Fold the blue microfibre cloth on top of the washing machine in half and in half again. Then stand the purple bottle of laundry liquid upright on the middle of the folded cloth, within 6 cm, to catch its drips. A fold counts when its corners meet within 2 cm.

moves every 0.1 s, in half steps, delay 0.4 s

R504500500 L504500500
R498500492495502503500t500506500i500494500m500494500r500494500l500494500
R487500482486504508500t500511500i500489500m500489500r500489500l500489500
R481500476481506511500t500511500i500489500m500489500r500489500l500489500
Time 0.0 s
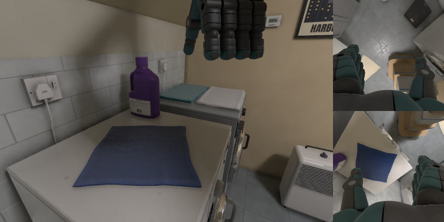C522 R524498342499600500527500404156t500404681i543593684m514593684r486593684l457593684e584379366 L506565163500600499472501596156t500597680i543407683m514407683r486407683l457407683e587494181

R480500474479506512500t500510499i500489500m500489500r500489500l500489500
R486500480485504511500t500509499i500489500m500489500r500489500l500489500
Rt500510499i500489499m500489499r500489499l500489499
R503498498498500501500t500510499i500490499m500490499r500490499l500490499 L502502499
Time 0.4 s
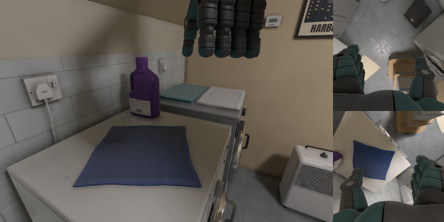C522 R521498339495600493526495403149t500410682i543586684m514586684r486586684l457586684e584380368 L507564163500600499472501596156t500597680i543407683m514407683r486407683l457407683e587494181

Rt500510500i500489500m500489500r500489500l500489500
R504500500t500511500i500488500m500488500r500488500l500488500
Rt500511500i500488500m500488500r500488500l500488500
R506502499t500511500i500488500m500488500r500488500l500488500
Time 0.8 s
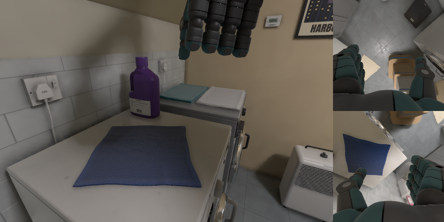C522 R518498336490598485524488404125t500421681i543572684m514572684r486572684l457572684e586382372 L507565163500600499472501596156t500597680i543407683m514407683r486407683l457407683e587494181

R505504497498498501500t500511500i500488500m500488500r500488500l500488500
R505508493495496503500t500511500i500488500m500488500r500488500l500488500
R505512488491496505500t500511500i500488500m500488500r500488500l500488500
R504516484488494507500t500511500i500488500m500488500r500488500l500488500
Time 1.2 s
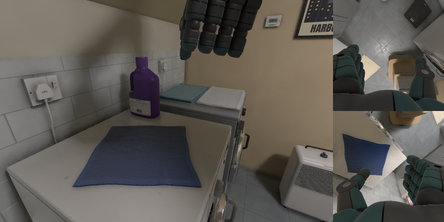C522 R518497336490598485524487404105t500431681i543561684m514561684r486561684l457561684e586382372 L506565163500600499472501596156t500597680i543407683m514407683r486407683l457407683e587494181

R504518479484492509500t500511500i500495500m500495500r500495500l500495500
R503520477484490512500t500512500i500495500m500495500r500495500l500495500
R502522476482490513500t500512500i500497500m500497500r500497500l500497500
R501522474480492517500t500504499i500496499m500496499r500496499l500496499
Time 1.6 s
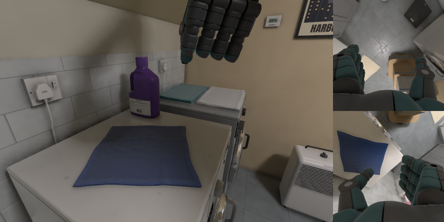C522 R518499334488597480527484405077t500443681i543546684m514546684r486546684l457546684e585383373 L506565163500600499472501596156t500597680i543407683m514407683r486407683l457407683e587494181

R499522475479492519500t500501500i500499500m500499500r500499500l500499500
R498520476479492524500t500504500i500499500m500499500r500499500l500499500
R497520479479496528500t500510499i500497500m500497500r500497500l500497500
R495516484480498530500t500501500i500499500m500499500r500499500l500499500
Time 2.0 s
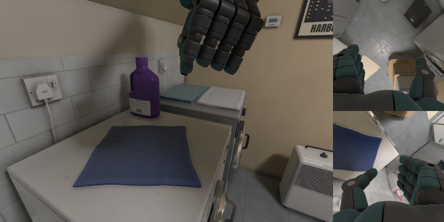C522 R518504329483593468534476409062t500453681i543541684m514541684r486541684l457541684e585388378 L506565163500600499472501596156t500597680i543407683m514407683r486407683l457407683e587494181

R495514491484502532500t500503500i500499500m500499500r500499500l500499500
R494514501490506534500t500499500i500501500m500501500r500501500l500501500
R495514512494510534500e525556543
R496516525498514533500e533562545
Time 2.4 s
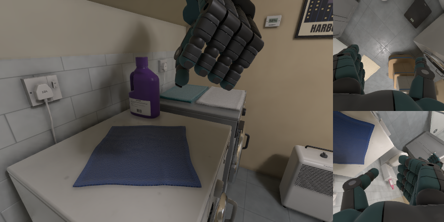C522 R515509323467581452545469416054t500458680i543538683m514538683r486538683l457538683e586397387 L506565163500600499472501596156t500597680i543407683m514407683r486407683l457407683e587494181

R501520541506518534500e539564544
R508522553514522531500e544562539
R516524567520526526500e549562536
R526530580525530520500e554562533
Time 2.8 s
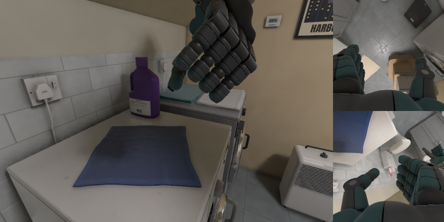C522 R512512324446567449547474416054t500459680i543538683m514538683r486538683l457538683e591409397 L506565163500600500472501596156t500597680i543407683m514407683r486407683l457407683e587494181

R537534592531534514500e560564528
R542536600535536505500e564568523
R540534604535538496500
R538536601530538492500
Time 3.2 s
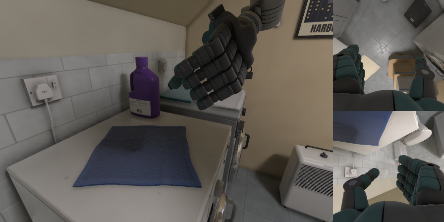C522 R514517338425558468535494407054t500459680i543538683m514538683r486538683l457538683e602424407 L506565163500600500472501596156t500597680i543407683m514407683r486407683l457407683e587494181

R537540587522536487500
R539542572512538484500
R540540553499544487500
R536534534485552495500
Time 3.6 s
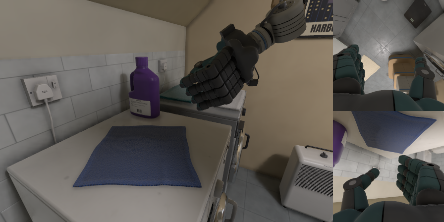C522 R521524358419559500512516402054t500459680i543538683m514538683r486538683l457538683e616440412 L506564163500600499472501596156t500597680i543407683m514407683r486407683l457407683e587494181

R531526521472560504500
R525522511463568512500
R518524499457574518500
R509530488453578518500
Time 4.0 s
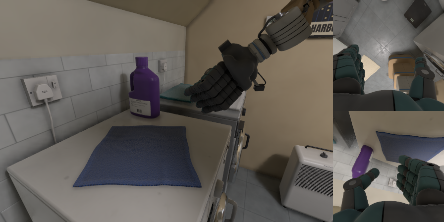C522 R531534376432567530481524405054t500459680i543538683m514538683r486538683l457538683e629460412 L506565163500600499472501596156t500597680i543407683m514407683r486407683l457407683e587494181

R497538479450576517500
R486540471452570516500
R480538461452566514500
R476536451456560512500
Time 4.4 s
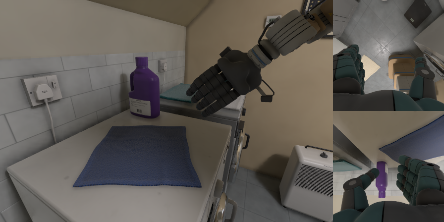C522 R535539378443571541440498420054t500459680i543538683m514538683r486538683l457538683e635482404 L506565163500600499472501596156t500597680i543407683m514407683r486407683l457407683e587494181

R477532444457556509500
R478528439460552507500
R479524436463548503500
R480520433466544501500
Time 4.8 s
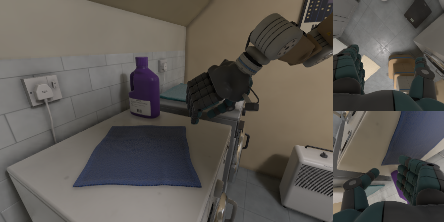C522 R533548372457581541410467470054t500459680i543538683m514538683r486538683l457538683e629501393 L506565163500600499472501596156t500597680i543407683m514407683r486407683l457407683e587494181

R482516434469540499500
R485512435471536498500
R487508438474532499500
R490506443477528497500
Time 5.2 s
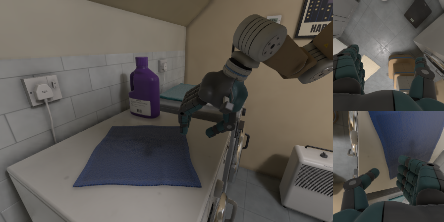C522 R527555357469591528411462525054t500459680i543538683m514538683r486538683l457538683e619513381 L506565163500600499472501596156t500597680i543407683m514407683r486407683l457407683e587494181

R491504449482522497500
R492502454485518497500
R494500462486516496500
R496500470489512497500
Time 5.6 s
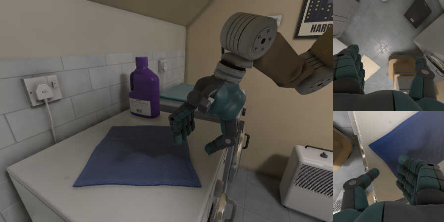C522 R524557343476596517422471555054t500459680i543538683m514538683r486538683l457538683e611519370 L506565163500600499472501596156t500597680i543407683m514407683r486407683l457407683e587494181

R499500478494508497500
R500500488496504498500
R501500495498502501500
hold
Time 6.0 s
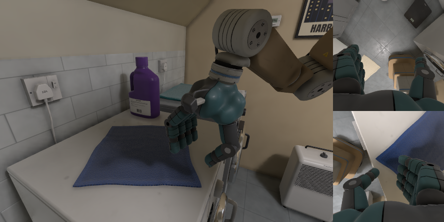C522 R522558334480598510429479567054t500459680i543538683m514538683r486538683l457538683e605521363 L506565163500600499472501596156t500597680i543407683m514407683r486407683l457407683e587494181

R504502500500500500500
R503502501
hold
R499508498499500498500
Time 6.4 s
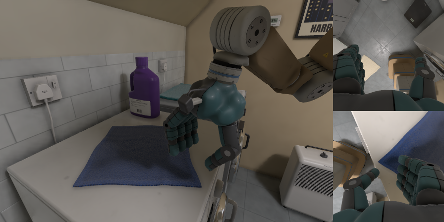C522 R521557331482598507432482571054t500459680i543538683m514538683r486538683l457538683e603522361 L506565163500600499472501596156t500597680i543407683m514407683r486407683l457407683e587494181

R497522495499500494500
R494540490500498488500
R489554485501498486500
R490554487499498487500
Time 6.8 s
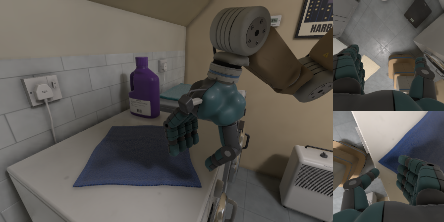C522 R521558331482598507432483571054t500459680i543538683m514538683r486538683l457538683e603522361 L506565163500600499472501596156t500597680i543407683m514407683r486407683l457407683e587494181

R495544491
R499530498499500498500
R502518499
R502508499500500500500
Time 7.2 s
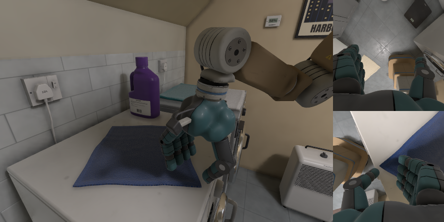C522 R519567329492599506430490571054t500459680i543538683m514538683r486538683l457538683e600524355 L506565163500600499472501596156t500597680i543407683m514407683r486407683l457407683e587494181

hold
hold
R502506499
R502508499
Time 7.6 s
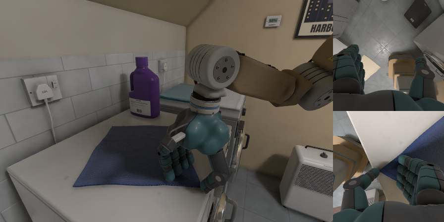C522 R519573328494600506429492570054t500459680i543538683m514538683r486538683l457538683e599524352 L506565163500600499472501596156t500597680i543407683m514407683r486407683l457407683e587494181

hold
hold
R499508503t500502501i500497500m500497500r500497500l500497500
R498508504t500504500i500495500m500495500r500495500l500495500 L503500501
R495508507
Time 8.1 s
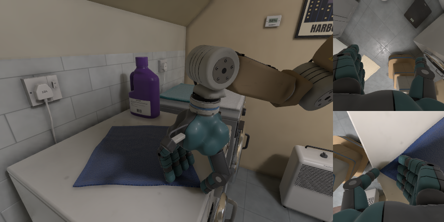C522 R519573328495600506429492570053t500459680i543538683m514538683r486538683l457538683e599524352 L507565163500600499472501596156t500597680i543407683m514407683r486407683l457407683e587494181

R492508509i500495500m500495500r500495500l500495500
R493508511t500505500i500495500m500495500r500495500l500495500
R494508510i500495500m500495500r500495500l500495500
R495508512t500499500i500495500m500495500r500495500l500495500
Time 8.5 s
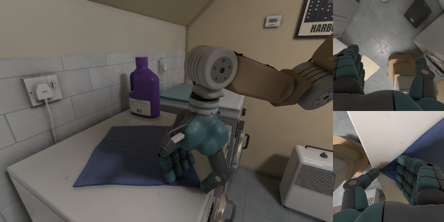C522 R518573328495600505429493570051t500459680i543536683m514536683r486536683l457536683e598524352 L506565163500600499472501596156t500597680i543407683m514407683r486407683l457407683e587494181

R495508512i500495500m500495500r500495500l500495500
R497508511i500495500m500495500r500495500l500495500
R498508508i500495500m500495500r500495500l500495500
R498508508t500500501i500496500m500496500r500496500l500496500
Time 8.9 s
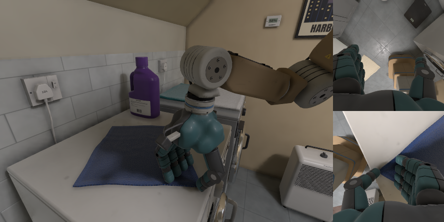C522 R517573329495600505429493570043t500461680i543530683m514530683r486530683l457530683e597523353 L506565163500600499472501596156t500597680i543407683m514407683r486407683l457407683e587494181

R498508508t500500501i500496500m500496500r500496500l500496500
R498508508i500496500m500496500r500496500l500496500
R498508508i500496500m500496500r500496500l500496500
R498508508t500501500i500496500m500496500r500496500l500496500
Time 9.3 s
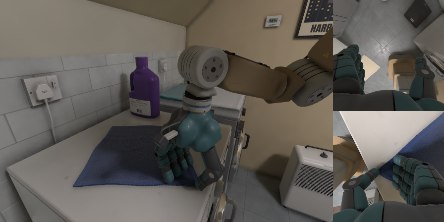C522 R515573331495600505429493570041t500458680i543524683m514524683r486524683l457524683e596523354 L506565163500600500472501596156t500597680i543407683m514407683r486407683l457407683e587494181

R498508508i500496500m500496500r500496500l500496500
Rt500501499i500496500m500496500r500496500l500496500
Rt500501499i500496500m500496500r500496500l500496500
Ri500496500m500496500r500496500l500496500
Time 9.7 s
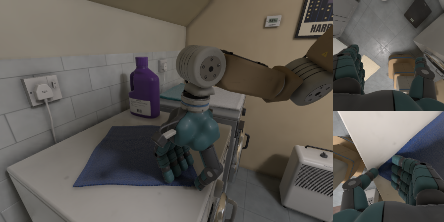C522 R515573331495600505429494570039t500455681i543520683m514520683r486520683l457520683e595522355 L507565163500600500472501596156t500597680i543407683m514407683r486407683l457407683e587494181

Rt500500501i500496500m500496500r500496500l500496500
R502508503i500495500m500495500r500495500l500495500
hold
Ri500495500m500495500r500495500l500495500
Ri500495500m500495500r500495500l500495500
Ri500495500m500495500r500495500l500495500
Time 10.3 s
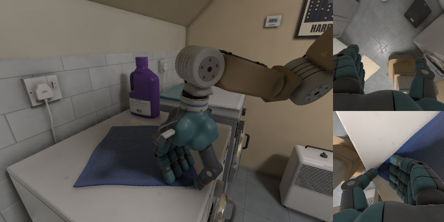C522 R514573332495600505429493570034t500454680i543514683m514514683r486514683l457514683e595522355 L506565163500600499472501596156t500597680i543407683m514407683r486407683l457407683e587494181

Ri500495500m500495500r500495500l500495500
Rt500507499i500498499m500498499r500498499l500498499
Rt500518496i500495497m500495497r500495497l500495497
Rt500528492i500491495m500491495r500491495l500491495
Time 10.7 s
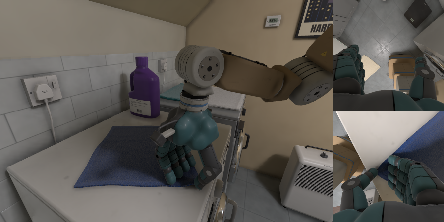C522 R514573332495600505429493570030t500453681i543509683m514509683r486509683l457509683e595522355 L506565163500600499472501596156t500597680i543407683m514407683r486407683l457407683e587494181

Rt500528493i500491496m500491496r500491496l500491496
Rt500522494i500491497m500491497r500491497l500491497
hold
Rt500514496
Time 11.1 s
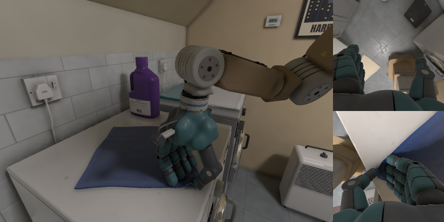C522 R514573332495600505429493570022t500456680i543504683m514504683r486504683l457504683e595522355 L506565163500600499472501596156t500597680i543407683m514407683r486407683l457407683e587494181

hold
hold
Rt500515495
hold
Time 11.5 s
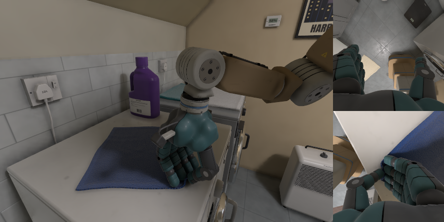C522 R514574332494600506429492570000t500474676i543498680m514498680r486498680l457498680e596522355 L506565163500600499472501596156t500597680i543407683m514407683r486407683l457407683e587494181

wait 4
R506496499
R510488494
R517476485499500503500m500494498r500494498
R525466479500500504500
R531460477501502509500i500494498l500494498
R530452480499506514500
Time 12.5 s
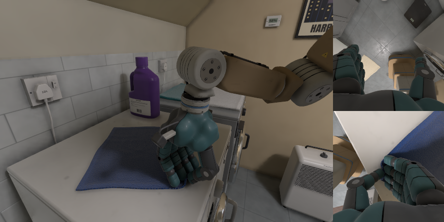C522 R515573332494600506429492570000t500474677i543498681m514498681r486498681l457498681e596522355 L506565163500600499472501596156t500597680i543407683m514407683r486407683l457407683e587494181

R524444502499516514500
R515438526497526511500
R509442551493536504500
R504452567491544496500
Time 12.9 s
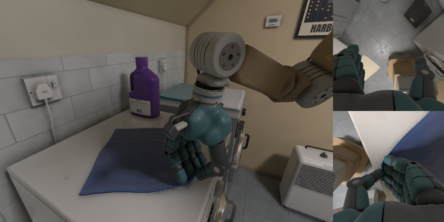C522 R519566328490599506430489571000t500474677i543498681m514498681r486498681l457498681e600524355 L506565163500600499472501596156t500597680i543407683m514407683r486407683l457407683e587494181

R503464577490552487500
R502474580490556483500t500515495
R504486583489556485500
R505494585492558491500t500515495
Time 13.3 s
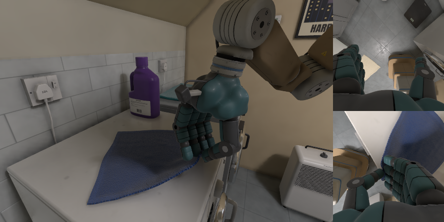C522 R523553333482598507446485583000t500474677i543498681m514498681r486498681l457498681e602519366 L506565163500600500472501596156t500597680i543407683m514407683r486407683l457407683e587494181

R509500583494558494500
R507504577496554498500
R505506557498540501500
R504506535498526501500
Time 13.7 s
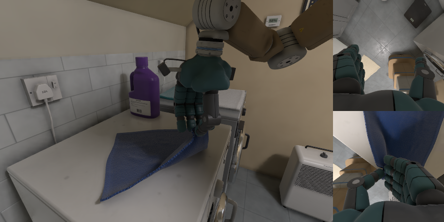C522 R523547350494600504482495598000t500474677i543498681m514498681r486498681l457498681e598499388 L506565163500600500472501596156t500597680i543407683m514407683r486407683l457407683e587494181

R503504517500512500500t500515495
hold
hold
hold
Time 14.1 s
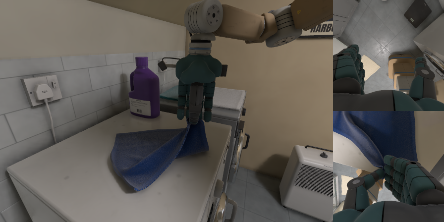C522 R524548366498600502521499598000t500475677i543498681m514498681r486498681l457498681e601484399 L507564163500600499472501596156t500597680i543407683m514407683r486407683l457407683e587494181

hold
R504500500
R506500499
hold
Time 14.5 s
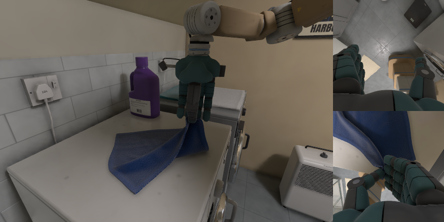C522 R524548368498600502526499597000t500475677i543498681m514498681r486498682l457498681e602483400 L506564163500600499472501596156t500597680i543407683m514407683r486407683l457407683e587494181

R505502497
hold
hold
hold
R504504511500506500500
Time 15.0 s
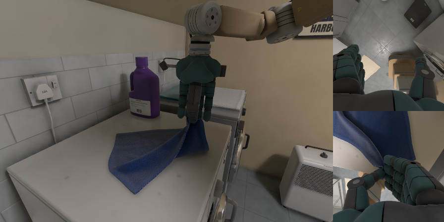C522 R525548368498600502526499597000t500475677i543498681m514498681r486498682l457498681e602482401 L506565163500600499472501596156t500597680i543407683m514407683r486407683l457407683e587494181

R507508528500512500500
R509518551497520499500
R510526568497524499500
R512534576499526498500
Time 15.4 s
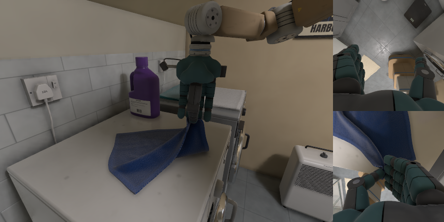C522 R525548368498600502526499596000t500475677i543498681m514498681r486498682l457498681e602483401 L506565163500600499472501596156t500597680i543407683m514407683r486407683l457407683e587494181

R514540575500526500500
R511546567500520500500
R511550558500516500500
R508550542500512500500
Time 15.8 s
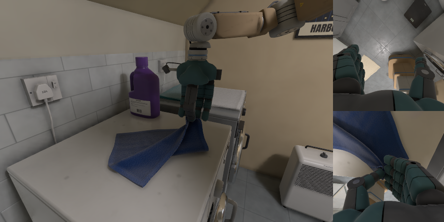C522 R526553380500600501541500591000t500475677i543498682m514498682r486498682l457498681e605477404 L506564163500600499472501596156t500597680i543407683m514407683r486407683l457407683e587494181

R508546526500510500500
R505534513503506501500
R503522505503504501500
hold
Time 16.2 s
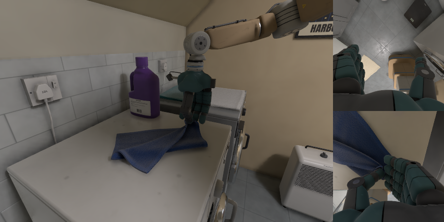C522 R528563395500600499554500584000t500475677i543498682m514498682r486498682l457498682e608478404 L506565163500600499472501596156t500597680i543407683m514407683r486407683l457407683e587494181

R502502499
hold
hold
hold
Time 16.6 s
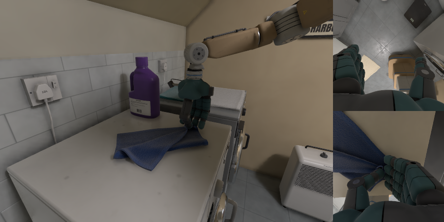C522 R529570398501600499557500582000t500475677i543498682m514498682r486498682l457498682e609484402 L506564163500600499472501596156t500597680i543407683m514407683r486407683l457407683e587494181

hold
Rt500512496i500498498m500498498r500498498l500498498
R503500501t500501500i500514501m500514501r500514501l500514501
Rt500488503i500526502m500526502r500526502l500526502
Rt500483504i500532502m500532502r500532502l500532502
Rt500482504m500525501r500525501
Rt500488502i500517500m500518500r500518500l500517500
Rt500494501i500511500m500511500r500511500l500511500
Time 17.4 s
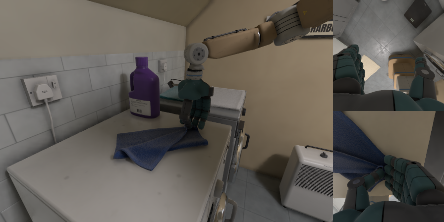C522 R528570398500600500557500582000t500476677i543501682m514501682r486501682l457501682e609484402 L506565163500600499472501596156t500597680i543407683m514407683r486407683l457407683e587494181

Rt500497500
hold
hold
R504498500
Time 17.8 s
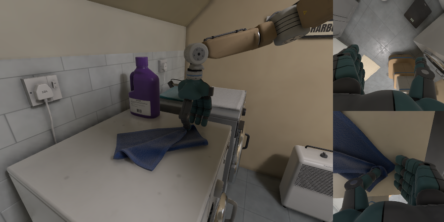C522 R529570398501600500558500582044t500461680i543532684m514532684r486532684l457532684e609484402 L506565163500600499472501596156t500597680i543407683m514407683r486407683l457407683e587494181

hold
R504496500
R501490497
R493480488500498500500
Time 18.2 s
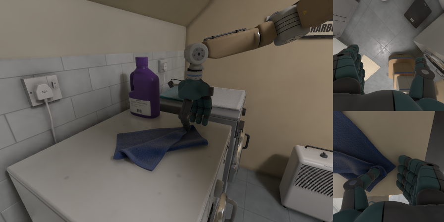C522 R528570398501600500558500582053t500459680i543538684m514538684r486538684l457538684e609484402 L506565163500600499472501596156t500597680i543407683m514407683r486407683l457407683e587494181

R485472474500496500500
R476466458501490502500
R464462442503480501500
R453466428503468501500
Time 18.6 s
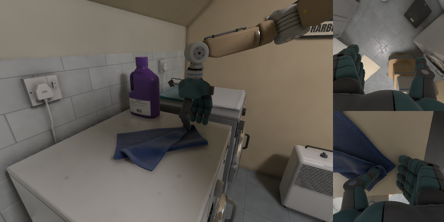C522 R529569398500600500558500582054t500459680i543538684m514538684r486538684l457538684e609483402 L506564163500600499472501596156t500597680i543407683m514407683r486407683l457407683e587494181

R446474415504456500500
R442482409504448500500
R440488405504446500500
R440496405504448500500
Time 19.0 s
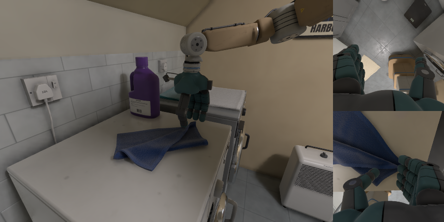C522 R523562390500600501550499586054t500459680i543538684m514538684r486538684l457538684e604483401 L506564163500600499472501596156t500597680i543407683m514407683r486407683l457407683e587494181

R440502405504450500500
R446506411504454500500
R452508421504462500500
R462506439504470500500
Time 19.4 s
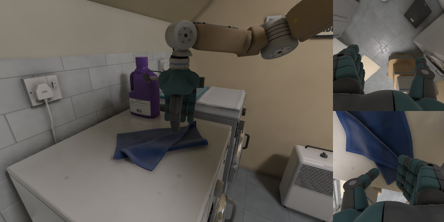C522 R510557371499600504515496599054t500459680i543538684m514538684r486538684l457538684e591496388 L506565163500600499472501596156t500597680i543407683m514407683r486407683l457407683e587494181

R476504458503480501500
R489502477501490502500
R498500492501496502500
R502500499
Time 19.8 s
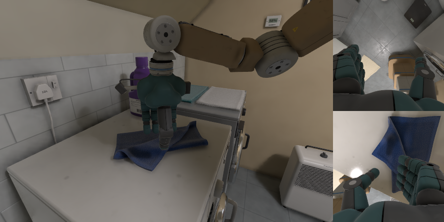C522 R497558352499600507481493598054t500459680i543538684m514538684r486538684l457538684e578506367 L506565163500600499472501596156t500597680i543407683m514407683r486407683l457407683e587494181

hold
hold
R500512496t500501500i500499500m500499500r500499500l500499500
R495526491t500507498i500497499m500497499r500497499l500497499
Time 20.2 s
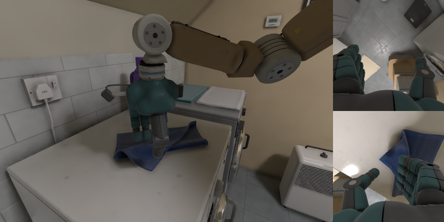C522 R493559346498600509471491595054t500459680i543538684m514538684r486538684l457538684e574508361 L506565163500600499472501596156t500597680i543407683m514407683r486407683l457407683e588495181

R490544487500498500500t500502500i500498500m500498500r500498500l500498500
R486552487t500505499i500498499m500498499r500498499l500498499
R491550489t500512497i500494499m500494499r500494499l500494499
R496540493t500501500i500499500m500499500r500499500l500499500
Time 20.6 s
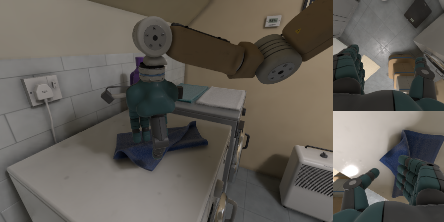C522 R493560346498600508471491595054t500459680i543538684m514538684r486538684l457538684e574508360 L506565163500600499472501596156t500597680i543407683m514407683r486407683l457407683e587494181

R501526497t500508499i500497500m500497500r500497500l500497500
R502514499t500496502i500501501m500501501r500501501l500501501
hold
R503506501t500494502
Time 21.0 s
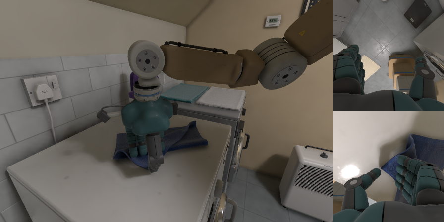C522 R490571343499600508470492595043t500465679i543534683m514534683r486534683l457534683e573510354 L506565163500600499472501596156t500597680i543407683m514407683r486407683l457407683e587494181

Rt500494502
Rt500493502
R503508498t500499502i500497500m500497500r500497500l500497500
R503508501t500503501i500495500m500495500r500495500l500495500
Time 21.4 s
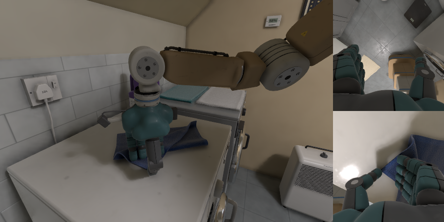C522 R490573343498600508470492595042t500467679i543534683m514534683r486534683l457534683e573511353 L507565163500600499472501596156t500597680i543407683m514407683r486407683l457407683e587494181

Ri500495500m500495500r500495500l500495500
R501508506t500504500i500495500m500495500r500495500l500495500
R500508512t500504500i500495500m500495500r500495500l500495500
R499508514503500501500t500504500i500495500m500495500r500495500l500495500
R501508513t500504500i500495500m500495500r500495500l500495500
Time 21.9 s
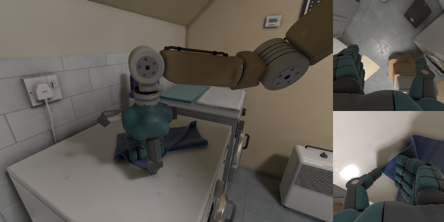C522 R490573343498600507470492595039t500467680i543531684m514531684r486531684l457531684e573511353 L507565163500600499472501596156t500597680i543407683m514407683r486407683l457407683e587494181

R503508512t500504500i500495500m500495500r500495500l500495500
R503508512t500504500i500495500m500495500r500495500l500495500
R503508512t500504500i500495500m500495500r500495500l500495500
R502508511i500495500m500495500r500495500l500495500
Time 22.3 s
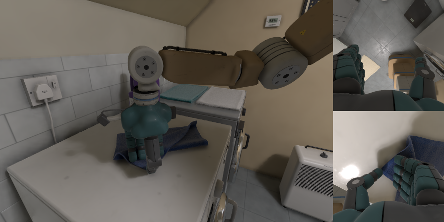C522 R489573344498600507469493595031t500469680i543526683m514526683r486526683l457526683e573510354 L506565163500600499472501596156t500597680i543407683m514407683r486407683l457407683e587494181

R503508510t500504500i500495500m500495500r500495500l500495500
Ri500495500m500495500r500495500l500495500
R504508507t500504501i500495500m500495500r500495500l500495500
R504506507i500495500m500495500r500495500l500495500
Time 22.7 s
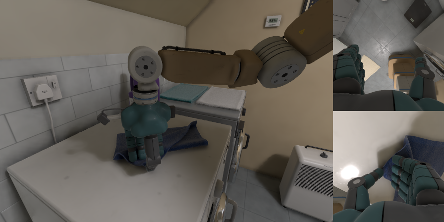C522 R488573346498600507469492595022t500472680i543520683m514520683r486520683l457520683e572509354 L506565163500600499472501596156t500597680i543407683m514407683r486407683l457407683e587494181

R504508507t500504500i500495500m500495500r500495500l500495500
R504508507t500505500i500495500m500495500r500495500l500495500
Rt500505500i500495500m500495500r500495500l500495500
Ri500495500m500495500r500495500l500495500
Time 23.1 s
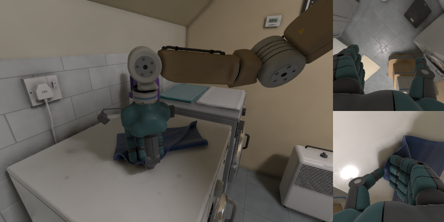C522 R488573347498600507469492595015t500474680i543515683m514515683r486515683l457515683e572509355 L506565163500600499472501596156t500597680i543407683m514407683r486407683l457407683e587494181

Rt500504500i500495500m500495500r500495500l500495500
Rt500505500i500495500m500495500r500495500l500495500
hold
Rt500505498i500498499m500498499r500498499l500498499
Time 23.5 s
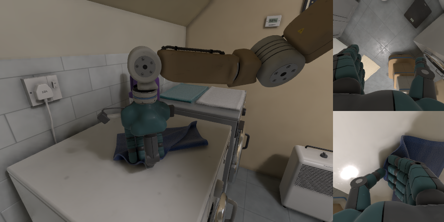C522 R488573347498600508469492595004t500478680i543508684m514508684r486508684l457508684e572509355 L506565163500600499472501596156t500597680i543407683m514407683r486407683l457407683e587494181

Rt500515494i500493497m500493497r500493497l500493497
R505508504t500525489i500489495m500489495r500489495l500489495
R504508507t500527487i500488494m500488494r500488494l500488494
R503508510
R503508512
R501506513i500489495m500489495r500489495l500489495
hold
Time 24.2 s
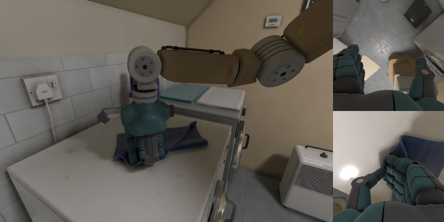C522 R488573348498600508469492595000t500479680i543505684m514505684r486505684l457505684e572509355 L506565163500600499472501596156t500597680i543407683m514407683r486407683l457407683e587494181

hold
R505504504
R503492505501498502500
R499476510501496502500
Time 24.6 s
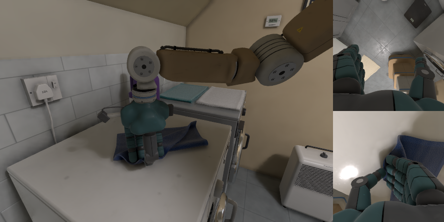C522 R487573349498600508469492595000t500480680i543504683m514504683r486504683l457504683e572508356 L506565163500600499472501596156t500597680i543407683m514407683r486407683l457407683e587494181

R490452519502490503500
R481434527501484506500
R470432540502478508500
R463440552505470509500
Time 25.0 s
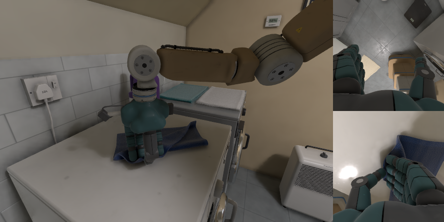C522 R487572350497600508468491594000t500480680i543504683m514504683r486504683l457504683e572508356 L506565163500600499472501596156t500597680i543407683m514407683r486407683l457407683e587494181

R456454560507464512500
R449468564508462514500
R450488566509462516500
R455502561511464515500
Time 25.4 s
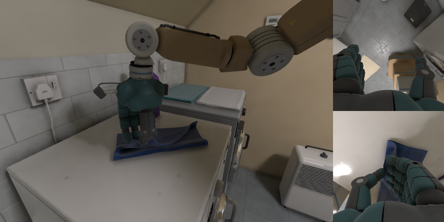C522 R482558358491599509456488589000t500480680i543504683m514504683r486504683l457504683e570503363 L506564163500600499472501596156t500597680i543407683m514407683r486407683l457407683e587494181

R467508547509474511500
R479506531507482508500
R492504514
hold
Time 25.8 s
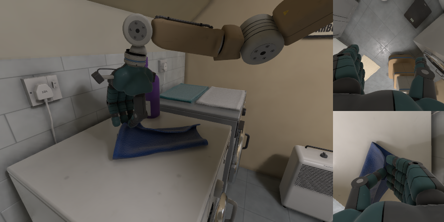C522 R470553372479597511434478572000t500480680i543504683m514504683r486504683l457504683e568496369 L506565163500600499472501596156t500597680i543407683m514407683r486407683l457407683e587494181

R503502498501500502500
hold
R503500498
hold
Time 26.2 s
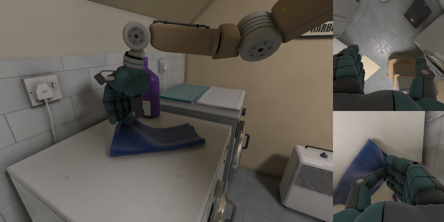C522 R465554378474596511428472563000t500480680i543504683m514504683r486504683l457504683e567494370 L506565163500600499472501596156t500597680i543407683m514407683r486407683l457407683e588494181

hold
R502502499
R499508505501496502500
R491516512502492503500
R484532521504490507500
R482544524504488507500
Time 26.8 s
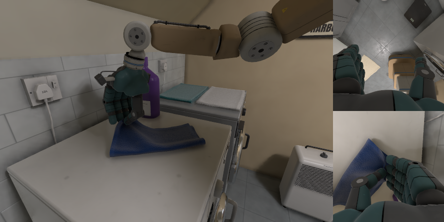C522 R466554378473596512428472563000t500480680i543504683m514504683r486504683l457504683e567494370 L506565163500600499472501596156t500597680i543407683m514407683r486407683l457407683e587494181

R487550521506490506500
R491544512505494504500
R498532504502496503500
R501518502
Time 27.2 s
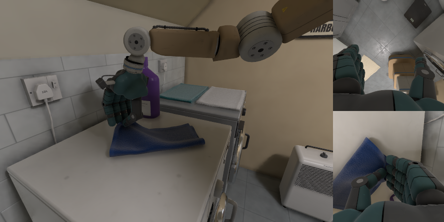C522 R463557380471595512426470560000t500480680i543504683m514504683r486504683l457504683e566494369 L506564163500600499472501596156t500597680i543407683m514407683r486407683l457407683e587494181

R503510501
hold
R503500498
hold
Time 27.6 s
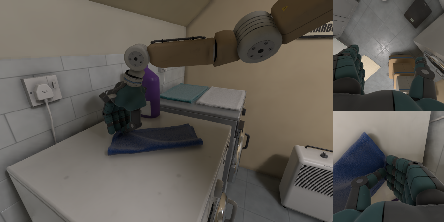C522 R460568384467594512423466554000t500480679i543504683m514504683r486504683l457504683e564495365 L506565163500600499472501596156t500597680i543407683m514407683r486407683l457407683e588495181

Rt500525489l500490495
Rt500514494i500500498m500500498r500500498l500500498
R502498499t500494499i500513499m500513499r500513499l500513499
Rt500480501i500530500m500530500r500530500l500530500
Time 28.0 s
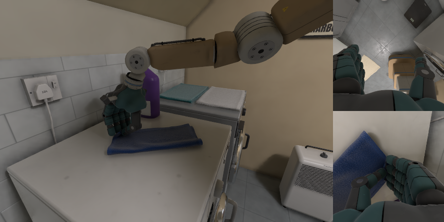C522 R460569384467593512423466554000t500480679i543504683m514504683r486504683l457504683e564495365 L506565163500600499472501596156t500597680i543407683m514407683r486407683l457407683e588494181

Rt500475501i500526500l500526500
hold
Rt500488501i500512500m500512500r500512500l500512500
Rt500492500
Ri500504500m500504500r500504500l500504500
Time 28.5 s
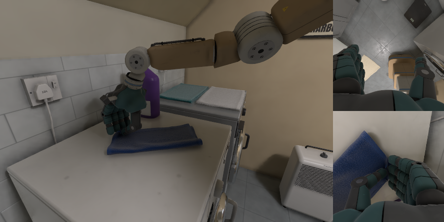C522 R460569385467594512423466554011t500478679i543515683m514515683r486515683l457515683e564495365 L506565163500600499472501596156t500597680i543407683m514407683r486407683l457407683e588494181

Rt500495500
Rt500496501
R503500501
R501498502
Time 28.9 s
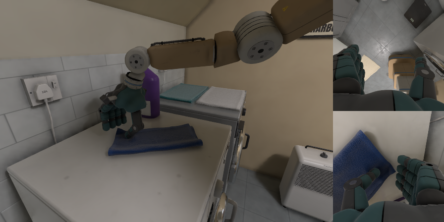C522 R460569385467593512423466554049t500461680i543535683m514535683r486535683l457535683e564495365 L506565163500600499472501596156t500597680i543407683m514407683r486407683l457407683e588494181

R505492501
R513486502
R528474505500498500500t500499500
R544464504502494499500t500501500
R566460506501486495500t500502500
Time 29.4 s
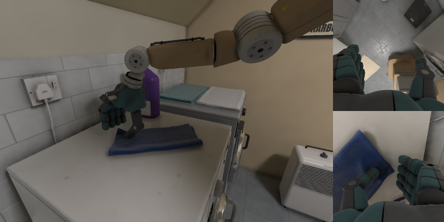C522 R459568385467594512423466554055t500457680i543538683m514538683r486538683l457538683e563494365 L506565163500600499472501596156t500597680i543407683m514407683r486407683l457407683e587494181

R584462509502480492500
R598470513502470487500t500502500
R608478514501462486500
R613486515500458484500
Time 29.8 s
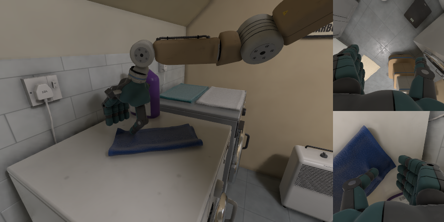C522 R465563386467594512422465552056t500456681i543538683m514538683r486538683l457538683e570496371 L506565163500600500472501596156t500597680i543407683m514407683r486407683l457407683e587494181

R616492516500458484500
R616498516501460486500
R614502517499464487500
R603506514497468488500
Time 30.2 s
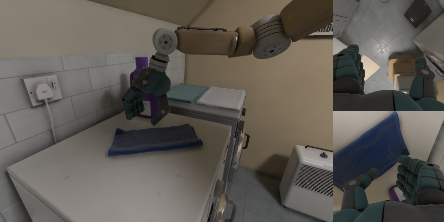C522 R485557388472596508410471533055t500457681i543538683m514538683r486538683l457538683e587492388 L506565163501600500472501596156t500597680i543407683m514407683r486407683l457407683e587494181

R588506512497472490500
R562504508498480492500
R540502505497488495500
R520500502499494498500
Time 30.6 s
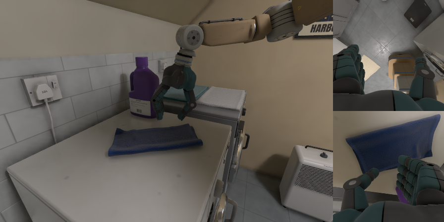C522 R510556391480598502402480504055t500458681i543538683m514538683r486538683l457538683e604479403 L506565163500600500472501596156t500597680i543407683m514407683r486407683l457407683e587494181

hold
R504500500
hold
R503502498t500503499i500498500m500498500r500498500l500498500
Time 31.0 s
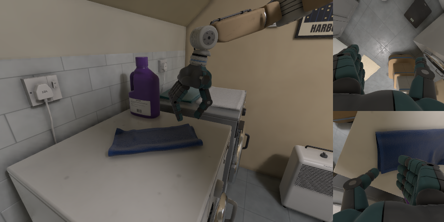C522 R524557393485599498402485489055t500458681i543538683m514538683r486538683l457538683e612467409 L506564163500600499472501596156t500597680i543407683m514407683r486407683l457407683e587494181

R503510494499500498500t500504499i500499500m500499500r500499500l500499500
R503520489t500503500i500498500m500498500r500498500l500498500
R504532484501500497500t500504499
R506542478t500501500i500500501m500500501r500500501l500500501
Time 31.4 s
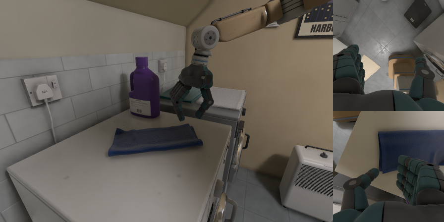C522 R525557393485599498402485488055t500458681i543538683m514538683r486538683l457538683e612466409 L506565163500600499472501596156t500597680i543407683m514407683r486407683l457407683e587494181

R505548476501500497500i500499500m500499500r500499500l500499500
R504544479501500497500i500499500m500499500r500499500l500499500
R504536486i500500499m500500499r500500499l500500499
R503526494502500499500
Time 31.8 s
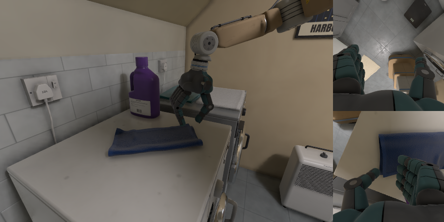C522 R525561391487599498402487488050t500461680i543536683m514536683r486536683l457536683e612473407 L506565163500600499472501596156t500597680i543407683m514407683r486407683l457407683e587494181

R503518498
R502510496
R502508499
R502508499t500499501i500500501m500500501r500500501l500500501
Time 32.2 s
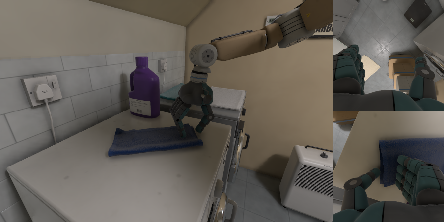C522 R525572387489599498401489488049t500461680i543536683m514536683r486536683l457536683e613486402 L506565163500600499472501596156t500597680i543407683m514407683r486407683l457407683e587494181

hold
hold
R499508498t500504501i500495500m500495500r500495500l500495500
R496508498
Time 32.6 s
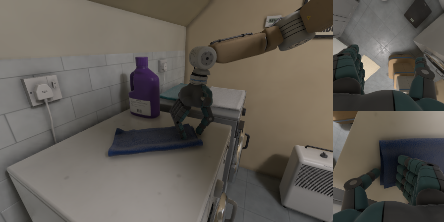C522 R526573387490600499401490488049t500461680i543536683m514536683r486536683l457536683e612488400 L507564163500600499472501596156t500597680i543407683m514407683r486407683l457407683e587494181

R494508497t500505500i500494500m500494500r500494500l500494500
R489508497t500505500i500495500m500495500r500495500l500495500
R489508497t500505500i500495500m500495500r500495500l500495500
R489508497t500505500i500495500m500495500r500495500l500495500
R489508497t500505500i500495500m500495500r500495500l500495500
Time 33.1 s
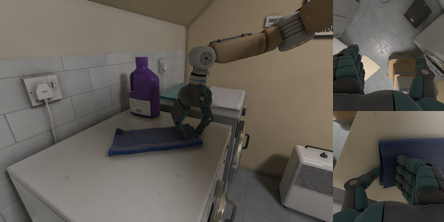C522 R525573387491600499401491488047t500461680i543534684m514534684r486534684l457534684e611489400 L507564163500600499472501596156t500597680i543407683m514407683r486407683l457407683e587494181

R489508497t500505500i500495500m500495500r500495500l500495500
R491508496t500505500i500495500m500495500r500495500l500495500
R494508497t500505500i500495500m500495500r500495500l500495500
R495508499t500505500i500495500m500495500r500495500l500495500
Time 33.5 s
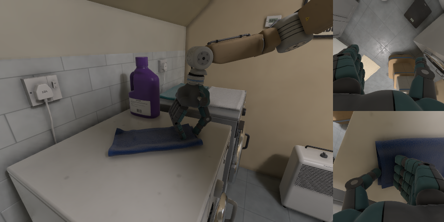C522 R523573387491600499401491488038t500464680i543528684m514528684r486528684l457528684e610490398 L506565163500600499472501596156t500597680i543407683m514407683r486407683l457407683e587494181

R495508499t500505500i500495500m500495500r500495500l500495500
R496506498t500505500i500496500m500496500r500496500l500496500
R497506499t500505500i500496500m500496500r500496500l500496500
R497506499t500505500i500496500m500496500r500496500l500496500
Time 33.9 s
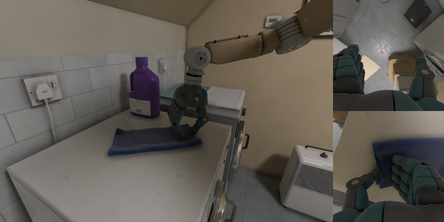C522 R521573387491600499401491488029t500467680i543521683m514521683r486521683l457521683e608491397 L506565163500600499472501596156t500597680i543407683m514407683r486407683l457407683e587494181

R499506498t500505500i500496500m500496500r500496500l500496500
Rt500505500i500496500m500496500r500496500l500496500
R502506499t500505500i500496500m500496500r500496500l500496500
Rt500505500i500496500m500496500r500496500l500496500
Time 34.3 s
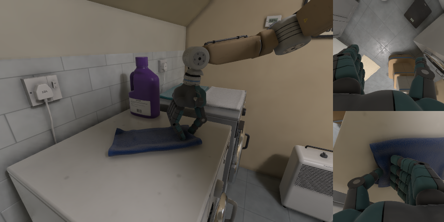C522 R520573387490599499401490488020t500471680i543516683m514516683r486516683l457516683e607492397 L506565163500600499472501596156t500597680i543407683m514407683r486407683l457407683e587494181

Ri500496500m500496500r500496500l500496500
Rt500505500i500496500m500496500r500496500l500496500
Rt500505500i500495500m500495500r500495500l500495500
Rt500505500i500495500m500495500r500495500l500495500
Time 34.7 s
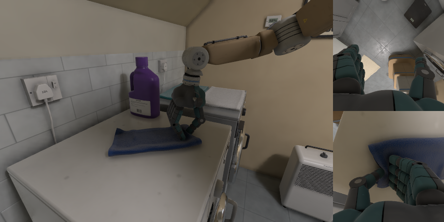C522 R519573386489599499401489488011t500475680i543512683m514512683r486512683l457512683e607492397 L506565163500600499472501596156t500597680i543407683m514407683r486407683l457407683e587494181

Rt500501500i500495500m500495500r500498500l500495500
R504508500t500508498i500497499m500497499r500497499l500497499
R504508500t500518493i500493497m500493497r500493497l500493497
R504508500t500528488i500489495m500489495r500489495l500489495
Rt500529486i500488494m500488494r500488494l500488494
Rt500527487
Rl500489495
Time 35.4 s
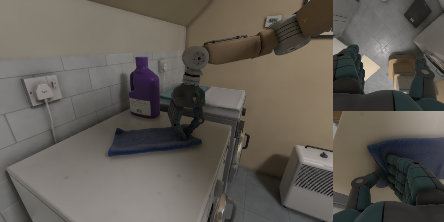C522 R518572386489599499401489488005t500477681i543508684m514508684r486508684l457508684e607492397 L506565163500600499472501596156t500597680i543407683m514407683r486407683l457407683e587494181

Ri500489495m500489495r500489495
hold
R504504500
R502492499
R495476499
R482452497501500502500
R466436494
R452434489503498501500
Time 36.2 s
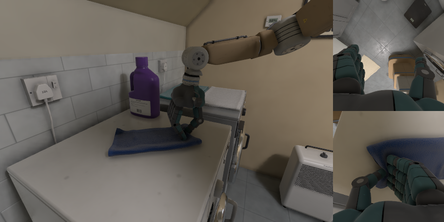C522 R518573386489599499401489488001t500480680i543506683m514506683r486506683l457506683e607492397 L506565163500600499472501596156t500597680i543407683m514407683r486407683l457407683e587494181

R439442487504498502500
R429452486505498504500
R425464486505498504500
R424476484505498504500
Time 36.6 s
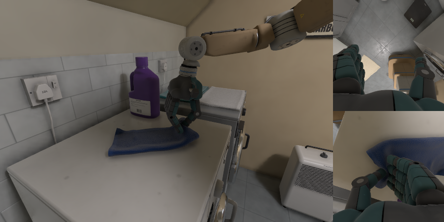C522 R514563386488599499401488488001t500480680i543506683m514506683r486506683l457506683e603487399 L506564163500600499472501596156t500597680i543407683m514407683r486407683l457407683e587494181

R428486484505498504500
R446494487
R467498491502500503500
R489500497
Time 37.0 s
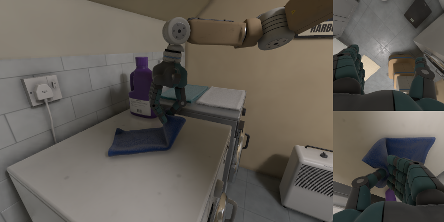C522 R500553383486599501402487486001t500480680i543506683m514506683r486506683l457506683e590488393 L506565163500600499472501596156t500597680i543407683m514407683r486407683l457407683e587494181

R500500500
hold
hold
hold
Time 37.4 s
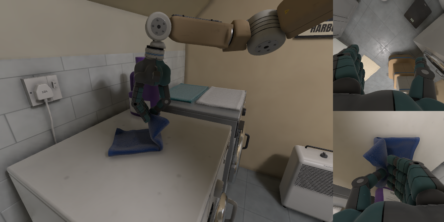C522 R486550381485599503402485485000t500480680i543506683m514506683r486506683l457506683e579491384 L506565163500600499472501596156t500597680i543407683m514407683r486407683l457407683e587494181

hold
R501500497
R494502497501500502500
R481506495
R463514492503498501500
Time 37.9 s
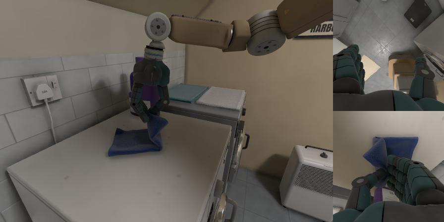C522 R485551381484599503402484485000t500480680i543506683m514506683r486506683l457506683e579491384 L506565163500600499472501596156t500597680i543407683m514407683r486407683l457407683e587494181

R449522488504498502500
R448532486505498504500
R456536488
R470530492
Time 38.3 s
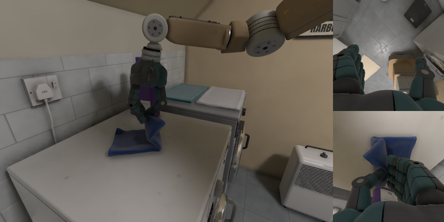C522 R482552380483598504402484485000t500480680i543506683m514506683r486506683l457506683e577492382 L506564163500600499472501596156t500597680i543407683m514407683r486407683l457407683e587494181

R484520496502500503500
R495512496
hold
R502498499
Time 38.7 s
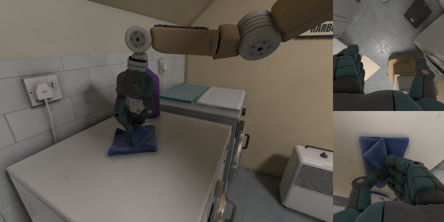C522 R471559378482598505403483483000t500480680i543506683m514506683r486506683l457506683e567493371 L506565163500600499472501596156t500597680i543407683m514407683r486407683l457407683e587494181

hold
R502500499
R501504497
R496510498502500499500
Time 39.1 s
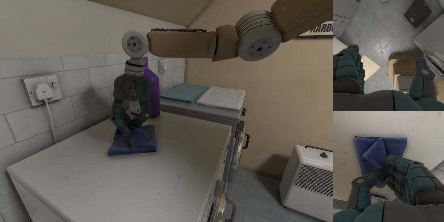C522 R469561378481598506403482483000t500480680i543506683m514506683r486506683l457506683e565493368 L506565163500600499472501596156t500597680i543407683m514407683r486407683l457407683e588495181

R491518496
R488522495
R491518496499500498500
R494512497
hold
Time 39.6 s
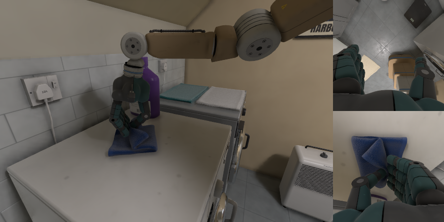C522 R468562378481598506403483483000t500480680i543506683m514506683r486506683l457506683e564493367 L506564163500600499472501596156t500597680i543407683m514407683r486407683l457407683e588494181

hold
hold
hold
hold
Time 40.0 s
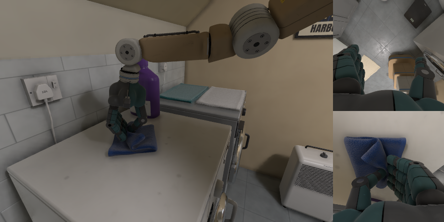C522 R465566377483598505403484484000t500480680i543506683m514506683r486506683l457506683e559491362 L506565163500600499472501596156t500597680i543407683m514407683r486407683l457407683e588494181

hold
hold
R502498499
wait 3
R502498499
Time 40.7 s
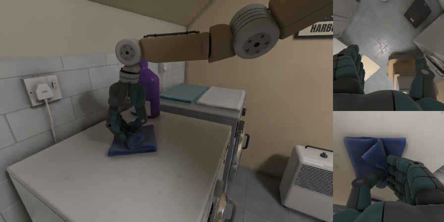C522 R465566377482598506403483483000t500480680i543506683m514506683r486506683l457506683e559491362 L506565163500600499472501596156t500597680i543407683m514407683r486407683l457407683e588494181

R501496497501500502500t500519491i500496497m500496497r500496497l500496497
R498496497t500497498i500515500m500515500r500515500l500515500
R496496498501500502500t500476500i500531501m500531501r500531501l500531501
R491494496500500504500t500469500i500537500m500538500r500538500l500537500
R489494497501500506500t500469501m500530500r500530500
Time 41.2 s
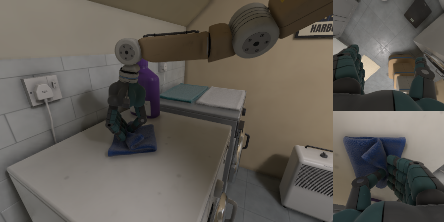C522 R464566377482598506403483483000t500480680i543506683m514506683r486506683l457506683e558491362 L506565163500600499472501596156t500597680i543407683m514407683r486407683l457407683e588494181

R485494495502500508500t500481500m500516499r500516499
R480494493503500510500t500491500
R477492492504500511500
R477492492504500511500
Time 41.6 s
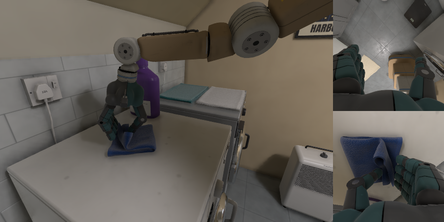C522 R463565377480598506403482483037t500468680i543531684m514531684r486531684l457531684e558490361 L506565163500600499472501596156t500597680i543407683m514407683r486407683l457407683e588494181

R477494492503500512500
R477494492503500512500
R483494494503500510500
R488496495502498508500
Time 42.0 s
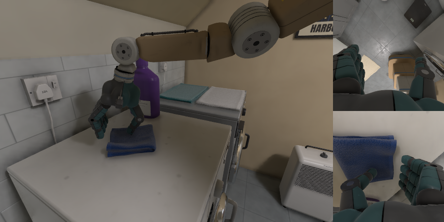C522 R457564376473596509405475483069t500451680i543546683m514546683r486546683l457546683e557491360 L506565163500600499472501596156t500597680i543407683m514407683r486407683l457407683e588495181

R495498496
hold
hold
hold
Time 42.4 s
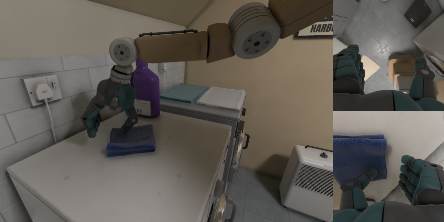C522 R452563375466593510407468482070t500451680i543546683m514546683r486546683l457546683e557491358 L506565163500600499472501596156t500597680i543407683m514407683r486407683l457407683e588495181

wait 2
R507490500t500494500i500505500m500505500r500505500l500505500
R512478500t500488500i500511500m500511500r500511500l500511500
R521462504503498501500t500483500i500516500m500516500r500516500l500516500
R530452512506496503500t500480500i500518500m500518500r500518500l500518500
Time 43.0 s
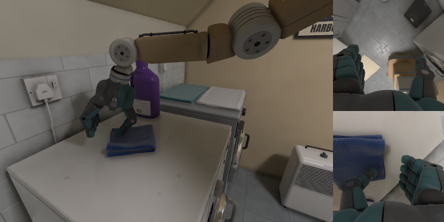C522 R451562375465593510407467481070t500451680i543546683m514546683r486546683l457546683e557491358 L506565163500600499472501596156t500597680i543407683m514407683r486407683l457407683e588495181

R547444526510490506500t500479500i500519500m500519500r500519500l500519500
R561440534515484505500t500482500i500516500m500516500r500516500l500516500
R576442544522480506500
R586448552526476506500
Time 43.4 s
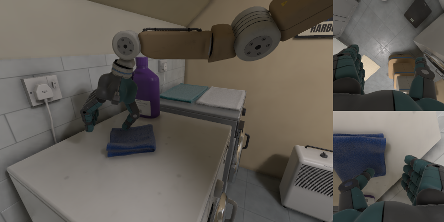C522 R454557376464593512408467480091t500441680i543558684m514558684r486558684l457558684e560493362 L506565163500600500472501596156t500597680i543407683m514407683r486407683l457407683e588495181

R590452559529474506500
R585452562531474505500
R581456568534474503500
R576460576536474502500
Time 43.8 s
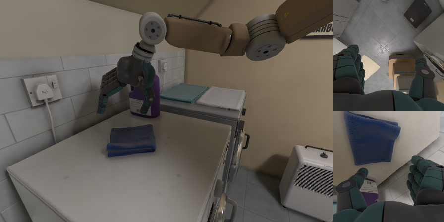C522 R468544384457588519413466464126t500423681i543575684m514575684r486575684l457575684e576494379 L506565163500600500472501596156t500597680i543407683m514407683r486407683l457407683e587494181

R572464583537474504500
R566468586539476503500
R559472577535480501500
R550476566530482499500
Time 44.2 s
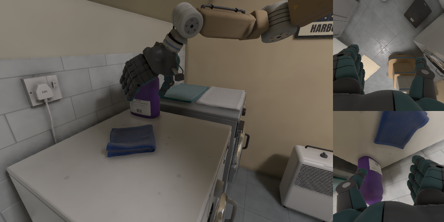C522 R485534398449580531424475440129t500421681i543576684m514576684r486576684l457576684e597482399 L506565163501600500472501596156t500597680i543407683m514407683r486407683l457407683e587494181

R536482546522488499500
R525490527515494498500
R514494513
R507496505502500499500
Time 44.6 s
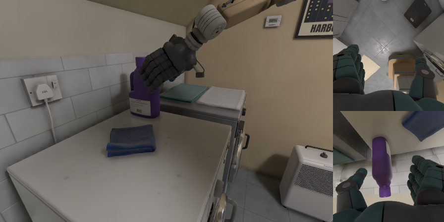C522 R498527416440569541437492423130t500421681i543576684m514576684r486576684l457576684e610452411 L507564163500600500472501596156t500597680i543407683m514407683r486407683l457407683e587494181

hold
hold
hold
hold
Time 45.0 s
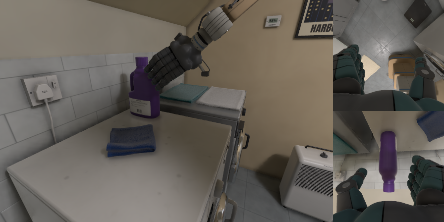C522 R502525421439565544441500419130t500421681i543576684m514576684r486576684l457576684e608436411 L506565163500600499472501596156t500597680i543407683m514407683r486407683l457407683e587494181

R504498500
hold
hold
hold
R498504504501500502500t500504500i500495500m500495500r500495500l500495500
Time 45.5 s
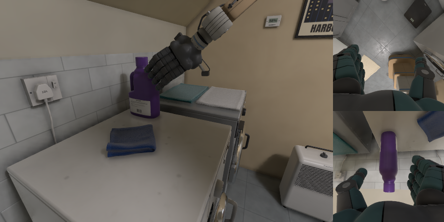C522 R502525421439565545441500419130t500421681i543576684m514576684r486576684l457576684e608435410 L506565163500600499472501596156t500597680i543407683m514407683r486407683l457407683e587494181

R487514510502498503500
R475528521503496505500
R465536527503496505500i500499500m500499500r500499500l500499500
R459544529504496507500t500509501i500497500m500497500r500497500l500497500
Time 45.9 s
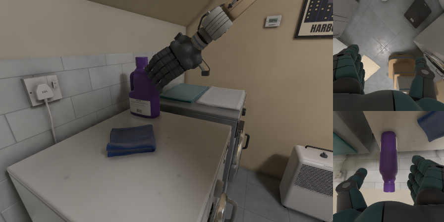C522 R502525421439565545441500419130t500421681i543576684m514576684r486576684l457576684e608434410 L506565163500600499472501596156t500597680i543407683m514407683r486407683l457407683e587494181

R454546529504496507500t500501500i500499500m500499500r500499500l500499500
R457546530504496507500t500506500i500497500m500497500r500497500l500497500
R460540528504496507500t500498499i500501500m500501500r500501500l500501500
R473530521504498507500
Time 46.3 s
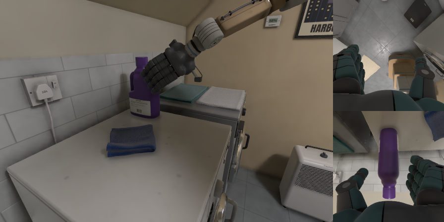C522 R496530426437563544443500418122t500424681i543572684m514572684r486572684l457572684e613456411 L507564163500600499472501596156t500597680i543407683m514407683r486407683l457407683e587494181

R484518512i500501500m500501500r500501500l500501500
R494508506
hold
hold
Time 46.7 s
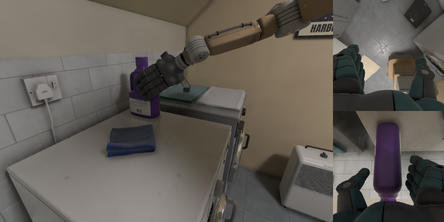C522 R485541433433559544445499416117t500428681i543570684m514570684r486570684l457570684e610477405 L506565163500600499472501596156t500597680i543407683m514407683r486407683l457407683e587494181

hold
R496506505501498502500t500505500i500495500m500495500r500495500l500495500
R489512509504498502500
R482520513502498503500t500505500i500495500m500495500r500495500l500495500
R478524518502498503500t500506500i500495500m500495500r500495500l500495500
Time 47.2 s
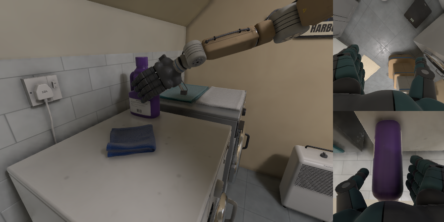C522 R483543435432558545445500416119t500426680i543571684m514571684r486571684l457571684e609482403 L506565163500600499472501596156t500597680i543407683m514407683r486407683l457407683e587494181

R481522516502498503500t500506500i500495500m500495500r500495500l500495500
R487516510t500506500i500495500m500495500r500495500l500495500
R496508505t500506500i500495500m500495500r500495500l500495500
Rt500506500i500495500m500495500r500495500l500495500
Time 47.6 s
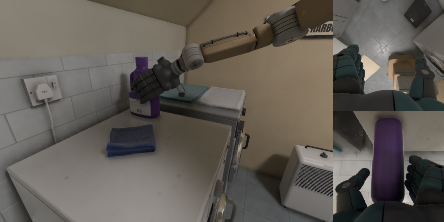C522 R481545437430557544446500416112t500430680i543567684m514567684r486567684l457567684e606486400 L506565163500600499472501596156t500597680i543407683m514407683r486407683l457407683e587494181

R503498498501500502500t500506500i500495500m500495500r500495500l500495500
Rt500506500i500495500m500495500r500495500l500495500
Rt500506500i500495500m500495500r500501500l500495500
Rt500506500i500495500m500495500r500501500l500495500
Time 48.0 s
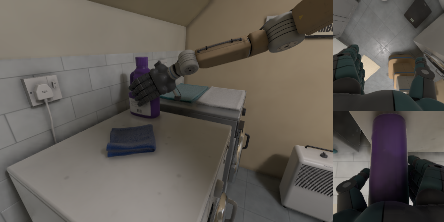C522 R477549440429555544447500415102t500434680i543562684m514562684r486562684l457562684e603490397 L506565163500600499472501596156t500597680i543407683m514407683r486407683l457407683e587494181

Rt500506500i500495500m500495500r500502500l500495500
Rt500501500
hold
Ri500495500m500495500l500495500
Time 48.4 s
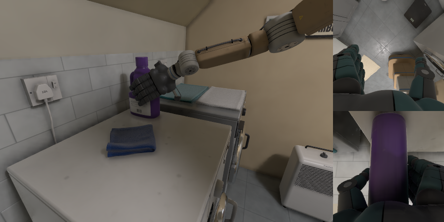C522 R477549440429555544447500415091t500441680i543557684m514557684r486558684l457557684e603490397 L506565163500600499472501596156t500597680i543407683m514407683r486407683l457407683e587494181

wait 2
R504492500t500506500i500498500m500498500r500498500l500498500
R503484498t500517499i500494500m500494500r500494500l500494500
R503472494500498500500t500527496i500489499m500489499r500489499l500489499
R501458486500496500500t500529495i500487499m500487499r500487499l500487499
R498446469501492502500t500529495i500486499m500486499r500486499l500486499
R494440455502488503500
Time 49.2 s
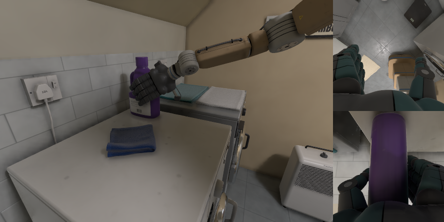C522 R477549440429555544447500415089t500442680i543557684m514557684r486557684l457557684e603489397 L506565163500600499472501596156t500597680i543407683m514407683r486407683l457407683e587494181

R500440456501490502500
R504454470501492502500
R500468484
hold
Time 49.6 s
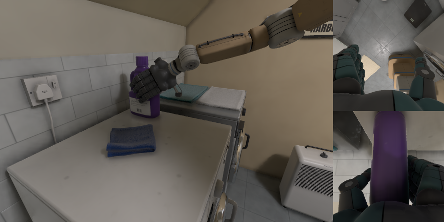C522 R477545438429556543448500415084t500446680i543555683m514556683r486556683l457555683e605485400 L506565164500600499473501596156t500597680i543407683m514407683r486407683l457407683e587494181

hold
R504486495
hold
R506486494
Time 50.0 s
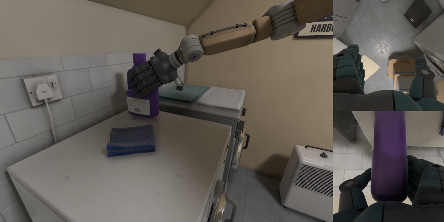C522 R477537431426555538454500411081t500448680i543554684m514555684r486554684l457554684e607479403 L506564163500600499472501596156t500597680i543407683m514407683r486407683l457407683e588494181

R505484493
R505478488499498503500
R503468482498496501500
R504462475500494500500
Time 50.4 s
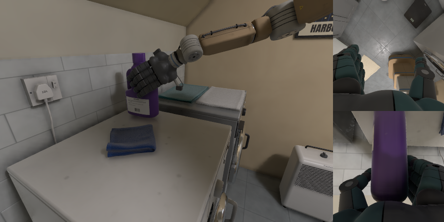C522 R476536431426555538454500411081t500448680i543554684m514555684r486554684l457554684e607479403 L506565163500600499472501596156t500597680i543407683m514407683r486407683l457407683e588494181

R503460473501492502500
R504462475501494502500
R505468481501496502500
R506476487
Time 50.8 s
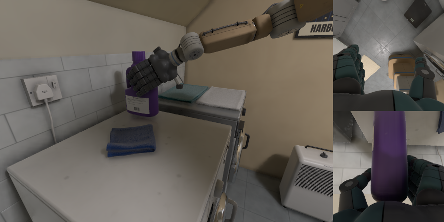C522 R476534429425555537455500410081t500448680i543554684m514554684r486554684l457554684e607477404 L506565163500600499472501596156t500597680i543407683m514407683r486407683l457407683e588494181

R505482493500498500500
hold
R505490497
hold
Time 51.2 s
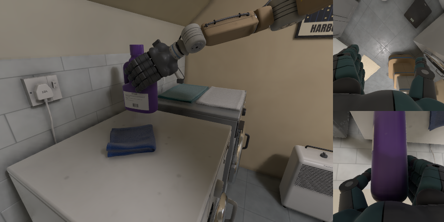C522 R476528424424555534459500409081t500448680i543554684m514554684r486554684l457554684e607471407 L506565163500600499472501596156t500597680i543407683m514407683r486407683l457407683e588494181

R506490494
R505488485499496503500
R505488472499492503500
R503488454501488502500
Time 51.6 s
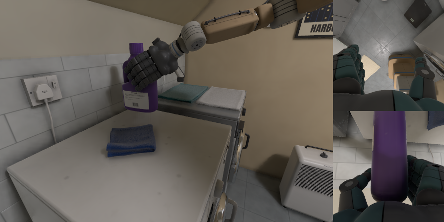C522 R476527424424556533460500408081t500448680i543554684m514554684r486554684l457554684e607470407 L506565163500600499472501596156t500597680i543407683m514407683r486407683l457407683e588494181

R502488436500484500500
R501490423500480500500
R500490417498478501500
R501492414498478501500
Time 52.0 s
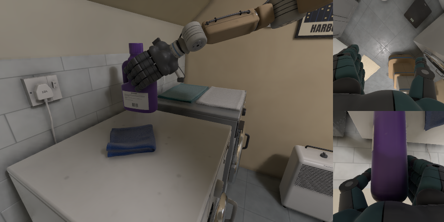C522 R475527422423555532462500407081t500448680i543554684m514554684r486554684l457554684e608470407 L506565163500600499472501596156t500597680i543407683m514407683r486407683l457407683e588494181

R499492415499478503500
R499496419499478503500
R500498424499480503500
R500506433498482501500
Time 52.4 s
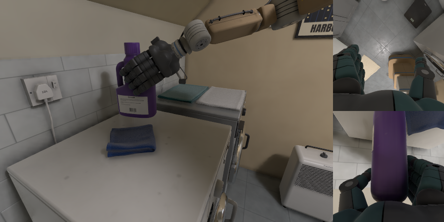C522 R475527408420555522474500403081t500448680i543554684m514554684r486554684l457554684e608471407 L506565163500600499472501596156t500597680i543407683m514407683r486407683l457407683e588494181

R500512449498486501500
R502514467499490503500
R504514479
R507512489500498500500
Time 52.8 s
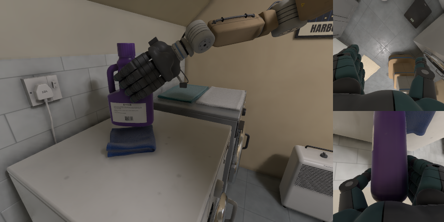C522 R473528388417555507492500400081t500448680i543554684m514554684r486554684l457554684e608478404 L506565163500600499472501596156t500597680i543407683m514407683r486407683l457407683e588494181

R508508493
R507506496
R508506498
R508502498
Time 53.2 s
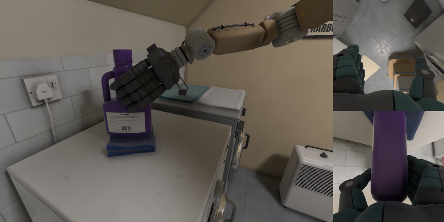C522 R472533380416555501499500400081t500448680i543554684m514554684r486554684l457554684e608486400 L506565163500600499472501596156t500597680i543407683m514407683r486407683l457407683e588495181

R508498498
hold
hold
R503504498t500514499i500494500m500494500r500494500l500494500
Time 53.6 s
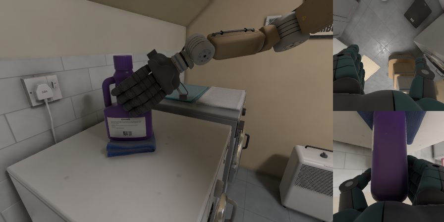C522 R472537380416555500500500400081t500448680i543554684m514554684r486554684l457554684e608489399 L506565163500600499472501596156t500597680i543407683m514407683r486407683l457407683e588495181

Rt500499500i500499500m500499500r500499500l500499500
Ri500501500m500501500r500501500l500501500
Rt500499500i500502500m500502500r500502500l500502500
Rt500499500i500503500m500503500r500503500l500503500
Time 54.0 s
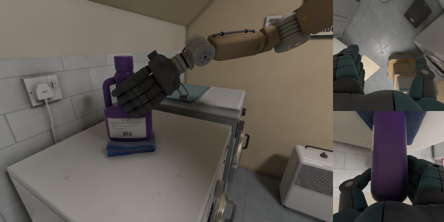C522 R472537380416555500500500400081t500448680i543554684m514554684r486554684l457554684e609490398 L506565163500600499472501596156t500597680i543407683m514407683r486407683l457407683e587494181

Rt500499500i500503500m500503500r500503500l500503500
Rt500490500i500508500m500509500r500508500l500508500
Rt500482500i500512500m500516500r500512500l500512500
Rt500478500i500517500m500519500r500517500l500516500
Rt500481500i500515500m500516500r500515500l500515500
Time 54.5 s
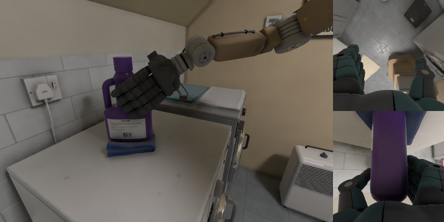C522 R472538379416555500500500400088t500444680i543557684m514557684r486557684l457557684e608490398 L506565163500600499472501596156t500597680i543407683m514407683r486407683l457407683e587494181

Rt500488500i500508500m500509500r500508500l500508500
Rt500494500m500503500
hold
hold
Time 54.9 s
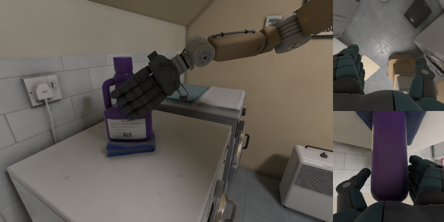C522 R472538379416555500500500400111t500432680i543568684m514568684r486568684l457568684e608490398 L506565163500600499472501596156t500597680i543407683m514407683r486407683l457407683e587494181

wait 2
R502500499
hold
R503500498
R506500499
R513500499
R525494499
R541488499499500503500
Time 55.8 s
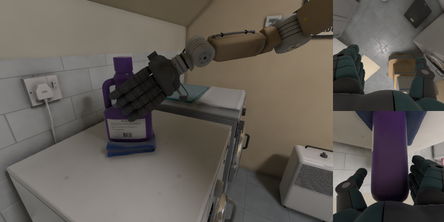C522 R472538380416555500500500400130t500421680i543577684m514577684r486577684l457577684e608490398 L506565163500600499472501596156t500597680i543407683m514407683r486407683l457407683e587494181

R560484500500500504500
R576480500
R585478499502502503500
R587478498501504502500
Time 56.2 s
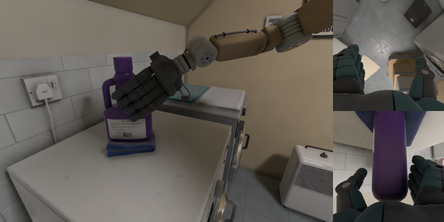C522 R475538380416555500500500400130t500421680i543577684m514577684r486577684l457577684e610489399 L506565163500600499472501596156t500597680i543407683m514407683r486407683l457407683e587494181

R584480497500508500500
R577480497499516498500
R569480495499522498500
R561482497501522497500
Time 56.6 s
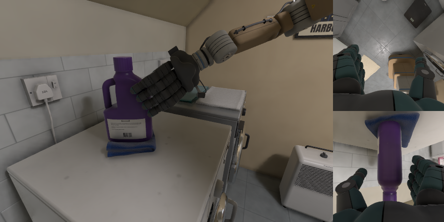C522 R490534380415553501499500400130t500421680i543577684m514577684r486577684l457577684e620474408 L507564163500600500472501596156t500597680i543407683m514407683r486407683l457407683e587494181

R553486499501522497500
R539490500501518497500
R528494500502514499500
R516496500
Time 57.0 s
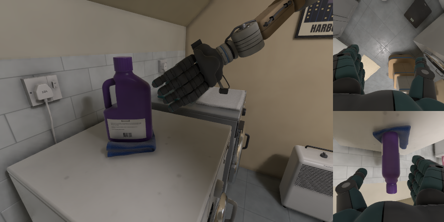C522 R507529379416553510488499401130t500421680i543577684m514577684r486577684l457577684e623454412 L506564163500600499472501596156t500597680i543407683m514407683r486407683l457407683e587494181

R509498499
hold
hold
hold
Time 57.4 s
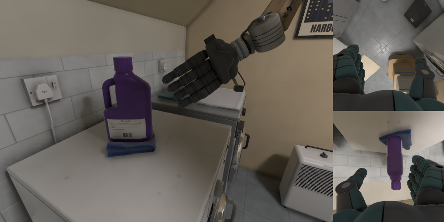C522 R516527379419555521475500403130t500421680i543577684m514577684r486577684l457577684e622449413 L506565163500600499472501596156t500597680i543407683m514407683r486407683l457407683e587494181

hold
R502502499
hold
hold
R502500499
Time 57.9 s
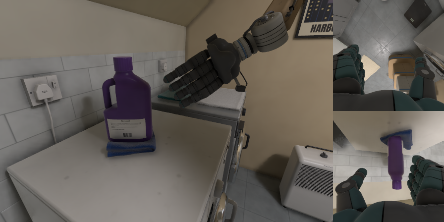C522 R516527379419555521475500403130t500421680i543577684m514577684r486577684l457577684e622448413 L506565163500600499472501596156t500597680i543407683m514407683r486407683l457407683e587494181

hold
hold
hold
hold
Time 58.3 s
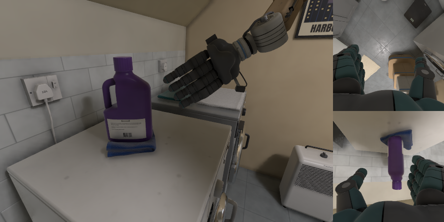C522 R516527379419555521474500403130t500421680i543577684m514577684r486577684l457577684e623450413 L506564163500600499472501596156t500597680i543407683m514407683r486407683l457407683e587494181

hold
hold
hold
hold
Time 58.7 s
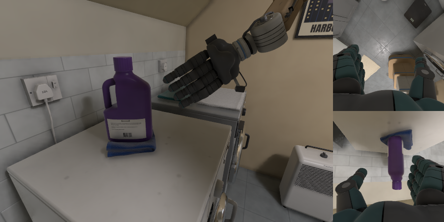C522 R516527379419555521474500403130t500421680i543577684m514577684r486577684l457577684e623450413 L506565163500600499472501596156t500597680i543407683m514407683r486407683l457407683e587494181

hold
hold
hold
hold
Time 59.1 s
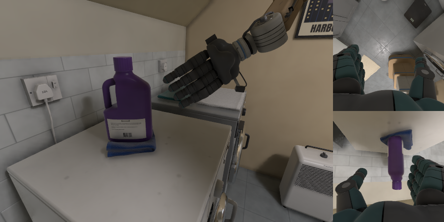C522 R516527379419555521474500403130t500421680i543577684m514577684r486577684l457577684e623450413 L506565163500600499472501596156t500597680i543407683m514407683r486407683l457407683e587494181

done
